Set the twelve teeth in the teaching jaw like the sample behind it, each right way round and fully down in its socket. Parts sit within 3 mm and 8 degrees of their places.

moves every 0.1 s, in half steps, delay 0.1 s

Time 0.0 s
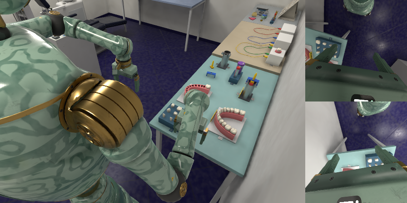C544 R539669369500600500413500550110e514635305 L469647428500600500414500550110e400574443

hold
B500502497
B500506489
B501513479
B502520468
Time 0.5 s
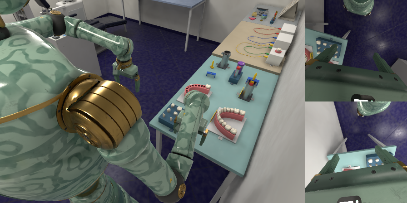C544 R539669368500600500414500551110e513635304 L470647428500600500415500552110e401574444

R496498502 B503526458
B503531449
B504536441
B505540433
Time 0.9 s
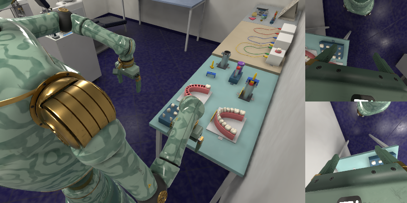C544 R533669360500600500422500562110e500635300 L473647429500600500422500563110e406574453

B505544428
B505546424
B506548421
B507549419
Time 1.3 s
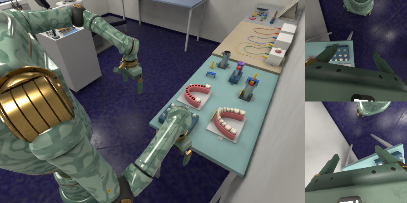C544 R521669348500600500437500578110e477635297 L477647429500600500438500578110e417574466

B506549420
B506548422
B506546425
B505543429
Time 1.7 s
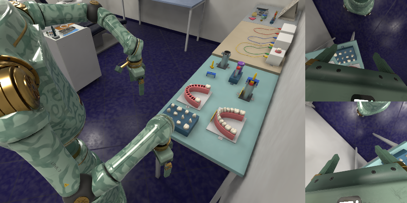C544 R505669339500600500457500591110e451635300 L482647428500600500458500591110e432574478

B504539435
B504534443
L499498498 B504530451
B502524460
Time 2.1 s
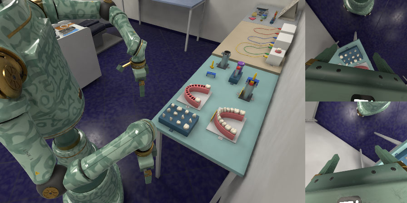C544 R492669335500600500475500597110e430635306 L486647426500600500476500597110e447574485

B501518470
B501511481
B501506491
B500504494
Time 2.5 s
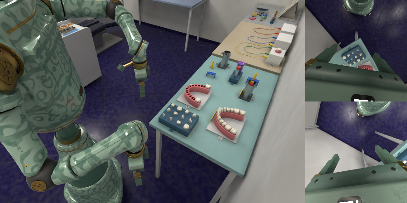C544 R486669333500600500483500599110e421635311 L487647425500600500484500599110e455574487

B500507488
B501513476
B502520465
B503526455
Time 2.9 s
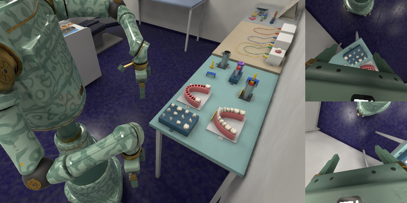C544 R483669332500600500488500599110e417635313 L488647423500600500489500599110e458574488

B503531447
B504535439
B505539432
B505542427
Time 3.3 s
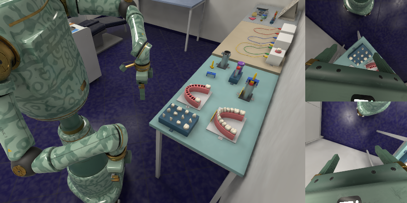C544 R470669331500600500505500600110e403635322 L491647420500600500505500600110e470574488

B505544423
B506545420
B507546419
B506546420
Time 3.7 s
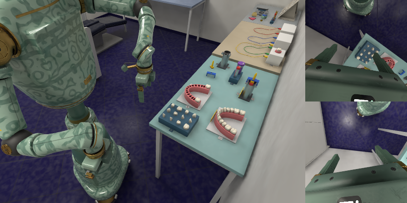C544 R452669333500600500528500596110e386635339 L493647415500600500528500596110e489574486

B506545422
B506543425
B505540429
B504536436
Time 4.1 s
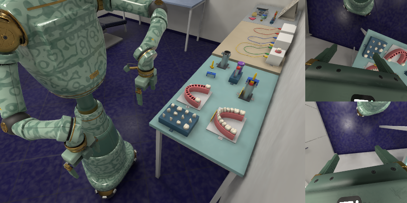C544 R436669339500600500549500587110e373635361 L495647410500600500550500587110e507574479

B504532443
B503528451
B502523461
B501517471
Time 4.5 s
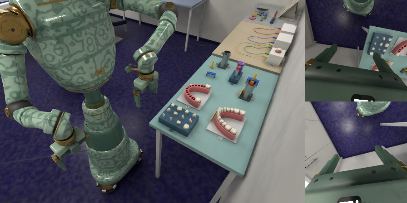C544 R426669345500600500562500578110e366635378 L495647405500600500563500578110e519574471

B501511481
hold
hold
hold
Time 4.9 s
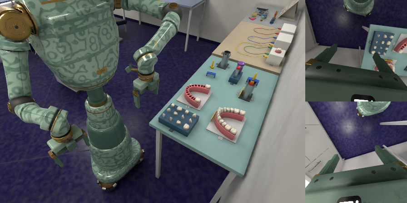C544 R423669347500600500566500575110e365635385 L495647404500600500567500575110e523574468

hold
hold
hold
hold
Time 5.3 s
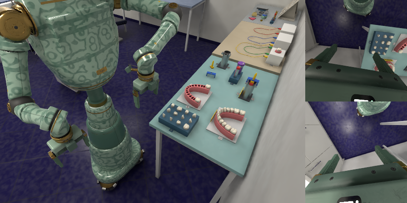C544 R423669347500600500566500575110e365635385 L495647404500600500567500575110e523574468

hold
R500502500 L500502500
R500510500e500510500 L500510500e500506500
R499522503e499524498 L499522503e501516497
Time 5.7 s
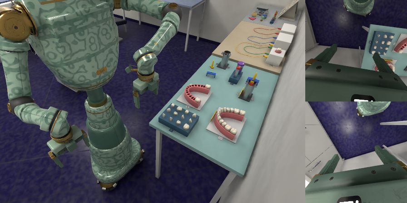C544 R423669347500600500566500575110e365635385 L495647404500600500566500575110e523574468

R498534501e498536496 L499534503e503528496
R500542500e500542500 L500544500e503538496
R500552500e505546509 L500552500e500544496
R500550500e504546507 L500548500e501542497
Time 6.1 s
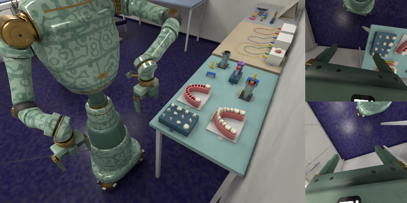C544 R423678347500600500566500575110e365642385 L495656404500600500566500575110e523580468

R498544501e502544504 L500544500e503540496
R498542501e500542500 L498542501e503540496
R500540500e499540498 L498540501e504538498
R500538500e501540497 L500540500e504536498
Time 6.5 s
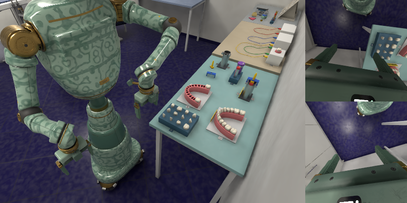C544 R423688347500600500566500575110e365652386 L495666404500600500567500575110e524589467

R501540502e502542499 L501540502e504538498
R499542503e500542500 L501540502e505538497
R498540501e499542498 L500540500e504538495
R500538500e500542496 L498538501e504538495
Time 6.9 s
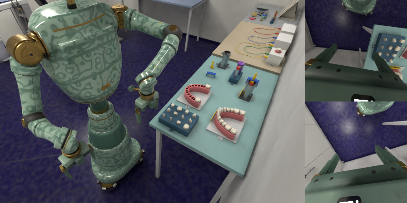C544 R423697347500600500566500575110e365661386 L495674404500600500566500575110e525597467

R500540500e500542496 L498540501e505538497
R500542500e501542497 L501542502e505538497
R498542501e499542498 L500542500e506538495
R501538502e498542496 L498538501e506536495
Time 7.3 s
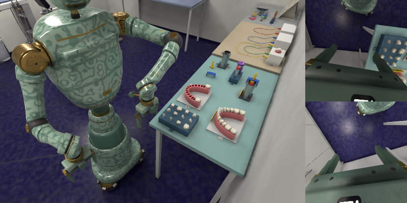C544 R423706347500600500566500575110e365670385 L495684404500600500567500575110e526605466

R500530500e496538488 L498530501e507530496
R500518500e495526487 L500516500e507516496
hold
hold
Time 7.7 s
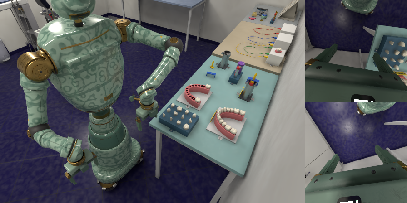C544 R423711347500600500566500575110e364678384 L495689404500600500566500575110e527611465

hold
hold
R500500500
L504502503500500500460
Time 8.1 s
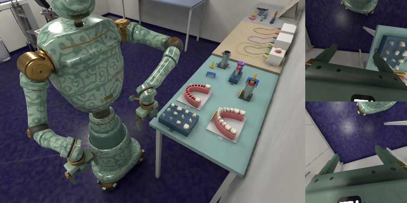C544 R423711347500600500566500575110e364678383 L495689404500600500566500575110e527611465

L515502515500500500460
L532504531500498500460
L553508549500496500460
L569514563500494500466
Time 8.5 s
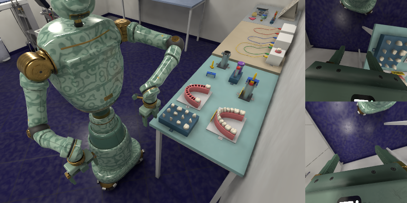C544 R423711347500600500566500575110e364678383 L500689408500600500566500575053e529611469

L576518568500492500500
L577522570500492500500
L576530568500492500500
L573542566500492500500
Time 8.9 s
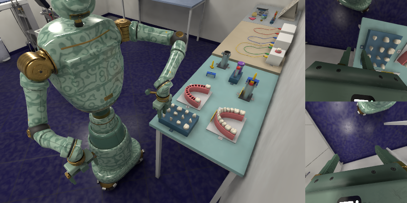C544 R423711347500600500566500575110e364678383 L516694423500600500562500579032e535613486

L565558556500492500500
L551572546500494500500
L529578525
L510574511
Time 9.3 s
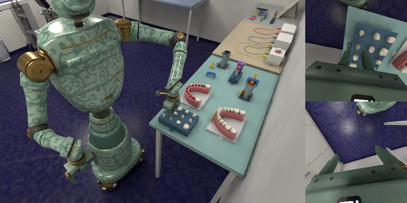C544 R423711347500600500566500575110e364678383 L529707434499600500558500582032e536619499

L501554502
L500532500500498500500
L499516498
L497508499
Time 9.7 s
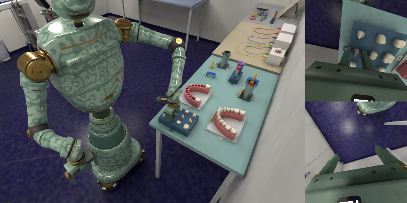C544 R423711347500600500566500575110e364678383 L530718435499600500557500582032e535626498

hold
L500500500
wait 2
L498498501500500500468
hold
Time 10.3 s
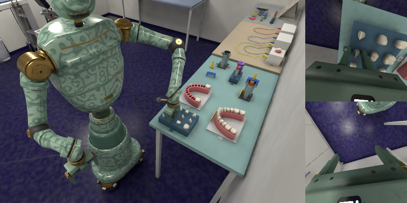C544 R423711347500600500566500575110e364678383 L530719435499600500557500582032e534627497

hold
hold
L500496500
L501480502
L502458504500502500500
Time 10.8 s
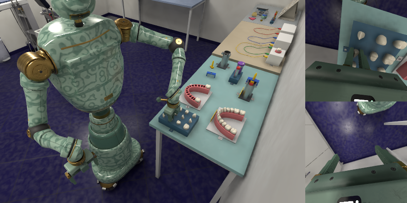C544 R423711347500600500566500575110e364678383 L530718435499600500557500582016e534627498

L504432507500504500500
L508412516500514500500
L520414539500536500500
L533432566502558499500
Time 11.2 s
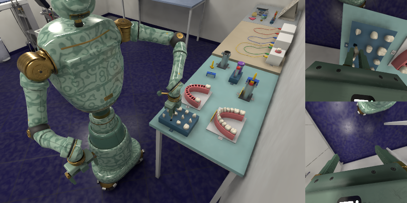C544 R423711347500600500566500575110e364678383 L531705436500600500561500579016e536619503

L544462588502570499500
L551486597500574500500
L553498601500574500500
L550500600502574499500
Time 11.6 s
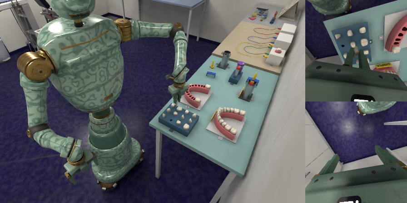C544 R423711347500600500566500575110e364678383 L539695453500600499591501542016e535614521

L550500600502574499500
L553502601502574499500
L553500601501574497500
L552500599501576497500
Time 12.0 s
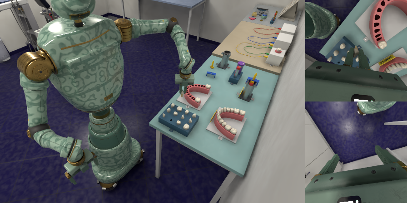C544 R423711347500600500566500575110e364678383 L550695475499600500599501489016e528613539

L551500597500576500500
L552500599502574499500
L552504599502574499500
L549514594500572500500
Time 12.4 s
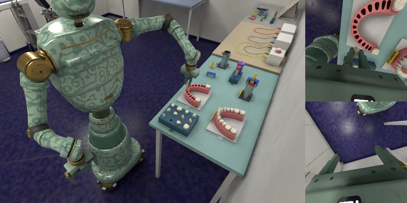C544 R423711347500600500566500575110e364678383 L562696497500600500579500439016e521611550

L542534580500558500500
L531548558501540497500
L516544530501520497500
L505532509
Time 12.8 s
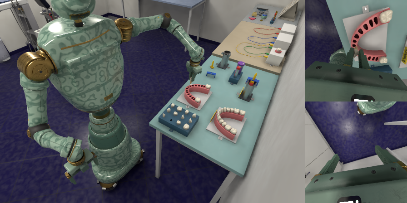C544 R423711347500600500566500575110e364678383 L570702514500600500547500412016e520612552

L499518498
L497510499
hold
hold
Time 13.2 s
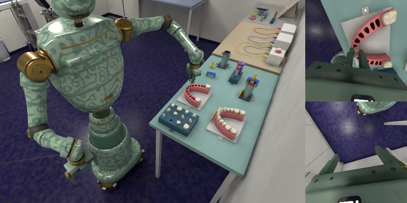C544 R423711347500600500566500575110e364678383 L571707515500600500545500411016e520613551

hold
hold
hold
L500498500
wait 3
L498498501499502498500
L497498504501502497500
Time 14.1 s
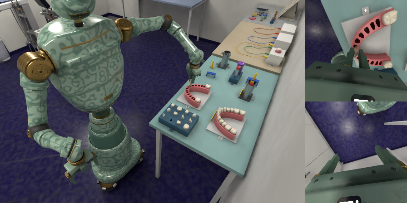C544 R423711347500600500566500575110e364678383 L571707515500600500545500410016e520613551

L497500504
L499502503
L501508502
L500514500
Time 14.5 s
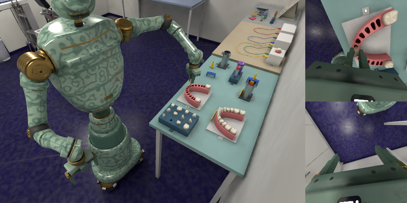C544 R423711347500600500566500575110e364678383 L571707515501600501544500410016e520613551

L500522500
L498526501
L498526501e508504489
L500524500e510502485
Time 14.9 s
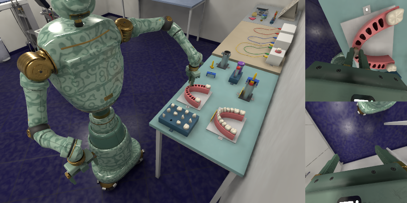C544 R423711347500600500566500575110e364678383 L571712516501600501544500410016e521615550

L502516499
L498510501
hold
hold
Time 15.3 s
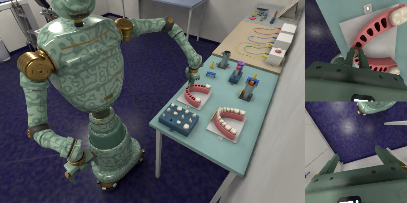C544 R423711347500600500566500575110e364678383 L571716516502600501544500410016e523615547

hold
L500500500500500500516
hold
hold
hold
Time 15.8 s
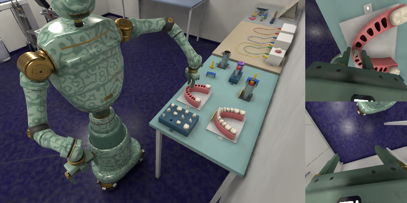C544 R423711347500600500566500575110e364678383 L571716516502600501544500410032e523616547

L500488500
L500468500
L498450492
L495440478500498500500
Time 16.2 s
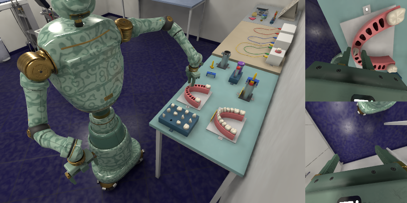C544 R423711347500600500566500575110e364678383 L571711515502600501544500410032e522614549

L493446452500492500500
L488466421498486501500
L485484397499482503500
L484494391501482502500
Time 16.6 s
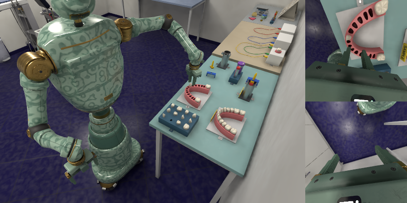C544 R423711347500600500566500575110e364678383 L569702503502600500550499414032e522612549

L484498391500482500500
L484500391500480500500
L484500391500480500500e534508423
L484498391498480501500e531502421
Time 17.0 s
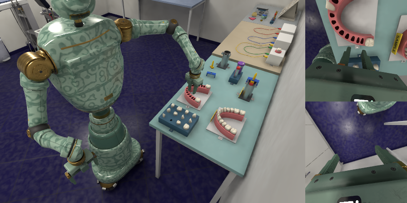C544 R423711347500600500566500575110e364678383 L565702479501600501562500422032e529615536

L484498391498480501500
L484500391500480500500
L484500391500480500500
L484500391500482500500
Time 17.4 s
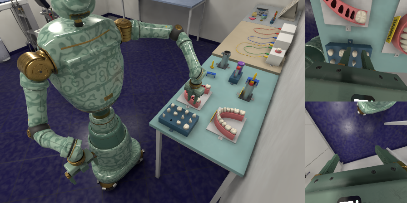C544 R423711347500600500566500575110e364678383 L562702455500600501573500432032e535616518

L484510396500482500500
L486526404497484499500
L489546427497488499500
L494562463
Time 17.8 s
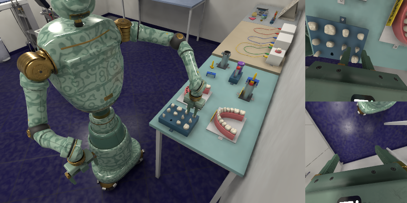C544 R423711347500600500566500575110e364678383 L559706433500600500581500442032e536620498

L499562489e489532470
L500546500
L501526502
L501514502500500500500
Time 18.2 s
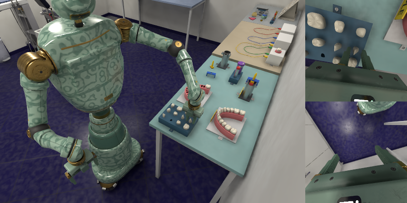C544 R423711347500600500566500575110e364678383 L559717430500600500582500443032e533627489

hold
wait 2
L499502503
hold
L499502503
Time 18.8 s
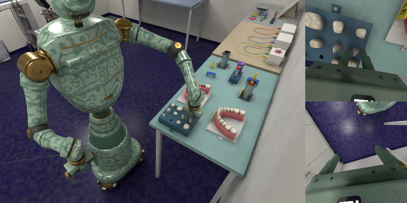C544 R423711347500600500566500575110e364678383 L559718430500600500582500443032e533628488

hold
L498500501
L498500501
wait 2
L500498500500500500468
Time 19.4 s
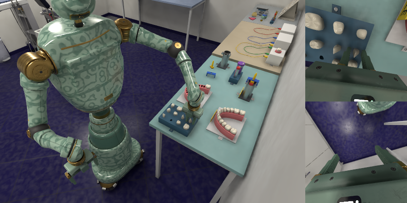C544 R423711347500600500566500575110e364678383 L558719431500600500582500443032e533629489

hold
hold
hold
L498496501
L498482501
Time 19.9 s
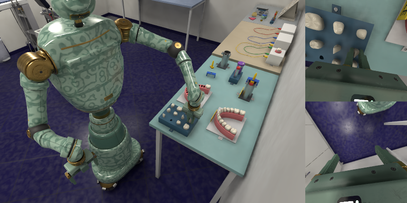C544 R423711347500600500566500575110e364678383 L559719431500600500582500443016e533629489

L499462503
L500434504
L502412512
L502406535500504500500
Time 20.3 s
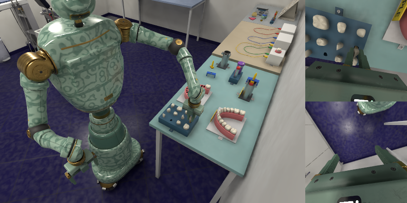C544 R423711347500600500566500575110e364678383 L558711431500600500582500443016e535624492

L505416561501506502500
L507446587501506502500e504462586
L510476605501508502500e496476595
L509494613501508502500e488488599
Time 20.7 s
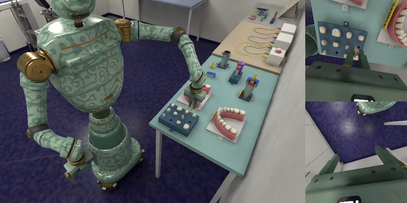C544 R423711347500600500566500575110e364678383 L560694442501600500580500440016e537614507

L510500614501506502500
L509500613500506500500
L511498612500508500500
L511500612502508499500
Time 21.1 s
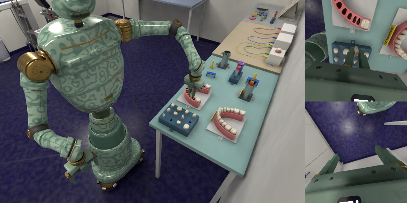C544 R423711347500600500566500575110e364678383 L562694467500600500577500436016e533612528

L511500612503506501500
L511500612501506502500
L511502612500508500500
L509510608500506500500
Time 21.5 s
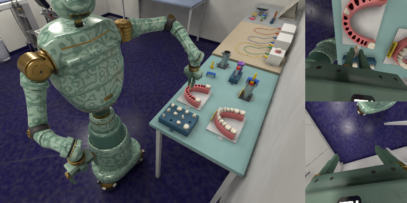C544 R423711347500600500566500575110e364678383 L564694491500600500573500432016e525611545

L508520597500506500500
L506540567
L504552534
L502548512
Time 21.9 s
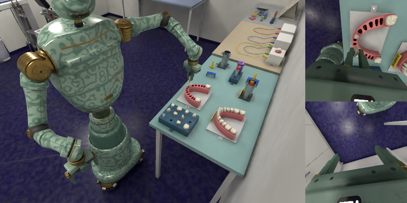C544 R423711347500600500566500575110e364678383 L566698511500600500570500429016e518610554

L502534504
L498518501
L497508499
hold
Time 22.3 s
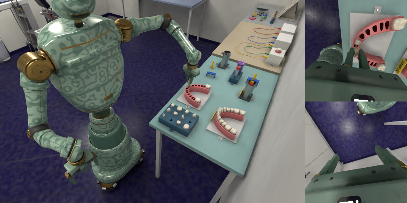C544 R423711347500600500566500575110e364678383 L567706513500600500570500429016e520612552

hold
hold
L500502500502500499500
L499506498501500497500
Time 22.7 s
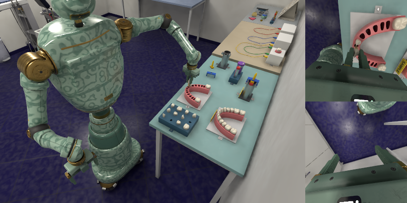C544 R423711347500600500566500575110e364678383 L566707512500600500570500429016e520612552

L499512498501500497500
L498516501
L500522500
L500526500
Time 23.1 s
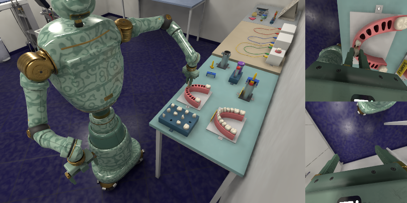C544 R423711347500600500566500575110e364678383 L566710512501600501570500429016e520613551

L498526501
L498522501
L499516503
L500510500
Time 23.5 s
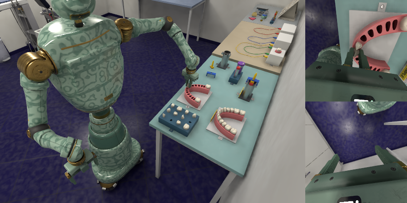C544 R423711347500600500566500575110e364678383 L566715512501600501570500429016e522615549

hold
hold
hold
L498500501500500500516
hold
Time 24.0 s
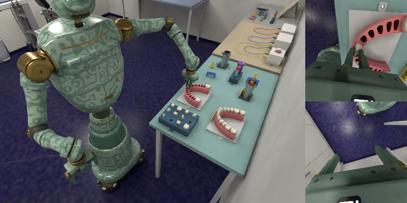C544 R423711347500600500566500575110e364678383 L566716512502600501570500429016e522615548

hold
L500498500
L500486500
L500468500
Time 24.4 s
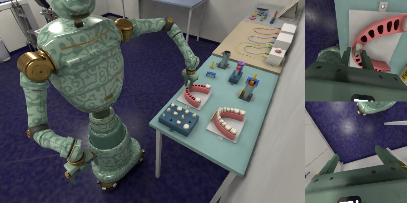C544 R423711347500600500566500575110e364678383 L566716512502600501570500429032e522616548

L498450492
L495440478500498500500
L488446452500496500500
L479464421500494500500e519496476
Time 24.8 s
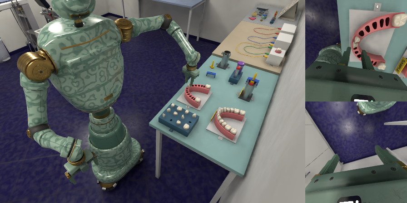C544 R423711347500600500566500575110e364678383 L565705509502600501571499430032e520613551

L474482399499494503500e531500456
L474494390499492503500e537504445
L472500391500492500500e538508435
L472500391500492500500e537506429
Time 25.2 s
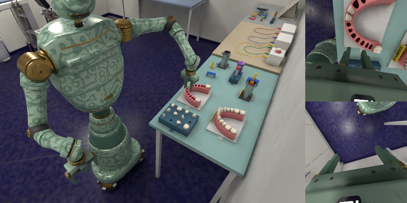C544 R423711347500600500566500575110e364678383 L560702487501600501575500433032e525613544

L470498391498492501500
L470500391498492501500
L472498391500492500500
L472500391500492500500
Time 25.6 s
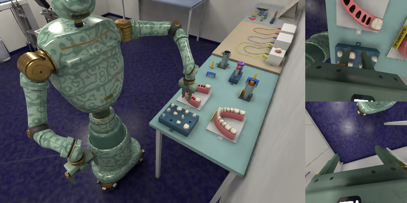C544 R423711347500600500566500575110e364678383 L554702464501600501578500438032e533614528

L474508394498492501500
L476524402498494501500
L481544424500496500500
L488562456
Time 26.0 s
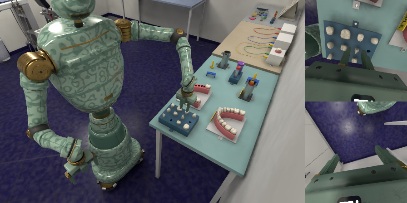C544 R423711347500600500566500575110e364678383 L549706441500600501582500442032e536618508

L494562485
L500546500497500499500
L502528504
L501514502
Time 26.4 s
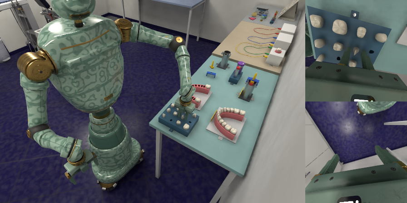C544 R423711347500600500566500575110e364678383 L548717438500600501582500443032e535625499

L498506501500500500500
L500502500
hold
hold
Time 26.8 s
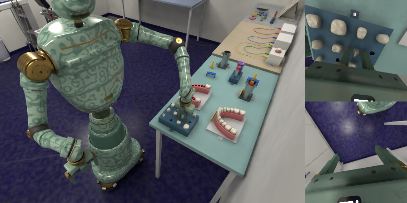C544 R423711347500600500566500575110e364678383 L548719438500600500582500443032e535626499

hold
L498498501500500500468
hold
hold
hold
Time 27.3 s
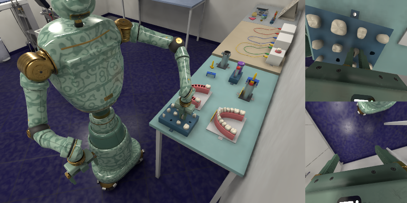C544 R423711347500600500566500575110e364678383 L548719438500600500582500443016e535626499

L500490500e503488501
L500474500e505478504
L499446503
L500418509
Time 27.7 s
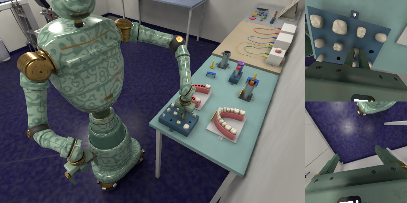C544 R423711347500600500566500575110e364678383 L548715438500600500582500443016e535624499

L504406525500496500500
L511410551501494502500
L518434577501492502500
L522466597501492502500
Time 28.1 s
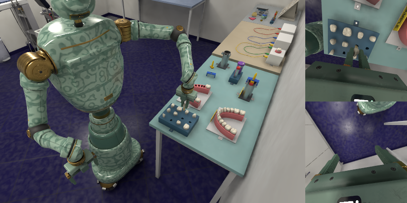C544 R423711347500600500566500575110e364678383 L550696445500600500584500445016e537614509

L524490610501492502500
L525498613500492500500
L525500611500492500500
L525500611502492499500
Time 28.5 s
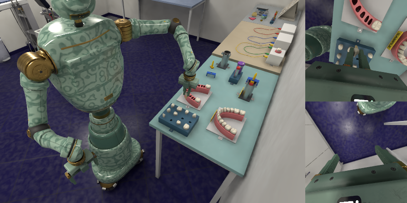C544 R423711347500600500566500575110e364678383 L555694468500600499587500450016e532612530

L525500611502492499500
L525500611500492500500
L525504609500492500500
L524514605502494499500
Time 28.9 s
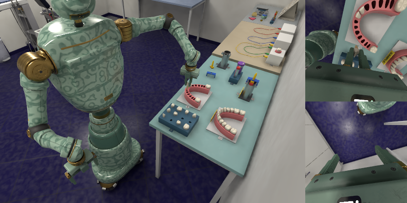C544 R423711347500600500566500575110e364678383 L560694493500600499590500456016e524611547

L520530585503494501500
L511548551
L505552522
L501542506
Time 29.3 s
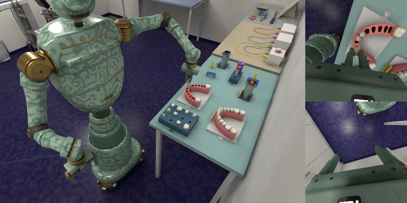C544 R423711347500600500566500575110e364678383 L563702508499600501591501459016e519611553

L501526502
L500514500
hold
hold
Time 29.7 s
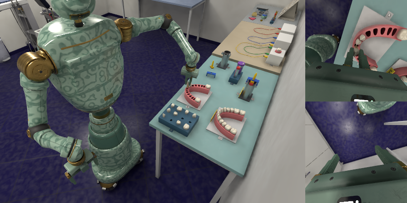C544 R423711347500600500566500575110e364678383 L564707508500600501591500458016e520612551

hold
L500502500499500498500
L500506500501500497500
L498510501
L497514499
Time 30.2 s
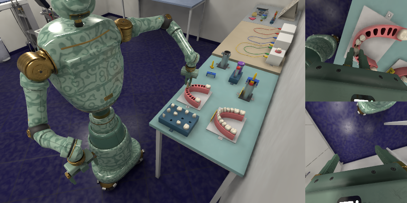C544 R423711347500600500566500575110e364678383 L564708508501600501591500459016e520612551

L499522498
L500528500
L498526501e510502485
L500522500
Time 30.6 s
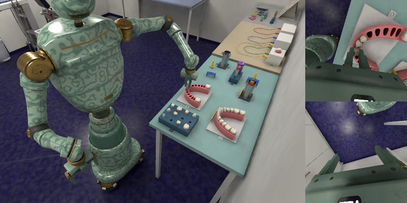C544 R423711347500600500566500575110e364678383 L564712508501600501591500458016e522614549

L500516500
L498512501
hold
hold
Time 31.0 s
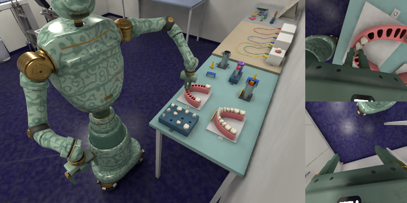C544 R423711347500600500566500575110e364678384 L564716508501600501591499458016e523614547

L498502501500500500516
hold
hold
hold
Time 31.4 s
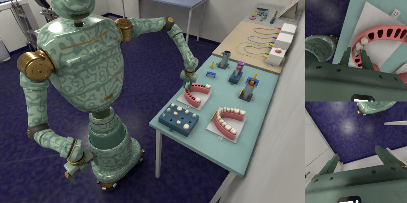C544 R423711347500600500566500575110e364678384 L564716508501600501591499458032e523614547

L500488500
L500470500
L497454495500498500500
L491442487500496500500
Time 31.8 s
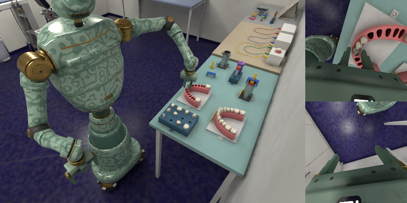C544 R423711347500600500566500575110e364678384 L564714508502600501591499458032e522614548

L479444468498484501500
L460460442498466501500
L447478421501452502500
L441490413501446502500
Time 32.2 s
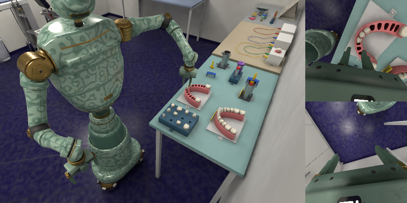C544 R423711347500600500566500575110e364678384 L559703501501600500596499471032e520611551

L440498412498446501500
L440500412498444501500e532502449
L440500412498444501500
L441498413500444500500
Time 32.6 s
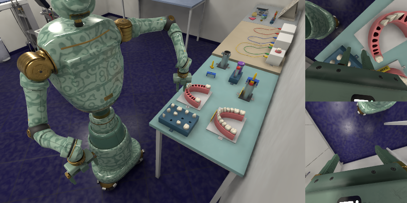C544 R423711347500600500566500575110e364678383 L546702482501600501599499510032e526612542

L439498414499442503500
L441498413498442501500
L440500412498444501500
L441504413498444501500e521506407
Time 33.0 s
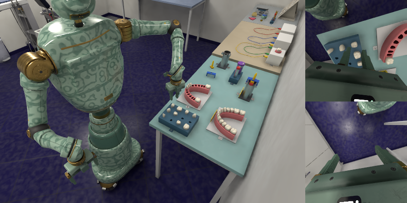C544 R423711347500600500566500575110e364678383 L534702463501600501587499550032e533614527

L444514419499448503500
L451530428500456500500
L464548449500470500500
L483562475498486501500
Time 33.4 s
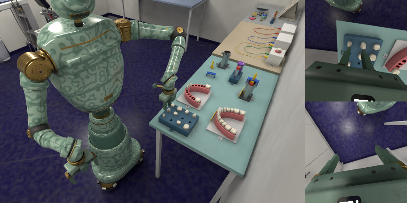C544 R423711347500600500566500575110e364678383 L522706445500600501562499578032e536617508

L495558494
L501540502
L501522502
L501510502
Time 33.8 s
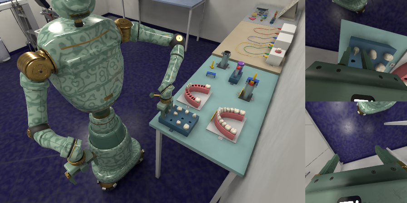C544 R423711347500600500566500575110e364678383 L520717442500600501557500582032e535624502

L500504500
hold
L500500500
hold
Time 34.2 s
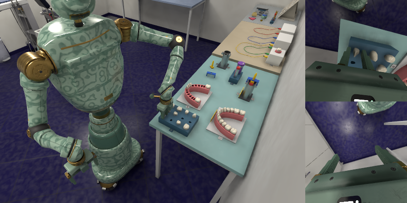C544 R423711347500600500566500575110e364678384 L520719442500600500558500582032e535625501

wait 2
L501500502500500500468
hold
L498498501
hold
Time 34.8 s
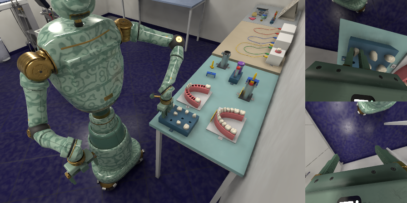C544 R423711347500600500566500575110e364678383 L520719442500600500558500582017e535625502

L500496500
L500484500
L501466502
L502440504
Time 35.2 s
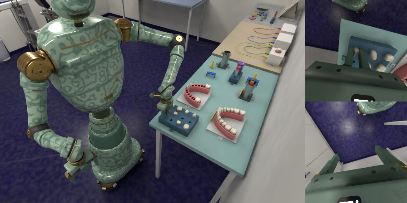C544 R423711347500600500566500575110e364678383 L520716442500600500558500582016e535624502

L504418507500504500500
L515410524500518500500
L529418543501532502500
L543446565501540502500
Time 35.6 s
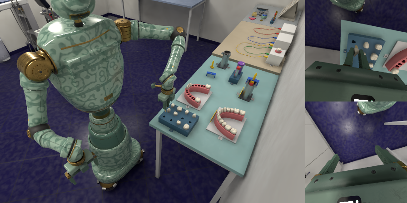C544 R423711347500600500566500575110e364678383 L522699445500600499564500576016e537615509

L553474580502542499500
L559490587502544499500
L562496587502544499500
L562500587500542500500
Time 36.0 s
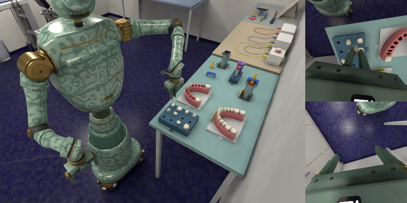C544 R423711347500600500566500575110e364678384 L534694462500600500585500553016e533611527

L559502587500542500500
L559500587502542499500
L562500587501542497500
L562500587501544497500
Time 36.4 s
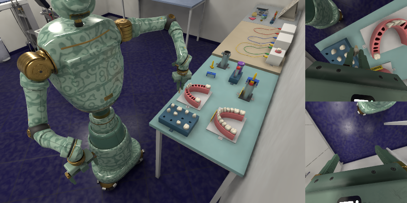C544 R423711347500600500566500575110e364678384 L547694481499600500597501524016e526610543

L561504586502542499500
L558512580500538500500
L550526569500530500500
L530542545501518497500
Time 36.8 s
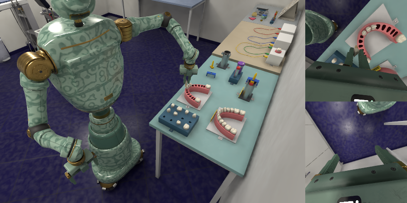C544 R423711347500600500566500575110e364678384 L560696499499600500600501495016e520610551

L513552520501508497500
L503544505
L500530500
L500516500500500500500
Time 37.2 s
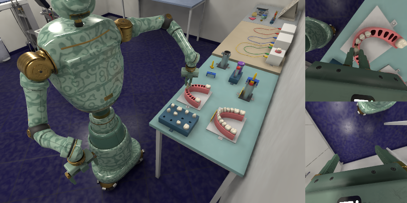C544 R423711347500600500566500575110e364678384 L563705504500600500599500490016e521612550

L500508500
hold
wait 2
L497500499
L497504499502500499500
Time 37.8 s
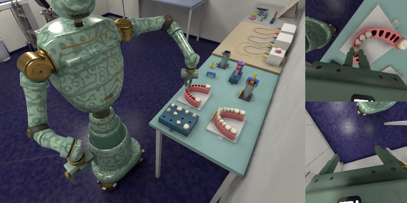C544 R423711347500600500566500575110e364678383 L563707504500600500599500490016e522613549

L498510501
L500514500
L500522500e508500489
L500526500e510502485
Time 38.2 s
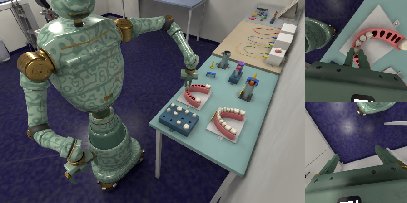C544 R423711347500600500566500575110e364678383 L562709504500600501599500490016e522613548

L500526500
L498524501
L498516501
L498510501
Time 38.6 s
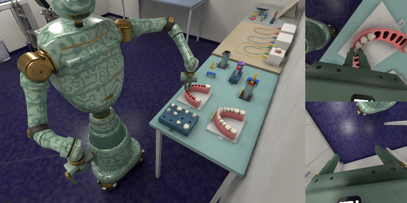C544 R423711347500600500566500575110e364678383 L563715504501600501599499490016e524614545

hold
hold
hold
L498502501500500500521
hold
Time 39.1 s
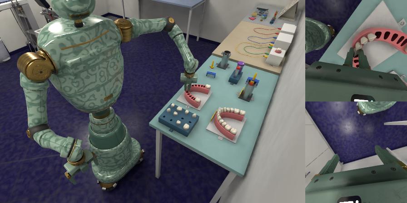C544 R423711347500600500566500575110e364678383 L563716504501600501599499490016e525615545

hold
hold
L500488500
L500468500
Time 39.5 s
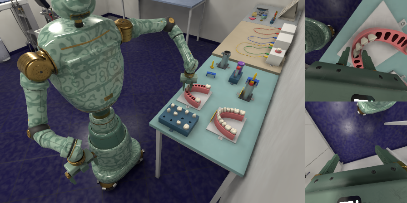C544 R423711347500600500566500575110e364678383 L563716504501600501599499490037e525615545

L495450494
L487440484500502500500
L474446464500510500500
L455464436501520502500
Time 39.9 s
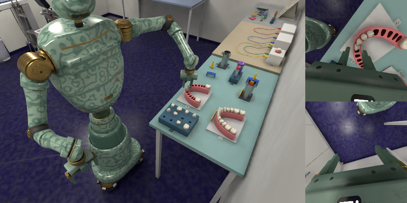C544 R423711347500600500566500575110e364678383 L561707502501600501599499489037e522612549

L440482416501526502500
L435494410498526501500
L435498410498526501500e530500450
L435498410500526500500
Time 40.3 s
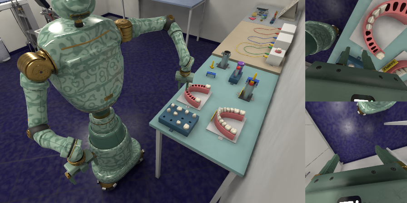C544 R423711347500600500566500575110e364678383 L550702486501600501596500473037e525612544

L435498410500526500500
L435500410499526503500
L438510415499526503500
L443528421498524501500
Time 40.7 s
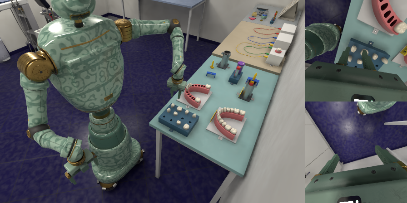C544 R423711347500600500566500575110e364678383 L536702466501600501589500454037e532613530

L457546439498518501500
L476560467498510501500
L493560490
L498544501
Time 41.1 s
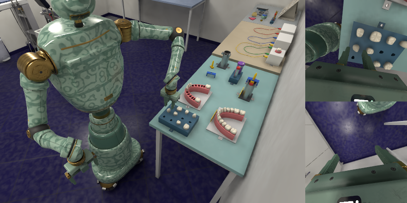C544 R423711347500600500566500575110e364678383 L527711453500600501582500443037e535620515

L500526500
L500512500
L501504502
L501502502
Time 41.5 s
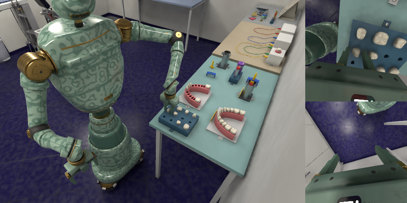C544 R423711347500600500566500575110e364678383 L527718453500600500582500443037e535623513

hold
hold
hold
L498498501500500500463
hold
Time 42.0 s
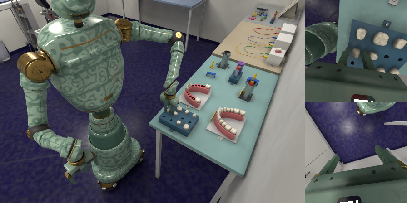C544 R423711347500600500566500575110e364678383 L527719453500600500582500443037e535624513

hold
hold
L500490500
L500474500
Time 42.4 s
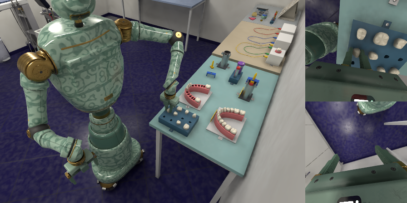C544 R423711347500600500566500575110e364678383 L527718453500600500582500443021e535624513

L500450500
L501424502500498500500e505454518
L506410511500484500500
L517410523501460502500
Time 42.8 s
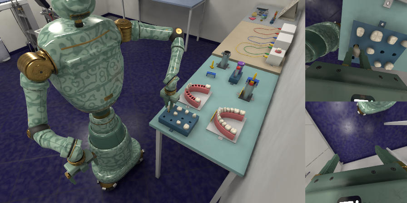C544 R423711347500600500566500575110e364678383 L527708453500600500582499443021e535618516

L529426539503440501500
L540450554503430501500
L546472562500428500500
L550488566500428500500
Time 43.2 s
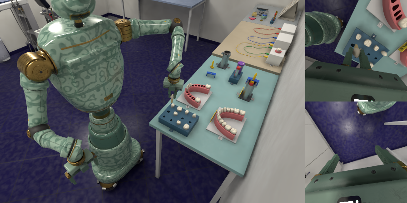C544 R423711347500600500566500575110e364678383 L533693461500600500598500479021e533610528

L551498568500428500500
L554500569500428500500
L553500567501428502500
L551500568503428501500
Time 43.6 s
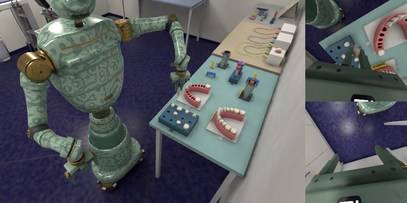C544 R423711347500600500566500575110e364678383 L544691475500600500595500532021e527609541

L551500568502428499500
L552500570502428499500
L552500570500430500500
L551500568500430500500
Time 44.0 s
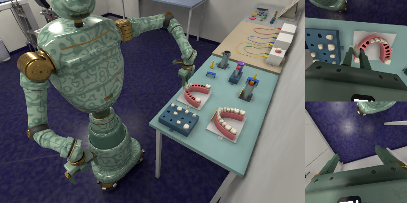C544 R423711347500600500566500575110e364678383 L555691490499600500565500576021e522609549

L551500568502428499500
L551500568502428499500
L552506570500432500500
L551516568500438500500
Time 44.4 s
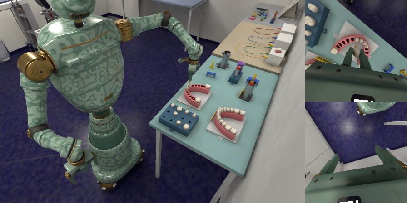C544 R423711347500600500566500575110e364678383 L566691505499600500516500599021e519609553

L542532555502452499500
L526550532501476497500
L509552513e516504483
L502540504500500500500
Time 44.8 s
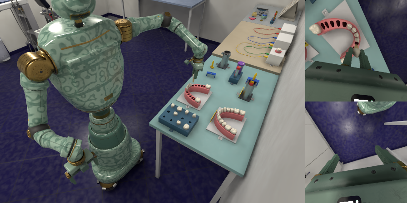C544 R423711347500600500566500575110e364678383 L575698516499600500481500598021e520610551

L500522500
L497512499
L498504501
hold
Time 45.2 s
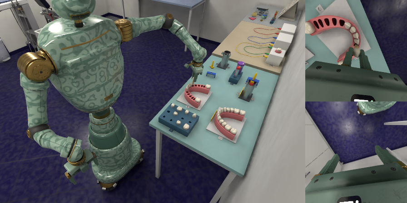C544 R423711347500600500566500575110e364678383 L575704517499600500481500598021e522611549

L500500500
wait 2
L500500500
L502504499
L500510500
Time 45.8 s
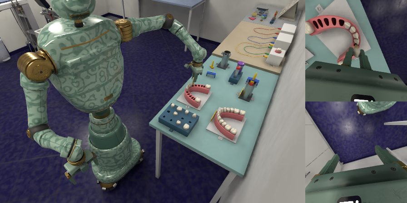C544 R423711347500600500566500575110e364678383 L576705517500600500481500598021e522611548

L500518500
L498528501
L500534500
L500534500
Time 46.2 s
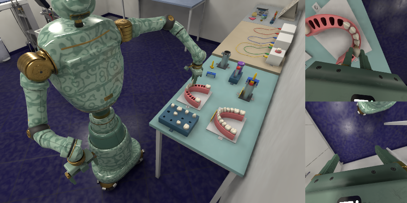C544 R423711347500600500566500575110e364678383 L576710517499600500481500598021e524612546

L500530500
L498522501
L498512501
L500504500
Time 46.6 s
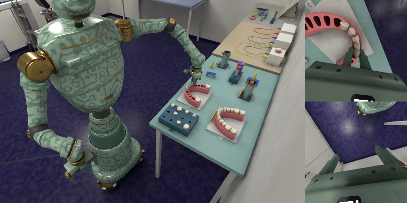C544 R423711347500600500566500575110e364678383 L576715517500600500482500598021e526615543

L500504500
hold
hold
L498504501500500500516
hold
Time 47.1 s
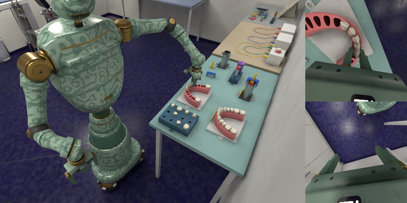C544 R423711347500600500566500575110e364678383 L576715517500600500482500598021e526615543

hold
L500500500
L500488500
L500468500
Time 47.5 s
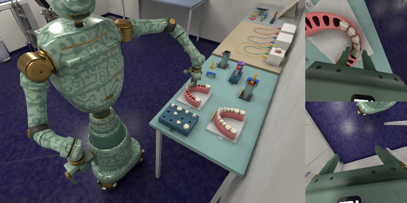C544 R423711347500600500566500575110e364678383 L576716517500600500482500598037e526615543

L500450491
L497438477500496500500
L492446450500488500500
L489466418500476500500
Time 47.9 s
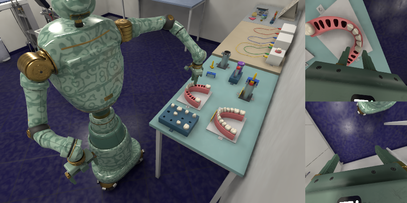C544 R423711347500600500566500575110e364678383 L575705514500600500479500598037e524612547

L486484396501468502500
L487494389501466502500e534492439
L486498388500466500500e535490430
L484498388500466500500
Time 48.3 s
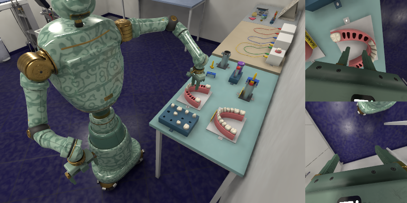C544 R423711347500600500566500575110e364678383 L573702491499600500458500591037e528611539

L483500389500466500500
L485500390500466500500
L485500390500464500500
L485500390499464498500
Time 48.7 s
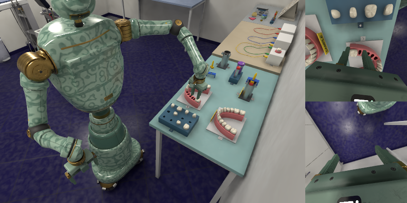C544 R423711347500600500566500575110e364678383 L570702467499600500436499577037e535610522

L486508392499468498500
L487524398500470500500
L490544424500478500500
L494562458497488499500
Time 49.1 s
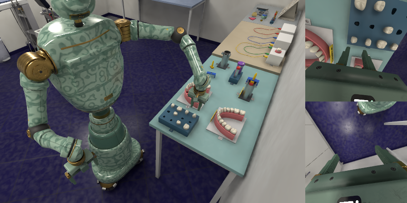C544 R423711347500600500566500575110e364678383 L567706445499600501420499560037e537613501

L498562488
L500546500e494526480
L501526502
L501514502
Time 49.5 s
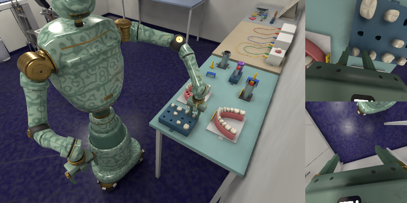C544 R423711347500600500566500575110e364678383 L566717441500600500418500557037e535620493

L501506502
hold
hold
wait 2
L500500500500500500463
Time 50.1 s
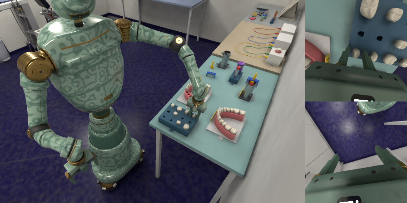C544 R423711347500600500566500575110e364678383 L566719441500600499418500557037e535621492

hold
hold
hold
L499496503
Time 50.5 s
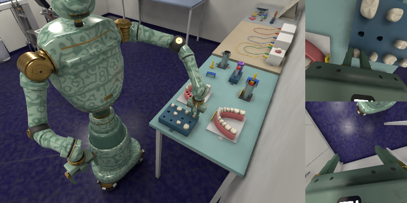C544 R423711347500600500566500575110e364678383 L566719441500600499418500557021e535622492

L499482503
L500464500
L500436500500502500500
L497416504500508500500
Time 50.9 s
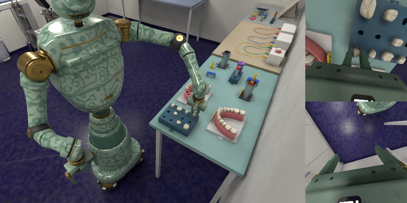C544 R423711347500600500566500575110e364678383 L566713441500600499418500557021e536619494

L498414513500530500500
L499426523501552502500
L498444535501566502500
L497458547500570500500
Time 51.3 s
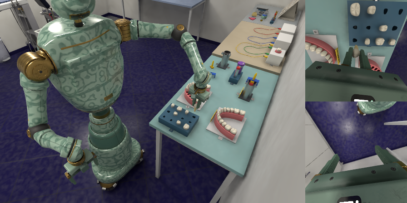C544 R423711347500600500566500575110e364678383 L566697445500600499436500577021e537609502

L496472556500572500500e497484558
L494484562500572500500e493490560
L495494564500570500500e490502562
L497500563503570501500
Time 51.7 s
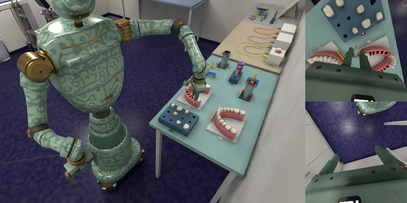C544 R423711347500600500566500575110e364678383 L565691457500600499485501599021e536606515

L497500563502570499500
L495500564500572500500
L496498565500572500500
L496500565500570500500
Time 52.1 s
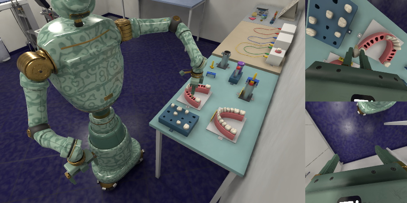C544 R423711347500600500566500575110e364677384 L565692471500600500537500593021e533608528

L497500563500570500500
L495500564500572500500
L495500564502572499500
L497504563502570499500
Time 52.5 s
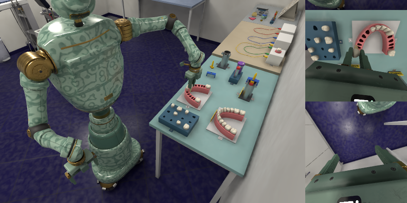C544 R423711347500600500566500575110e364677384 L564692485500600499579500562021e528609540

L497512563500566500500
L497522558500560500500
L496540540500538500500
L498552522500516500500
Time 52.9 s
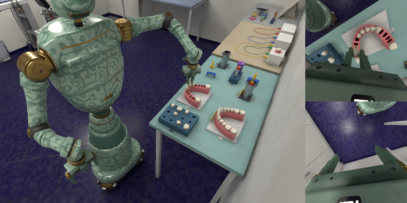C544 R423711347500600500566500575110e364677384 L563695497500600500598500520021e522610549

L499546507
L499530503502502499500
L498516501
L500508500500500500500
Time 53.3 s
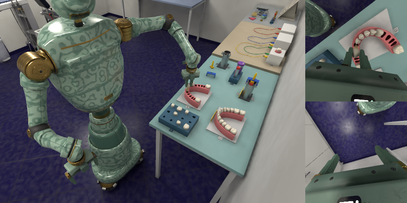C544 R423711347500600500566500575110e364677384 L563704499500600501599500516021e523612547

L500502500
hold
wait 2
L500500500
L500504500502500499500
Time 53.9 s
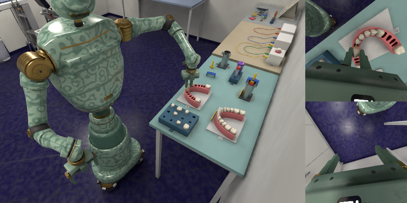C544 R423711347500600500566500575110e364677384 L563705499500600500599500517021e523612547

L500512500
L500520500
L500528500
L498534501e511504483
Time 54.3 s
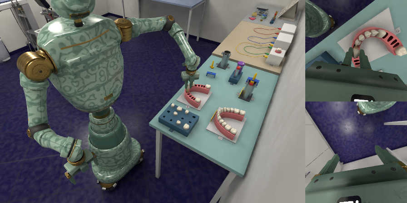C544 R423711347500600500566500575110e364677384 L563708499500600501599500517021e524613546

L498534501
L499528498
L498520501
L500512500
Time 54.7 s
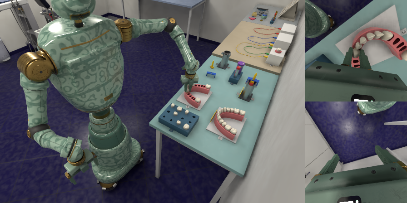C544 R423711347500600500566500575110e364678383 L563715499500600501599499517021e526614542

hold
hold
hold
L498500501500500500518
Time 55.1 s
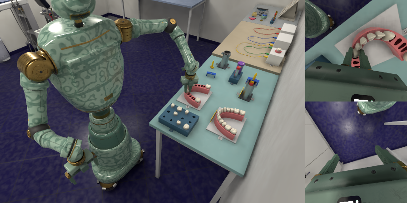C544 R423711347500600500566500575110e364678383 L563716499500600501599499516021e527615541

hold
hold
hold
L500488500
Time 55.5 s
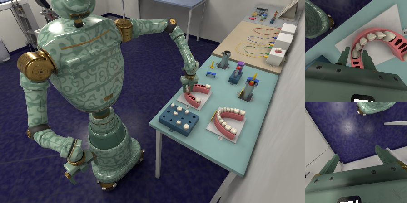C544 R423711347500600500566500575110e364678383 L563716499500600501599499516039e527615541

L500470500
L498454496500498500500
L492442489500494500500
L475446470498482501500
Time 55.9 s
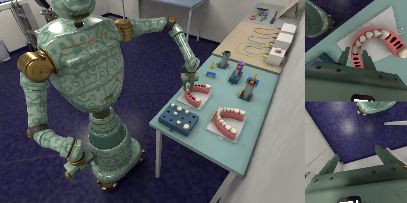C544 R423711347500600500566500575110e364678383 L563709499501600501598499518039e525613544

L453460445498464501500
L440478425500452500500
L434492417501448502500
L432498418501446502500
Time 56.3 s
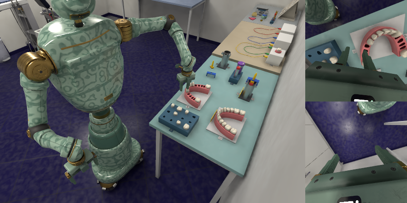C544 R423711347500600500566500575110e364678383 L553702486501600501590499544039e525611544

L430502419498444501500e528500445
L435514423498448501500
L443530430498452501500
L458548450498464501500
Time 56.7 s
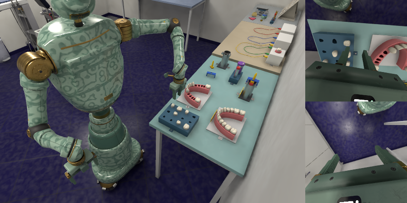C544 R423711347500600500566500575110e364677384 L539704469500600501567499574039e531612533

L478560475498482501500
L493558495
L498540501
L501522502
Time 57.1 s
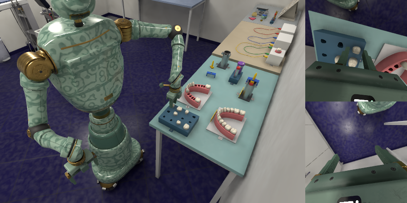C544 R423711347500600500566500575110e364678384 L535716464500600500557500582039e534618523

L502510499
L500504500
hold
hold
L500500500
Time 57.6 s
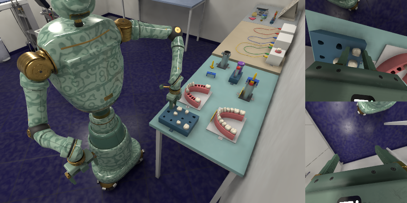C544 R423711347500600500566500575110e364678384 L535718464500600500557500582039e534620522

hold
L500500500500500500461
hold
hold
hold
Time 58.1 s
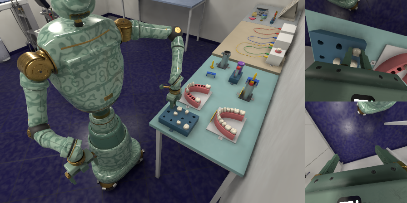C544 R423711347500600500566500575110e364678384 L535719464500600500557500582024e534620522

L500490500
L500474500
L500452500
L499428503
L508410511500494500500
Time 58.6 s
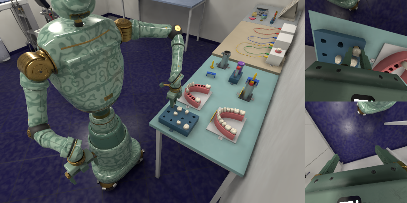C544 R423711347500600500566500575110e364678384 L535713464500600500557500582023e533617524

L520406526503486501500
L536422542501480502500
L551450559500476500500
L563476573502476499500
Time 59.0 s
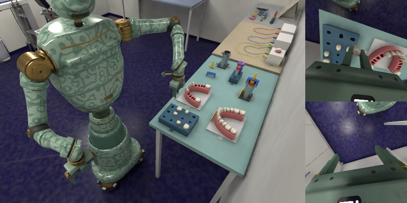C544 R423711347500600500566500575110e364678384 L539695469500600500550500587023e530610535

L570492578502476499500
L571498580500476500500
L570500581500476500500
L571500580502476499500
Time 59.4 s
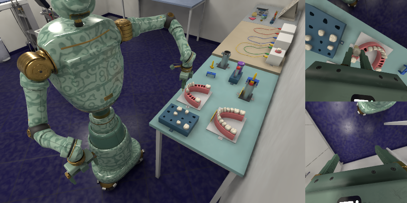C544 R423711347500600500566500575110e364678384 L553692485500600499534501594023e524609546

L571500580502476499500
L571502580502476499500
L570502581502476499500
L567510576502478499500
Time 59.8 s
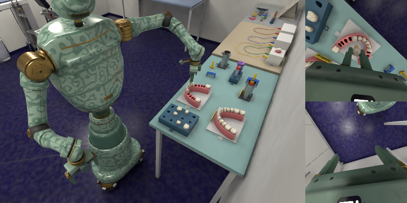C544 R423711347500600500566500575110e364678384 L568692502499600500516500599023e521609550

L559522566500482500500
L543540547500488500500e516504478
L519556524e519506472
L505552506
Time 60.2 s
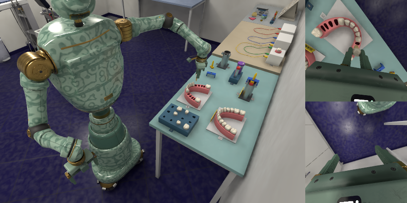C544 R423711347500600500566500575110e364678383 L580697517499600499503501600023e523610547

L498538501
L498524501
L499512498
L499504498
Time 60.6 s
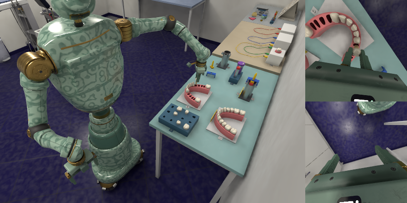C544 R423711347500600500566500575110e364678384 L581705518499600500502500600023e526612544

hold
hold
hold
L499502498
L499504498
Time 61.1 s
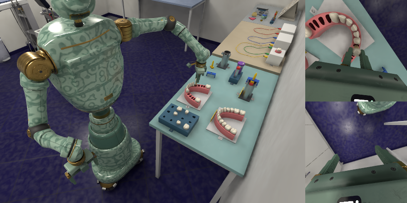C544 R423711347500600500566500575110e364678384 L581706517499600500503500600023e526612543

L500510500
L500516500
L500524500
L500528500
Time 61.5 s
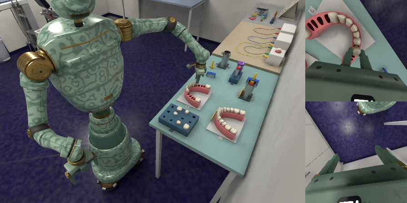C544 R423711347500600500566500575110e364678384 L581708517499600500503500600023e526613542

L498528501
L498526501
L500518500
L498510501
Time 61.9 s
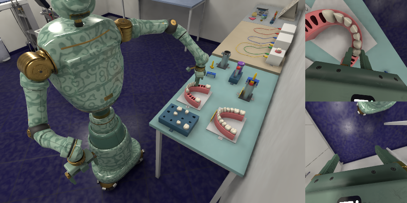C544 R423711347500600500566500575110e364678384 L581715517500600500503500600023e528616539

L499504498
hold
hold
L497502499500500500516
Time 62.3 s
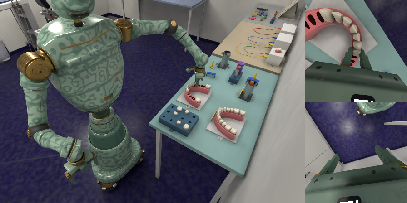C544 R423711347500600500566500575110e364678384 L581716517500600500503500600023e528617538

hold
hold
L500500500
L500496500
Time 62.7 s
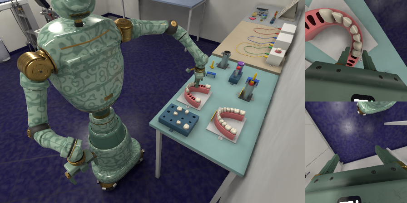C544 R423711347500600500566500575110e364678384 L581716517500600500503500600039e528617539

L500480500
L499460498
L496444488500502500500
L490440472500506500500
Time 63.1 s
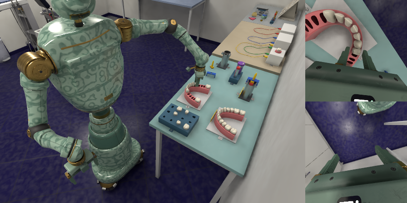C544 R423711347500600500566500575110e364678384 L581712517500600500503500600039e527615541

L477452442500512500500
L466472414500520500500
L462488398500526500500
L461496396500526500500e521492462
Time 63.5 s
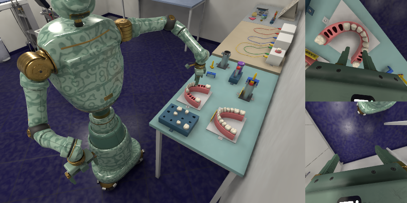C544 R423711347500600500566500575110e364678384 L577702505500600500511500599039e526611543

L460500397498526501500
L460500399498526501500
L459500400500526500500
L460498397500526500500
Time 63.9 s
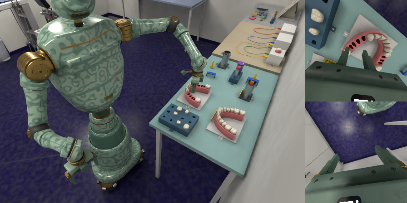C544 R423711347500600500566500575110e364678384 L569702483500600500531500595039e531611533

L460500397500526500500e522500430
L460504399498526501500e519500424
L464518406498524501500
L469536419500520500500
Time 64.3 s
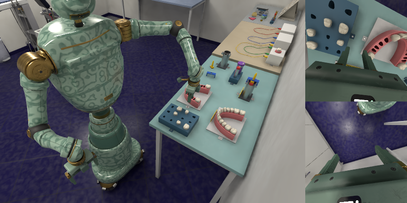C544 R423711347500600500566500575110e364678383 L560702461500600500549500587039e536611519

L480554449500512500500
L492562480
L499552498
L501534502
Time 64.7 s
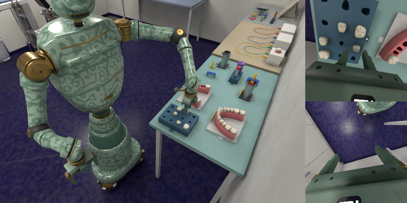C544 R423711347500600500566500575110e364678384 L556713449500600501557500582039e536618506

L500518500
L498510501
hold
hold
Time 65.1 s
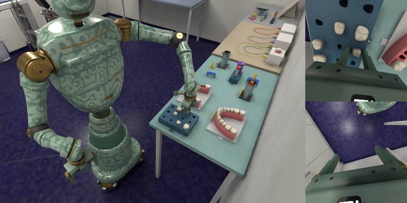C544 R423711347500600500566500575110e364678384 L556718449500600500557500582039e536621504

hold
hold
L500498500500500500461
hold
hold
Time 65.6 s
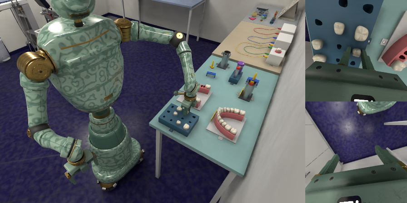C544 R423711347500600500566500575110e364678384 L556718449500600500557500582024e536621504

hold
L500496500
L500484500
L501464502
L500436504
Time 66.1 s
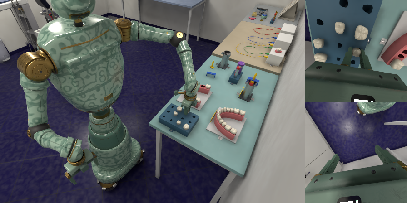C544 R423711347500600500566500575110e364678384 L556716449500600500557500582023e536620505

L502414508
L509406522500494500500e502446542
L518412543501486502500
L531438567501484502500
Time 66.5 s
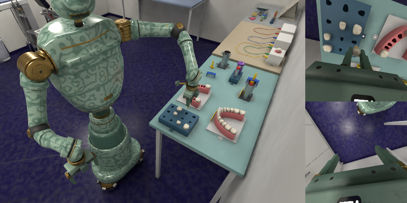C544 R423711347500600500566500575110e364678384 L557698452500600500554500584023e537611512

L541466587501484502500
L544486597500482500500
L545496598502482499500
L545500598502482499500
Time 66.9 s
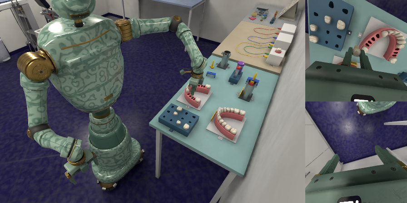C544 R423711347500600500566500575110e364678383 L566692471500600499543501590023e533607527

L546500600500482500500
L546500600500484500500
L545500598502484499500
L547500598502482499500
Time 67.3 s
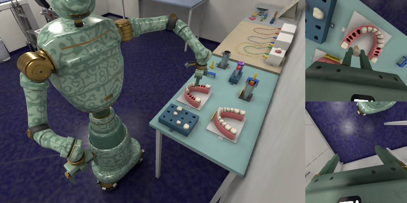C544 R423711347500600500566500575110e364678383 L576692492499600499531501595023e529608538

L547504598502482499500
L541516591500486500500e496502509
L534528577500490500500
L522544547502494499500
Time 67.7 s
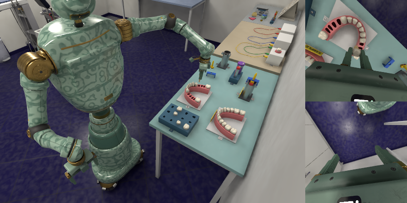C544 R423711347500600500566500575110e364678383 L585694512499600499520501598023e526609543

L510558519
L502550504
L498532501499500498500
L498516501
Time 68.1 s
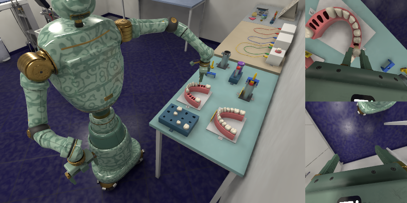C544 R423711347500600500566500575110e364678383 L587705517499600500518500598023e528613539

L499508498
hold
hold
hold
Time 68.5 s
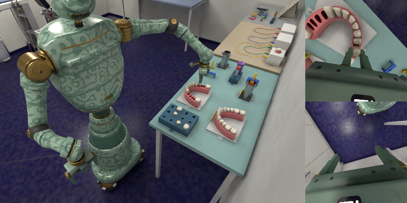C544 R423711347500600500566500575110e364678383 L587706517500600500518500598023e528614538

hold
L500500500501500502500
L500504500
L500510500
L498516501
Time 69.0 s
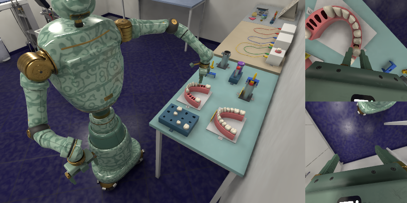C544 R423711347500600500566500575110e364678383 L587707517499600500518500598023e529614537

L498524501500498500500
L500528500
L500528500
L500526500
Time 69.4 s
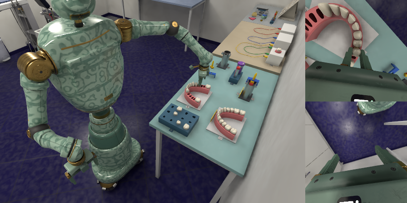C544 R423711347500600500566500575110e364678383 L587712516499600500518500598023e530617535

L498518501
L498510501
hold
hold
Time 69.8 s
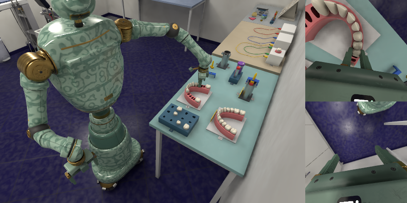C544 R423711347500600500566500575110e364678383 L587716517499600500518500598023e530619533

hold
L500502500500500500516
hold
hold
hold
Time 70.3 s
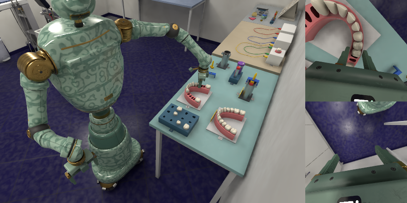C544 R423711347500600500566500575110e364678383 L587716516499600500518500598039e530619533

L498488501
L498468501
L496450493500504500500
L490438481500508500500
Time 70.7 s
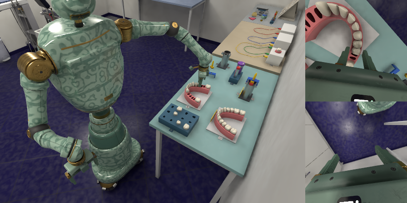C544 R423711347500600500566500575110e364678383 L587712516500600500518500598039e530618535

L476446454500522500500
L459464427500542500500e499476507
L450482409498558501500
L448494401498566501500
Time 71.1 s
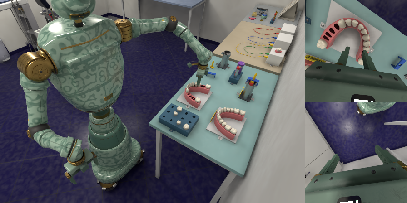C544 R423711347500600500566500575110e364678383 L581702505500600500540500592039e528612539

L447500399500568500500
L445500400500568500500
L445498400498568501500
L446498402499568503500e521498446
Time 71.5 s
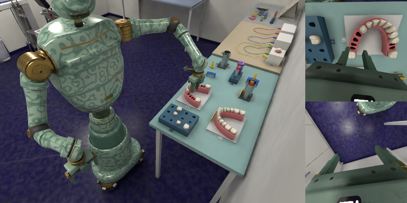C544 R423711347500600500566500575110e364678383 L570702483500600500579500561039e531611534

L446500402500568500500
L448498401500568500500
L446498402498568501500
L448498401498568501500
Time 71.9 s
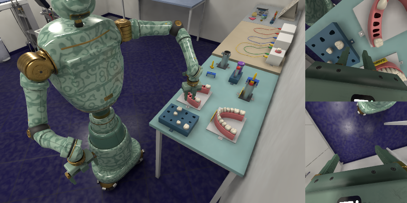C544 R423711347500600500566500575110e364678383 L558702461500600501599500514039e535611522

L449500403500566500500
L449500403500566500500e506506418
L450508404498564501500e501510416
L453524410498556501500
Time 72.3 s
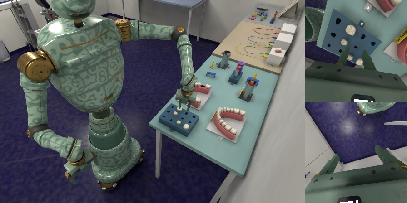C544 R423711347500600500566500575110e364678383 L547702440500600501594501465039e537613506

L462544432497540499500
L478562462499520498500
L493562488
L499546498
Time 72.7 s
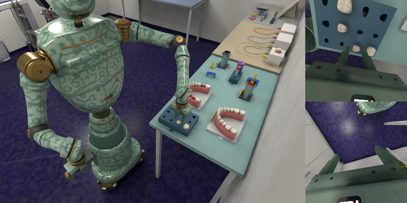C544 R423711347500600500566500575110e364678383 L540713428500600501582501442039e535620491

L501528502
L501514502
L501506502
hold
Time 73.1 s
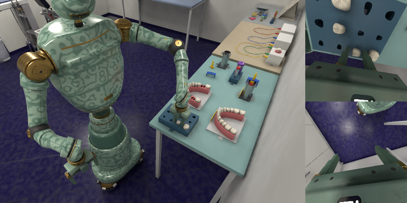C544 R423711347500600500566500575110e364678383 L541718428500600501582500443039e534625489

hold
hold
hold
L500498500500500500461
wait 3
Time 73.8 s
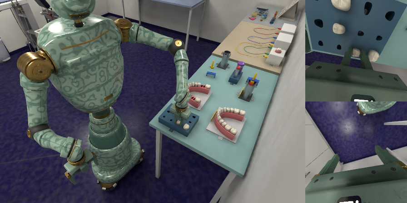C544 R423711347500600500566500575110e364678383 L541718428500600501582500443024e534625489

L498496501
L498484501
L500466500
L501440502
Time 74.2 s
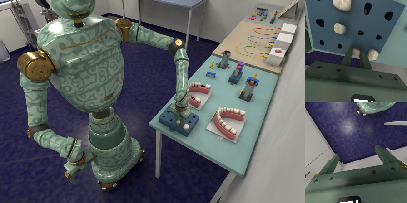C544 R423711347500600500566500575110e364678383 L541716428500600500582500443024e534624489

L501418506500496500500e513446520
L507408521500484500500
L514412540501470502500
L523436565501462502500
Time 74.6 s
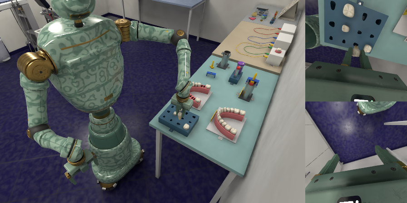C544 R423711347500600500566500575110e364678383 L542699430501600500586499450024e537614494

L529462586501460502500
L533484598501460502500
L536494599501460502500
L536500599500458500500
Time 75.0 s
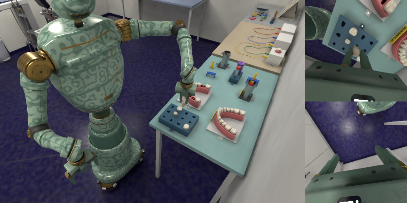C544 R423711347500600500566500575110e364678383 L548692449500600500597500477024e537608512

L536500599502458499500
L534500600502460499500
L536500599500460500500e473496573
L536502599500460500500e470498568
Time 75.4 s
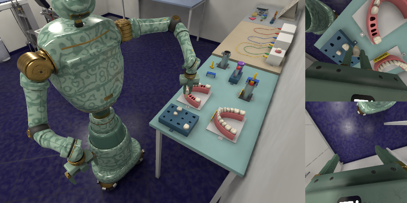C544 R423711347500600500566500575110e364678383 L556692470500600500600500507024e532608530

L535504597501460502500e472502558
L531516585501468502500
L526532572502476499500
L516548544502486499500
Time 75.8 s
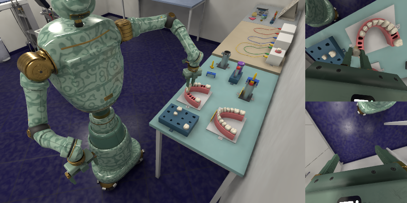C544 R423711347500600500566500575110e364678383 L563694490499600500594501533024e526608543

L506556515
L500546500
L499530498
L498514501
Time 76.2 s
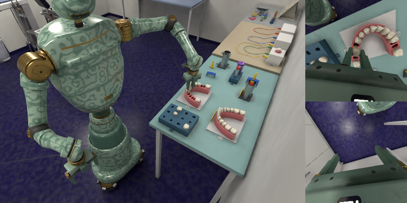C544 R423711347500600500566500575110e364678383 L565705493499600501593500537024e527611542

L498506501
hold
hold
hold
L500502500
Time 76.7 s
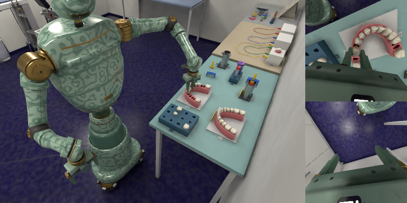C544 R423711347500600500566500575110e364678383 L565706493500600500593500537024e527611541

L500504500
L500510500
L498516501
L498524501
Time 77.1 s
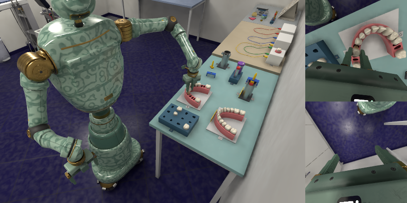C544 R423711347500600500566500575110e364678383 L565708493500600500593500537024e527612540

L500528500
L500530500
L500526500
L500518500
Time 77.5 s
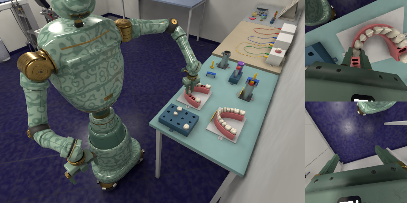C544 R423711347500600500566500575110e364678383 L565714493500600501593500537024e529614538

L498510501
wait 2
L500504500500500500500
hold
L498504501500500500516
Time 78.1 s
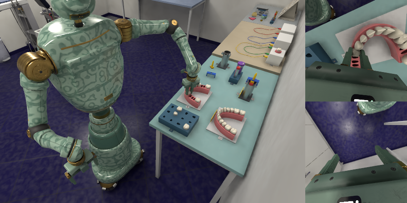C544 R423711347500600500566500575110e364678383 L565716493500600500593500537024e529615537

hold
hold
L501498502
L500494500
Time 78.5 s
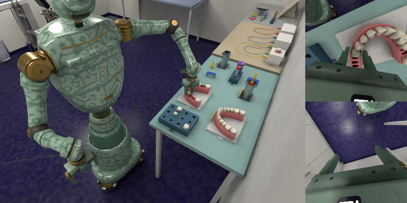C544 R423711347500600500566500575110e364678383 L565717493500600500593500537040e529615537

L500480500
L499462498
L496446493500504500500
L490440481500510500500e497476511
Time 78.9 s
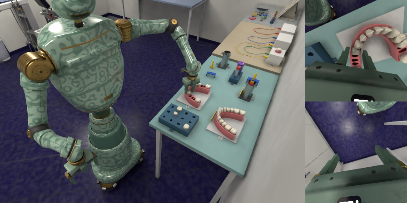C544 R423711347500600500566500575110e364678383 L565713493500600500593500537040e528614539

L474452455500526500500
L458470429500542500500
L451486415500552500500
L448494410500554500500
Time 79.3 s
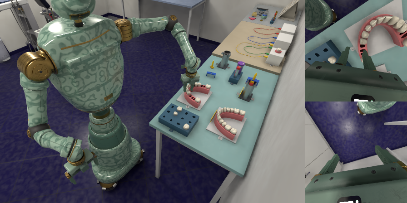C544 R423711347500600500566500575110e364678383 L559703484500600500598500519040e529610538

L445498409500554500500
L446500411500554500500
L446502411501556502500e523500423
L449508412501554502500
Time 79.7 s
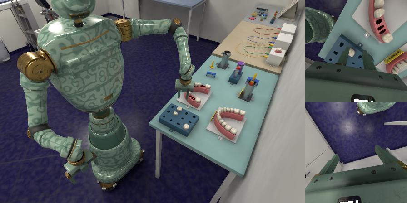C544 R423711347500600500566500575110e364678383 L548702464501600501598499479040e534611526

L455522422498548501500
L462540436498538501500
L478556462498522501500
L493562486498508501500
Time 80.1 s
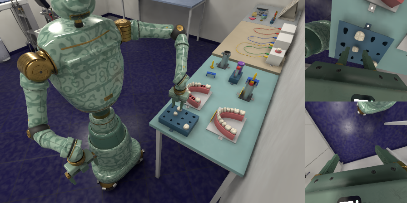C544 R423711347500600500566500575110e364678383 L539707447500600501584501446040e537614509

L500548500
L499528503
L500514500499500498500
L500508500
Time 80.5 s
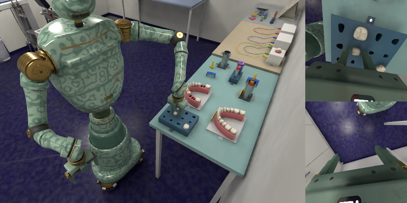C544 R423711347500600500566500575110e364678383 L538717446500600500582501443040e536620505

hold
hold
hold
L498498501500500500461
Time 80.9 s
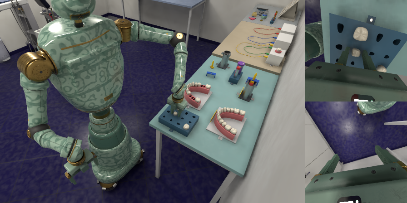C544 R423711347500600500566500575110e364678383 L538719446500600500582500443040e536621504

hold
hold
hold
L500490500
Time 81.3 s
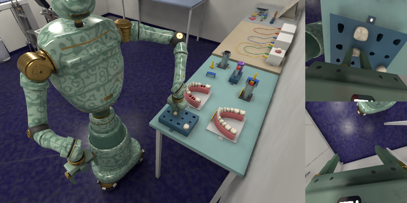C544 R423711347500600500566500575110e364678383 L538718446500600500582500443024e536621505

L500474500
L501450502500498500500
L502424504500494500500
L507408514500480500500e502446535
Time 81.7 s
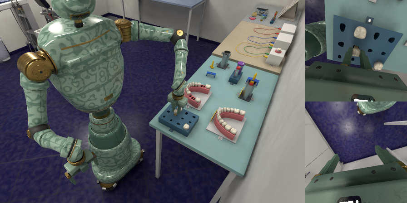C544 R423711347500600500566500575110e364678383 L538711446500600500583500444024e536618506

L519404533500458500500e498442548
L537424553501444502500
L549456572501438502500
L558480585503436501500
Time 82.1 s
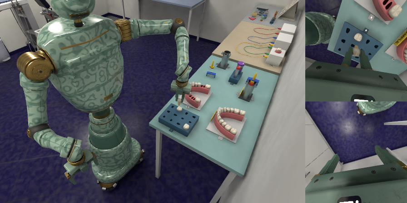C544 R423711347500600500566500575110e364678384 L543693454500600499596500472024e536607517

L563494589503436501500
L563498591500438500500
L563502589500438500500
L561508586502440499500
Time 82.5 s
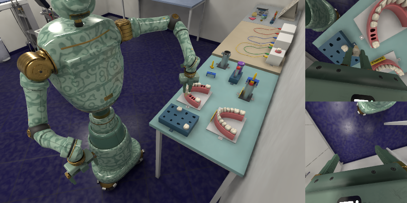C544 R423711347500600500566500575110e364678384 L557692473500600500598501519024e531606533

L556522577502448499500
L540538556500464500500
L520554530500482500500e504510491
L506554511
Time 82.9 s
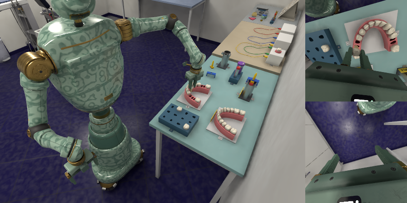C544 R423711347500600500566500575110e364678384 L567698488499600500586501550024e528608539

L501540502
L498524501
L498512501
hold
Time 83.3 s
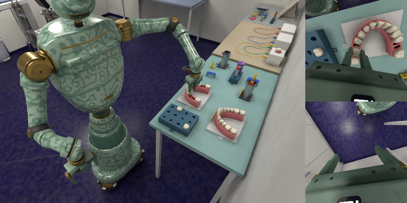C544 R423711347500600500566500575110e364678383 L567706488500600500586500551024e530611536

L499500498
hold
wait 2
L500502500502500499500
L500504500
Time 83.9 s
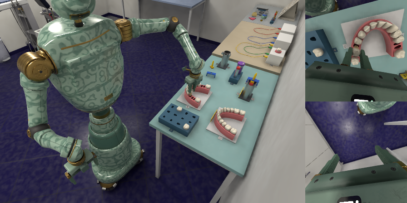C544 R423711347500600500566500575110e364678383 L567706488500600500586500551024e530611536

L500510500
L500516500
L500524500
L500528500
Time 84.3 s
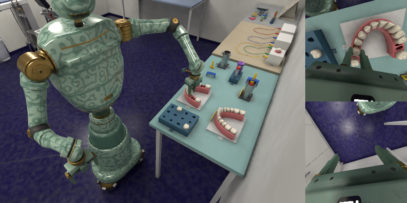C544 R423711347500600500566500575110e364678383 L567709488500600501586500551024e530612534

L498528501
L498524501
L500518500
L500510500
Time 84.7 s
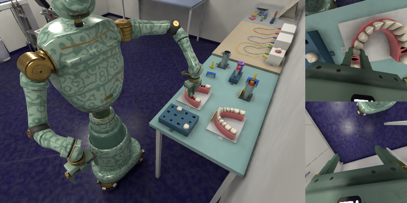C544 R423711347500600500566500575110e364678383 L567715488500600501586500551024e531614532

L500504500
hold
hold
L498502501500500500522
hold
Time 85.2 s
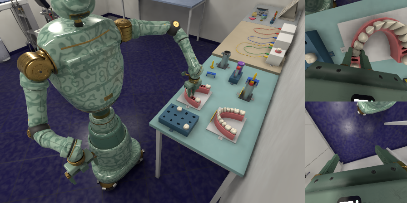C544 R423711347500600500566500575110e364678383 L567716488500600501586499551024e531615531

hold
hold
L500488500
L500470500
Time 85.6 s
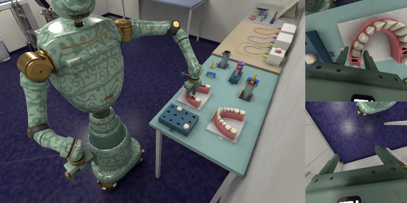C544 R423711347500600500566500575110e364678383 L567716488500600501586499551046e531615531

L499452494500502500500
L496442484500506500500
L490446460500516500500
L483462430500532500500
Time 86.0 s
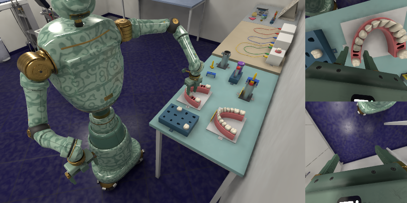C544 R423711347500600500566500575110e364678383 L567707486500600501587499549046e530612534

L478480406501546502500
L473492397501552502500
L473498397500552500500
L473500397500552500500
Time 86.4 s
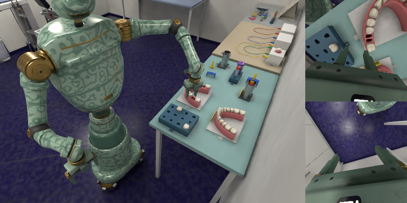C544 R423711347500600500566500575110e364678383 L563702468500600501598500521046e534611524

L475500396500552500500
L475500396500552500500
L476500398498552501500
L475500396497552499500
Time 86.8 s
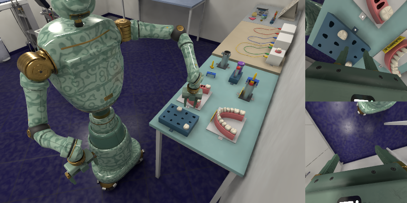C544 R423711347500600500566500575110e364678383 L557702446500600502598500482046e537613506

L476512402499548498500
L480530411499542498500
L484548436498530501500
L493562470498514501500
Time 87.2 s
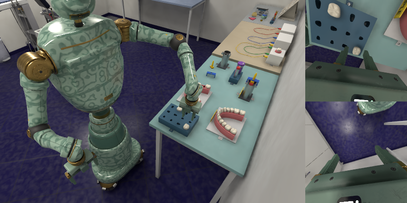C544 R423711347500600500566500575110e364678383 L552705424500600501586500448046e535619487

L498558492e485532476
L501542502499500498500
L501524502
L501512502
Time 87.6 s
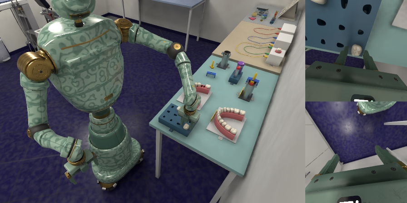C544 R423711347500600500566500575110e364678383 L551717420500600501582501442046e531626480

L501504502
hold
L501500502
hold
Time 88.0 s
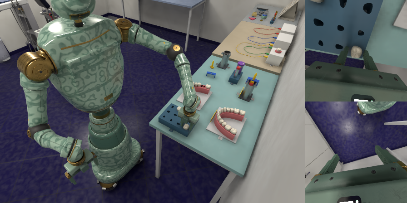C544 R423711347500600500566500575110e364678384 L551718420500600500582500443046e531627480

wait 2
L500498500500500500460
L500498500500500500460
L500500500500500500460
L498500501500500500490
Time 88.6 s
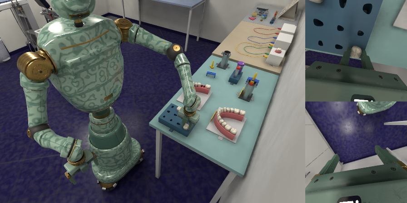C544 R423711347500600500566500575110e364678383 L551718420500600500582500443030e531627480

L498496501500500500490
L500484500500500500490
L501464502
L502436504
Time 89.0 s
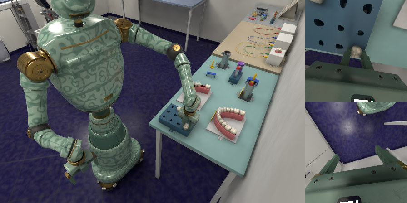C544 R423711347500600500566500575110e364678383 L551717420500600500582500443030e531627480

L503414510500504500500
L511410530500516500500
L524422555500528500500
L535450579501536502500e515468576
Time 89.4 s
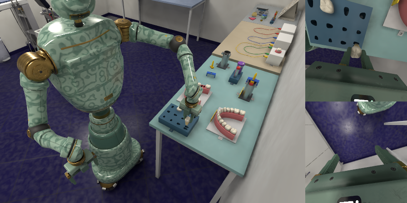C544 R423711347500600500566500575110e364678384 L553701423501600500579500439030e535617488

L540478594501538502500e509482581
L543494599500540500500
L545498598500540500500
L546500600500540500500
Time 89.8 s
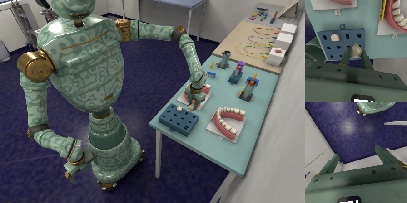C544 R423711347500600500566500575110e364678383 L561694442500600500559500419030e537613505

L543500599500540500500
L543498599502540499500
L545498598502540499500
L546500600500540500500
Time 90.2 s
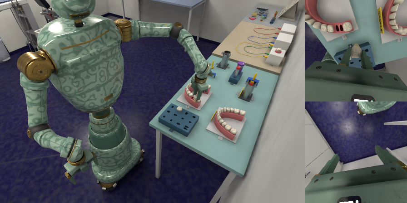C544 R423711347500600500566500575110e364678383 L570694463500600500533500405030e535614521

L546500600500540500500
L543500599502540499500e486494541
L543498599502540499500
L545498598500540500500
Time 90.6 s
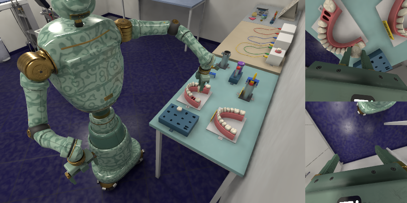C544 R423711347500600500566500575110e364678383 L580695485500600500503500400030e531614532

L545502598500538500500
L544510597500536500500
L540518590501530497500
L527536560501520497500
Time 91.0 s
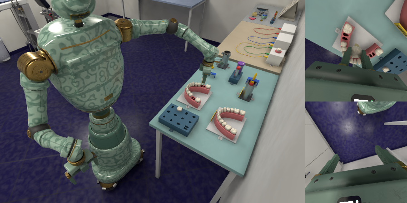C544 R423711347500600500566500575110e364678383 L589695506499600500476499403030e529615537

L515550533
L506546511
L503530501
L500516500
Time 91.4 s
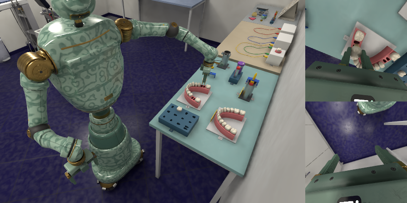C544 R423711347500600500566500575110e364678383 L593704515500600500467500405030e530620534

L499508498
hold
hold
hold
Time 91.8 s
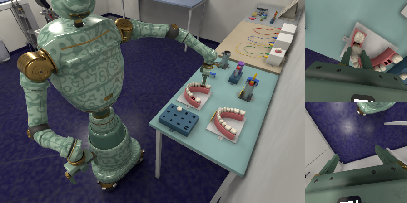C544 R423711347500600500566500575110e364678383 L594707515500600500467500405030e530621533

L498500501
L499504503498500501500
L501510502
L500516500
L499522498
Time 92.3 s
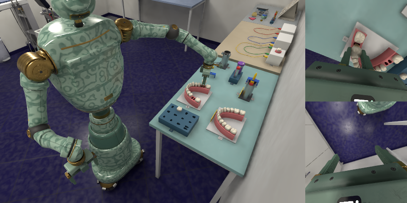C544 R423711347500600500566500575110e364678383 L594708515500600499467499405030e530622532

L499526498
L500528500
L500524500
L498516501
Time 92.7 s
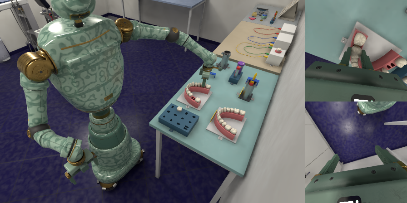C544 R423711347500600500566500575110e364678383 L593714515500600499467499405030e530625529

L500510500
hold
hold
hold
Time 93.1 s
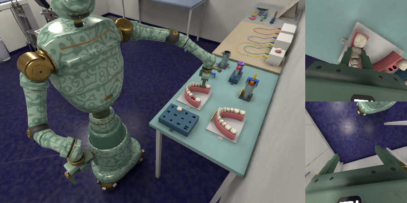C544 R423711347500600500566500575110e364678383 L594716515500600499467499405030e530627527

L500502500500500500516
hold
hold
L498500501
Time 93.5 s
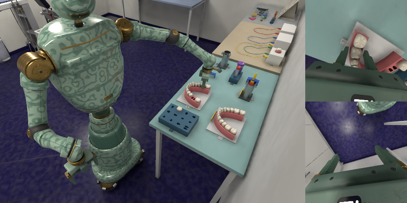C544 R423711347500600500566500575110e364678383 L594716515500600499467499405046e530627527

L498496501
L498478501e500478513
L497458499
L490442489500490500500
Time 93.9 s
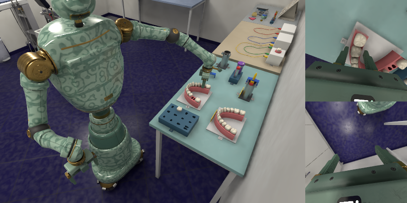C544 R423711347500600500566500575110e364678383 L594713515500600499467500405046e530626528

L480440479500478500500
L468456465500456500500
L461476455500436500500
L458488450498428501500
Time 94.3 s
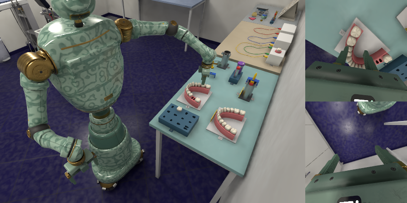C544 R423711347500600500566500575110e364678383 L589703509501600500490500400046e529618536

L457496448498426501500
L455500449499424503500e502488499
L456498451499424503500
L458498450501424502500
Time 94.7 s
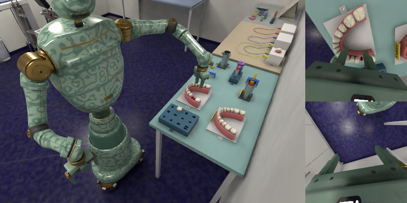C544 R423711347500600500566500575110e364678383 L580702498501600500544499410046e528615539

L456500451501424502500
L457500448498424501500
L457498448498426501500
L458498450500426500500
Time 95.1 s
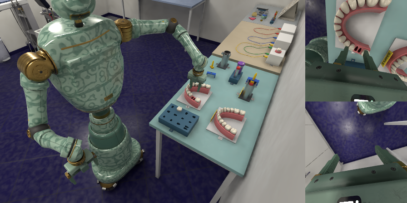C544 R423711347500600500566500575110e364678383 L571702487501600500585499447046e529614537

L456500451501424502500e509494482
L456500451499424503500e509492479
L457498448498424501500
L458498450500424500500
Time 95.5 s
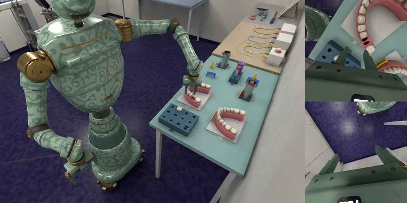C544 R423711347500600500566500575110e364678383 L562702476500600500600500500046e531613534

L456500451501426502500
L456502451501426502500
L458506450498424501500
L458516450498428501500e512504458
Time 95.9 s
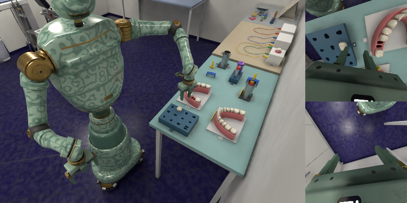C544 R423711347500600500566500575110e364678383 L552703465500600500585500553046e533613527

L461530455500434500500e512506451
L473550469500456500500
L485564485498480501500
L495554494
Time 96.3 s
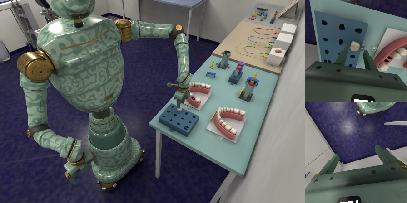C544 R423711347500600500566500575110e364678383 L546711457500600500558500581046e535615518

L497536499
L500520500500500500500
L500510500
hold
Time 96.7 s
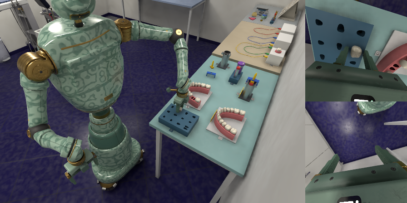C544 R423711347500600500566500575110e364678383 L545718456500600500557500582046e535620514

hold
hold
L498498501500500500460
L498498501500500500460
L500500500500500500460
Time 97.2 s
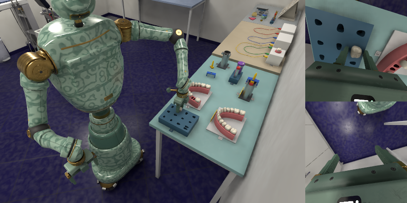C544 R423711347500600500566500575110e364678383 L545719456500600500557500582044e535621514

L500500500500500500490
L500490500500500500490
L498472501500500500490
L501446502500502500500
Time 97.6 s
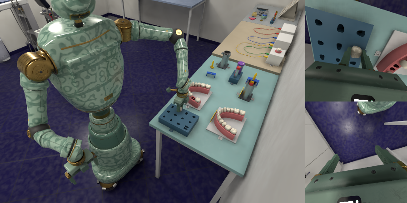C544 R423711347500600500566500575110e364678383 L545718456500600500557500582030e535620515

L505418504500504500500
L518408518500508500500
L538414539502516499500
L557440558503520501500
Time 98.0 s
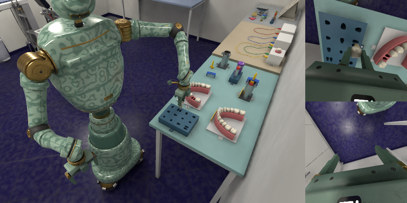C544 R423711347500600500566500575110e364678383 L547703458500600499560500580030e535613521

L574470572501522502500
L581496577500522500500
L579512578502520499500e488502529
L566528565501516497500e495506512
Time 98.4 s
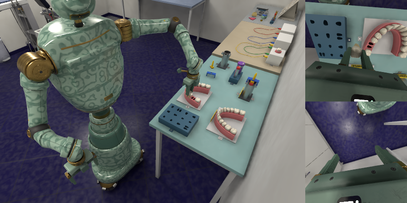C544 R423711347500600500566500575110e364678383 L561695472499600500572501570030e532610532

L541542539499510498500
L519548519
L507540505502502499500
L501526502
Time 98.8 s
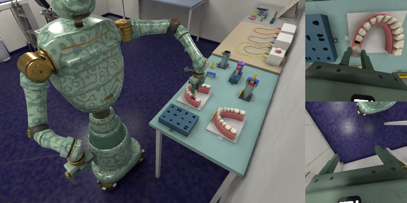C544 R423711347500600500566500575110e364678383 L571703482499600500577501564030e531613532

L498514501
L497506499
hold
hold
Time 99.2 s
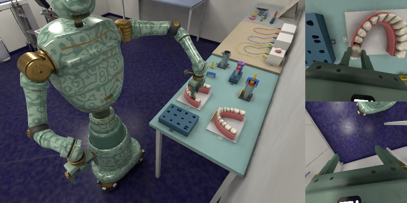C544 R423711347500600500566500575110e364678383 L571707482500600500577500563030e532615531

hold
L500500500
L500504500
L500510500
L500516500
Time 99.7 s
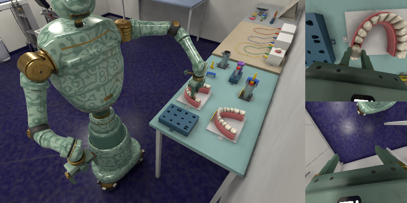C544 R423711347500600500566500575110e364678383 L571708482500600500577500563030e532615530

L500522500
L500526500
L500528500
L500524500
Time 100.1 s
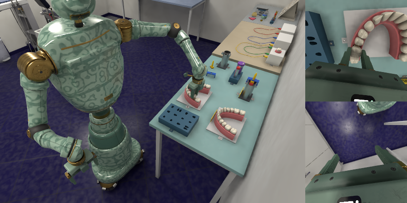C544 R423711347500600500566500575110e364678383 L571713482500600501577500563030e532617528

L498516501
L500508500
L500504500
hold
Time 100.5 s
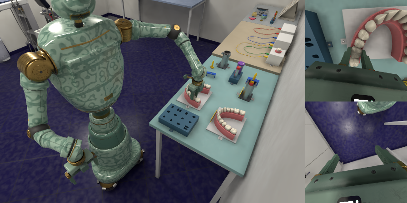C544 R423711347500600500566500575110e364678383 L571716482500600500577500563030e532619527

hold
L500504500500500500530
hold
hold
L497498499
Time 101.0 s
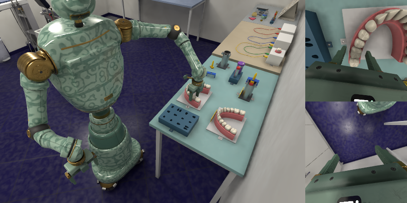C544 R423711347500600500566500575110e364678383 L572717482500600500577500563060e533619527

L497488499
L498472501
L498450501
L498424501
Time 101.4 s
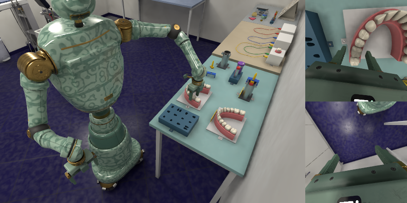C544 R423711347500600500566500575110e364678383 L571714482500600500577500563060e532618528

L489408501
L476404501e486458541
L465414502
L456434503
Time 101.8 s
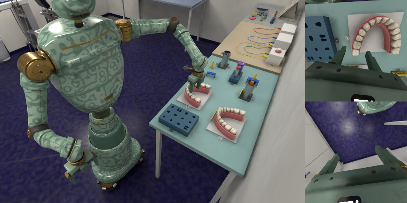C544 R423711347500600500566500575110e364678383 L569696482500600500577500563060e530611536

L459456503
L470476502
L483490502
L494496501
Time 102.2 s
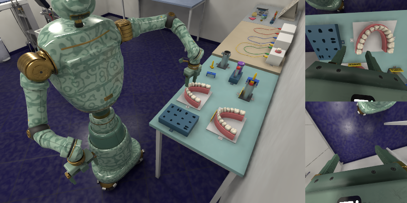C544 R423711347500600500566500575110e364678383 L561686482500600500577500563060e527608542

hold
hold
hold
hold
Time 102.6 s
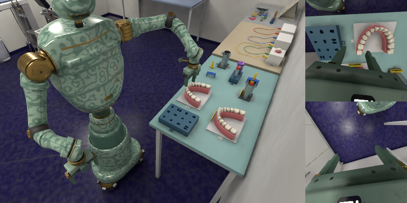C544 R423711347500600500566500575110e364678383 L560685483500600500577500564060e526607543

hold
hold
hold
hold
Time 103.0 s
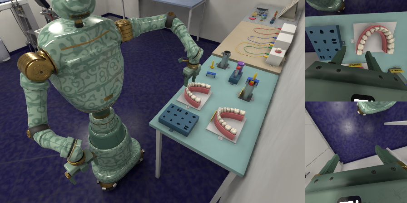C544 R423711347500600500566500575110e364678383 L560685483500600500577500563060e526607543

done
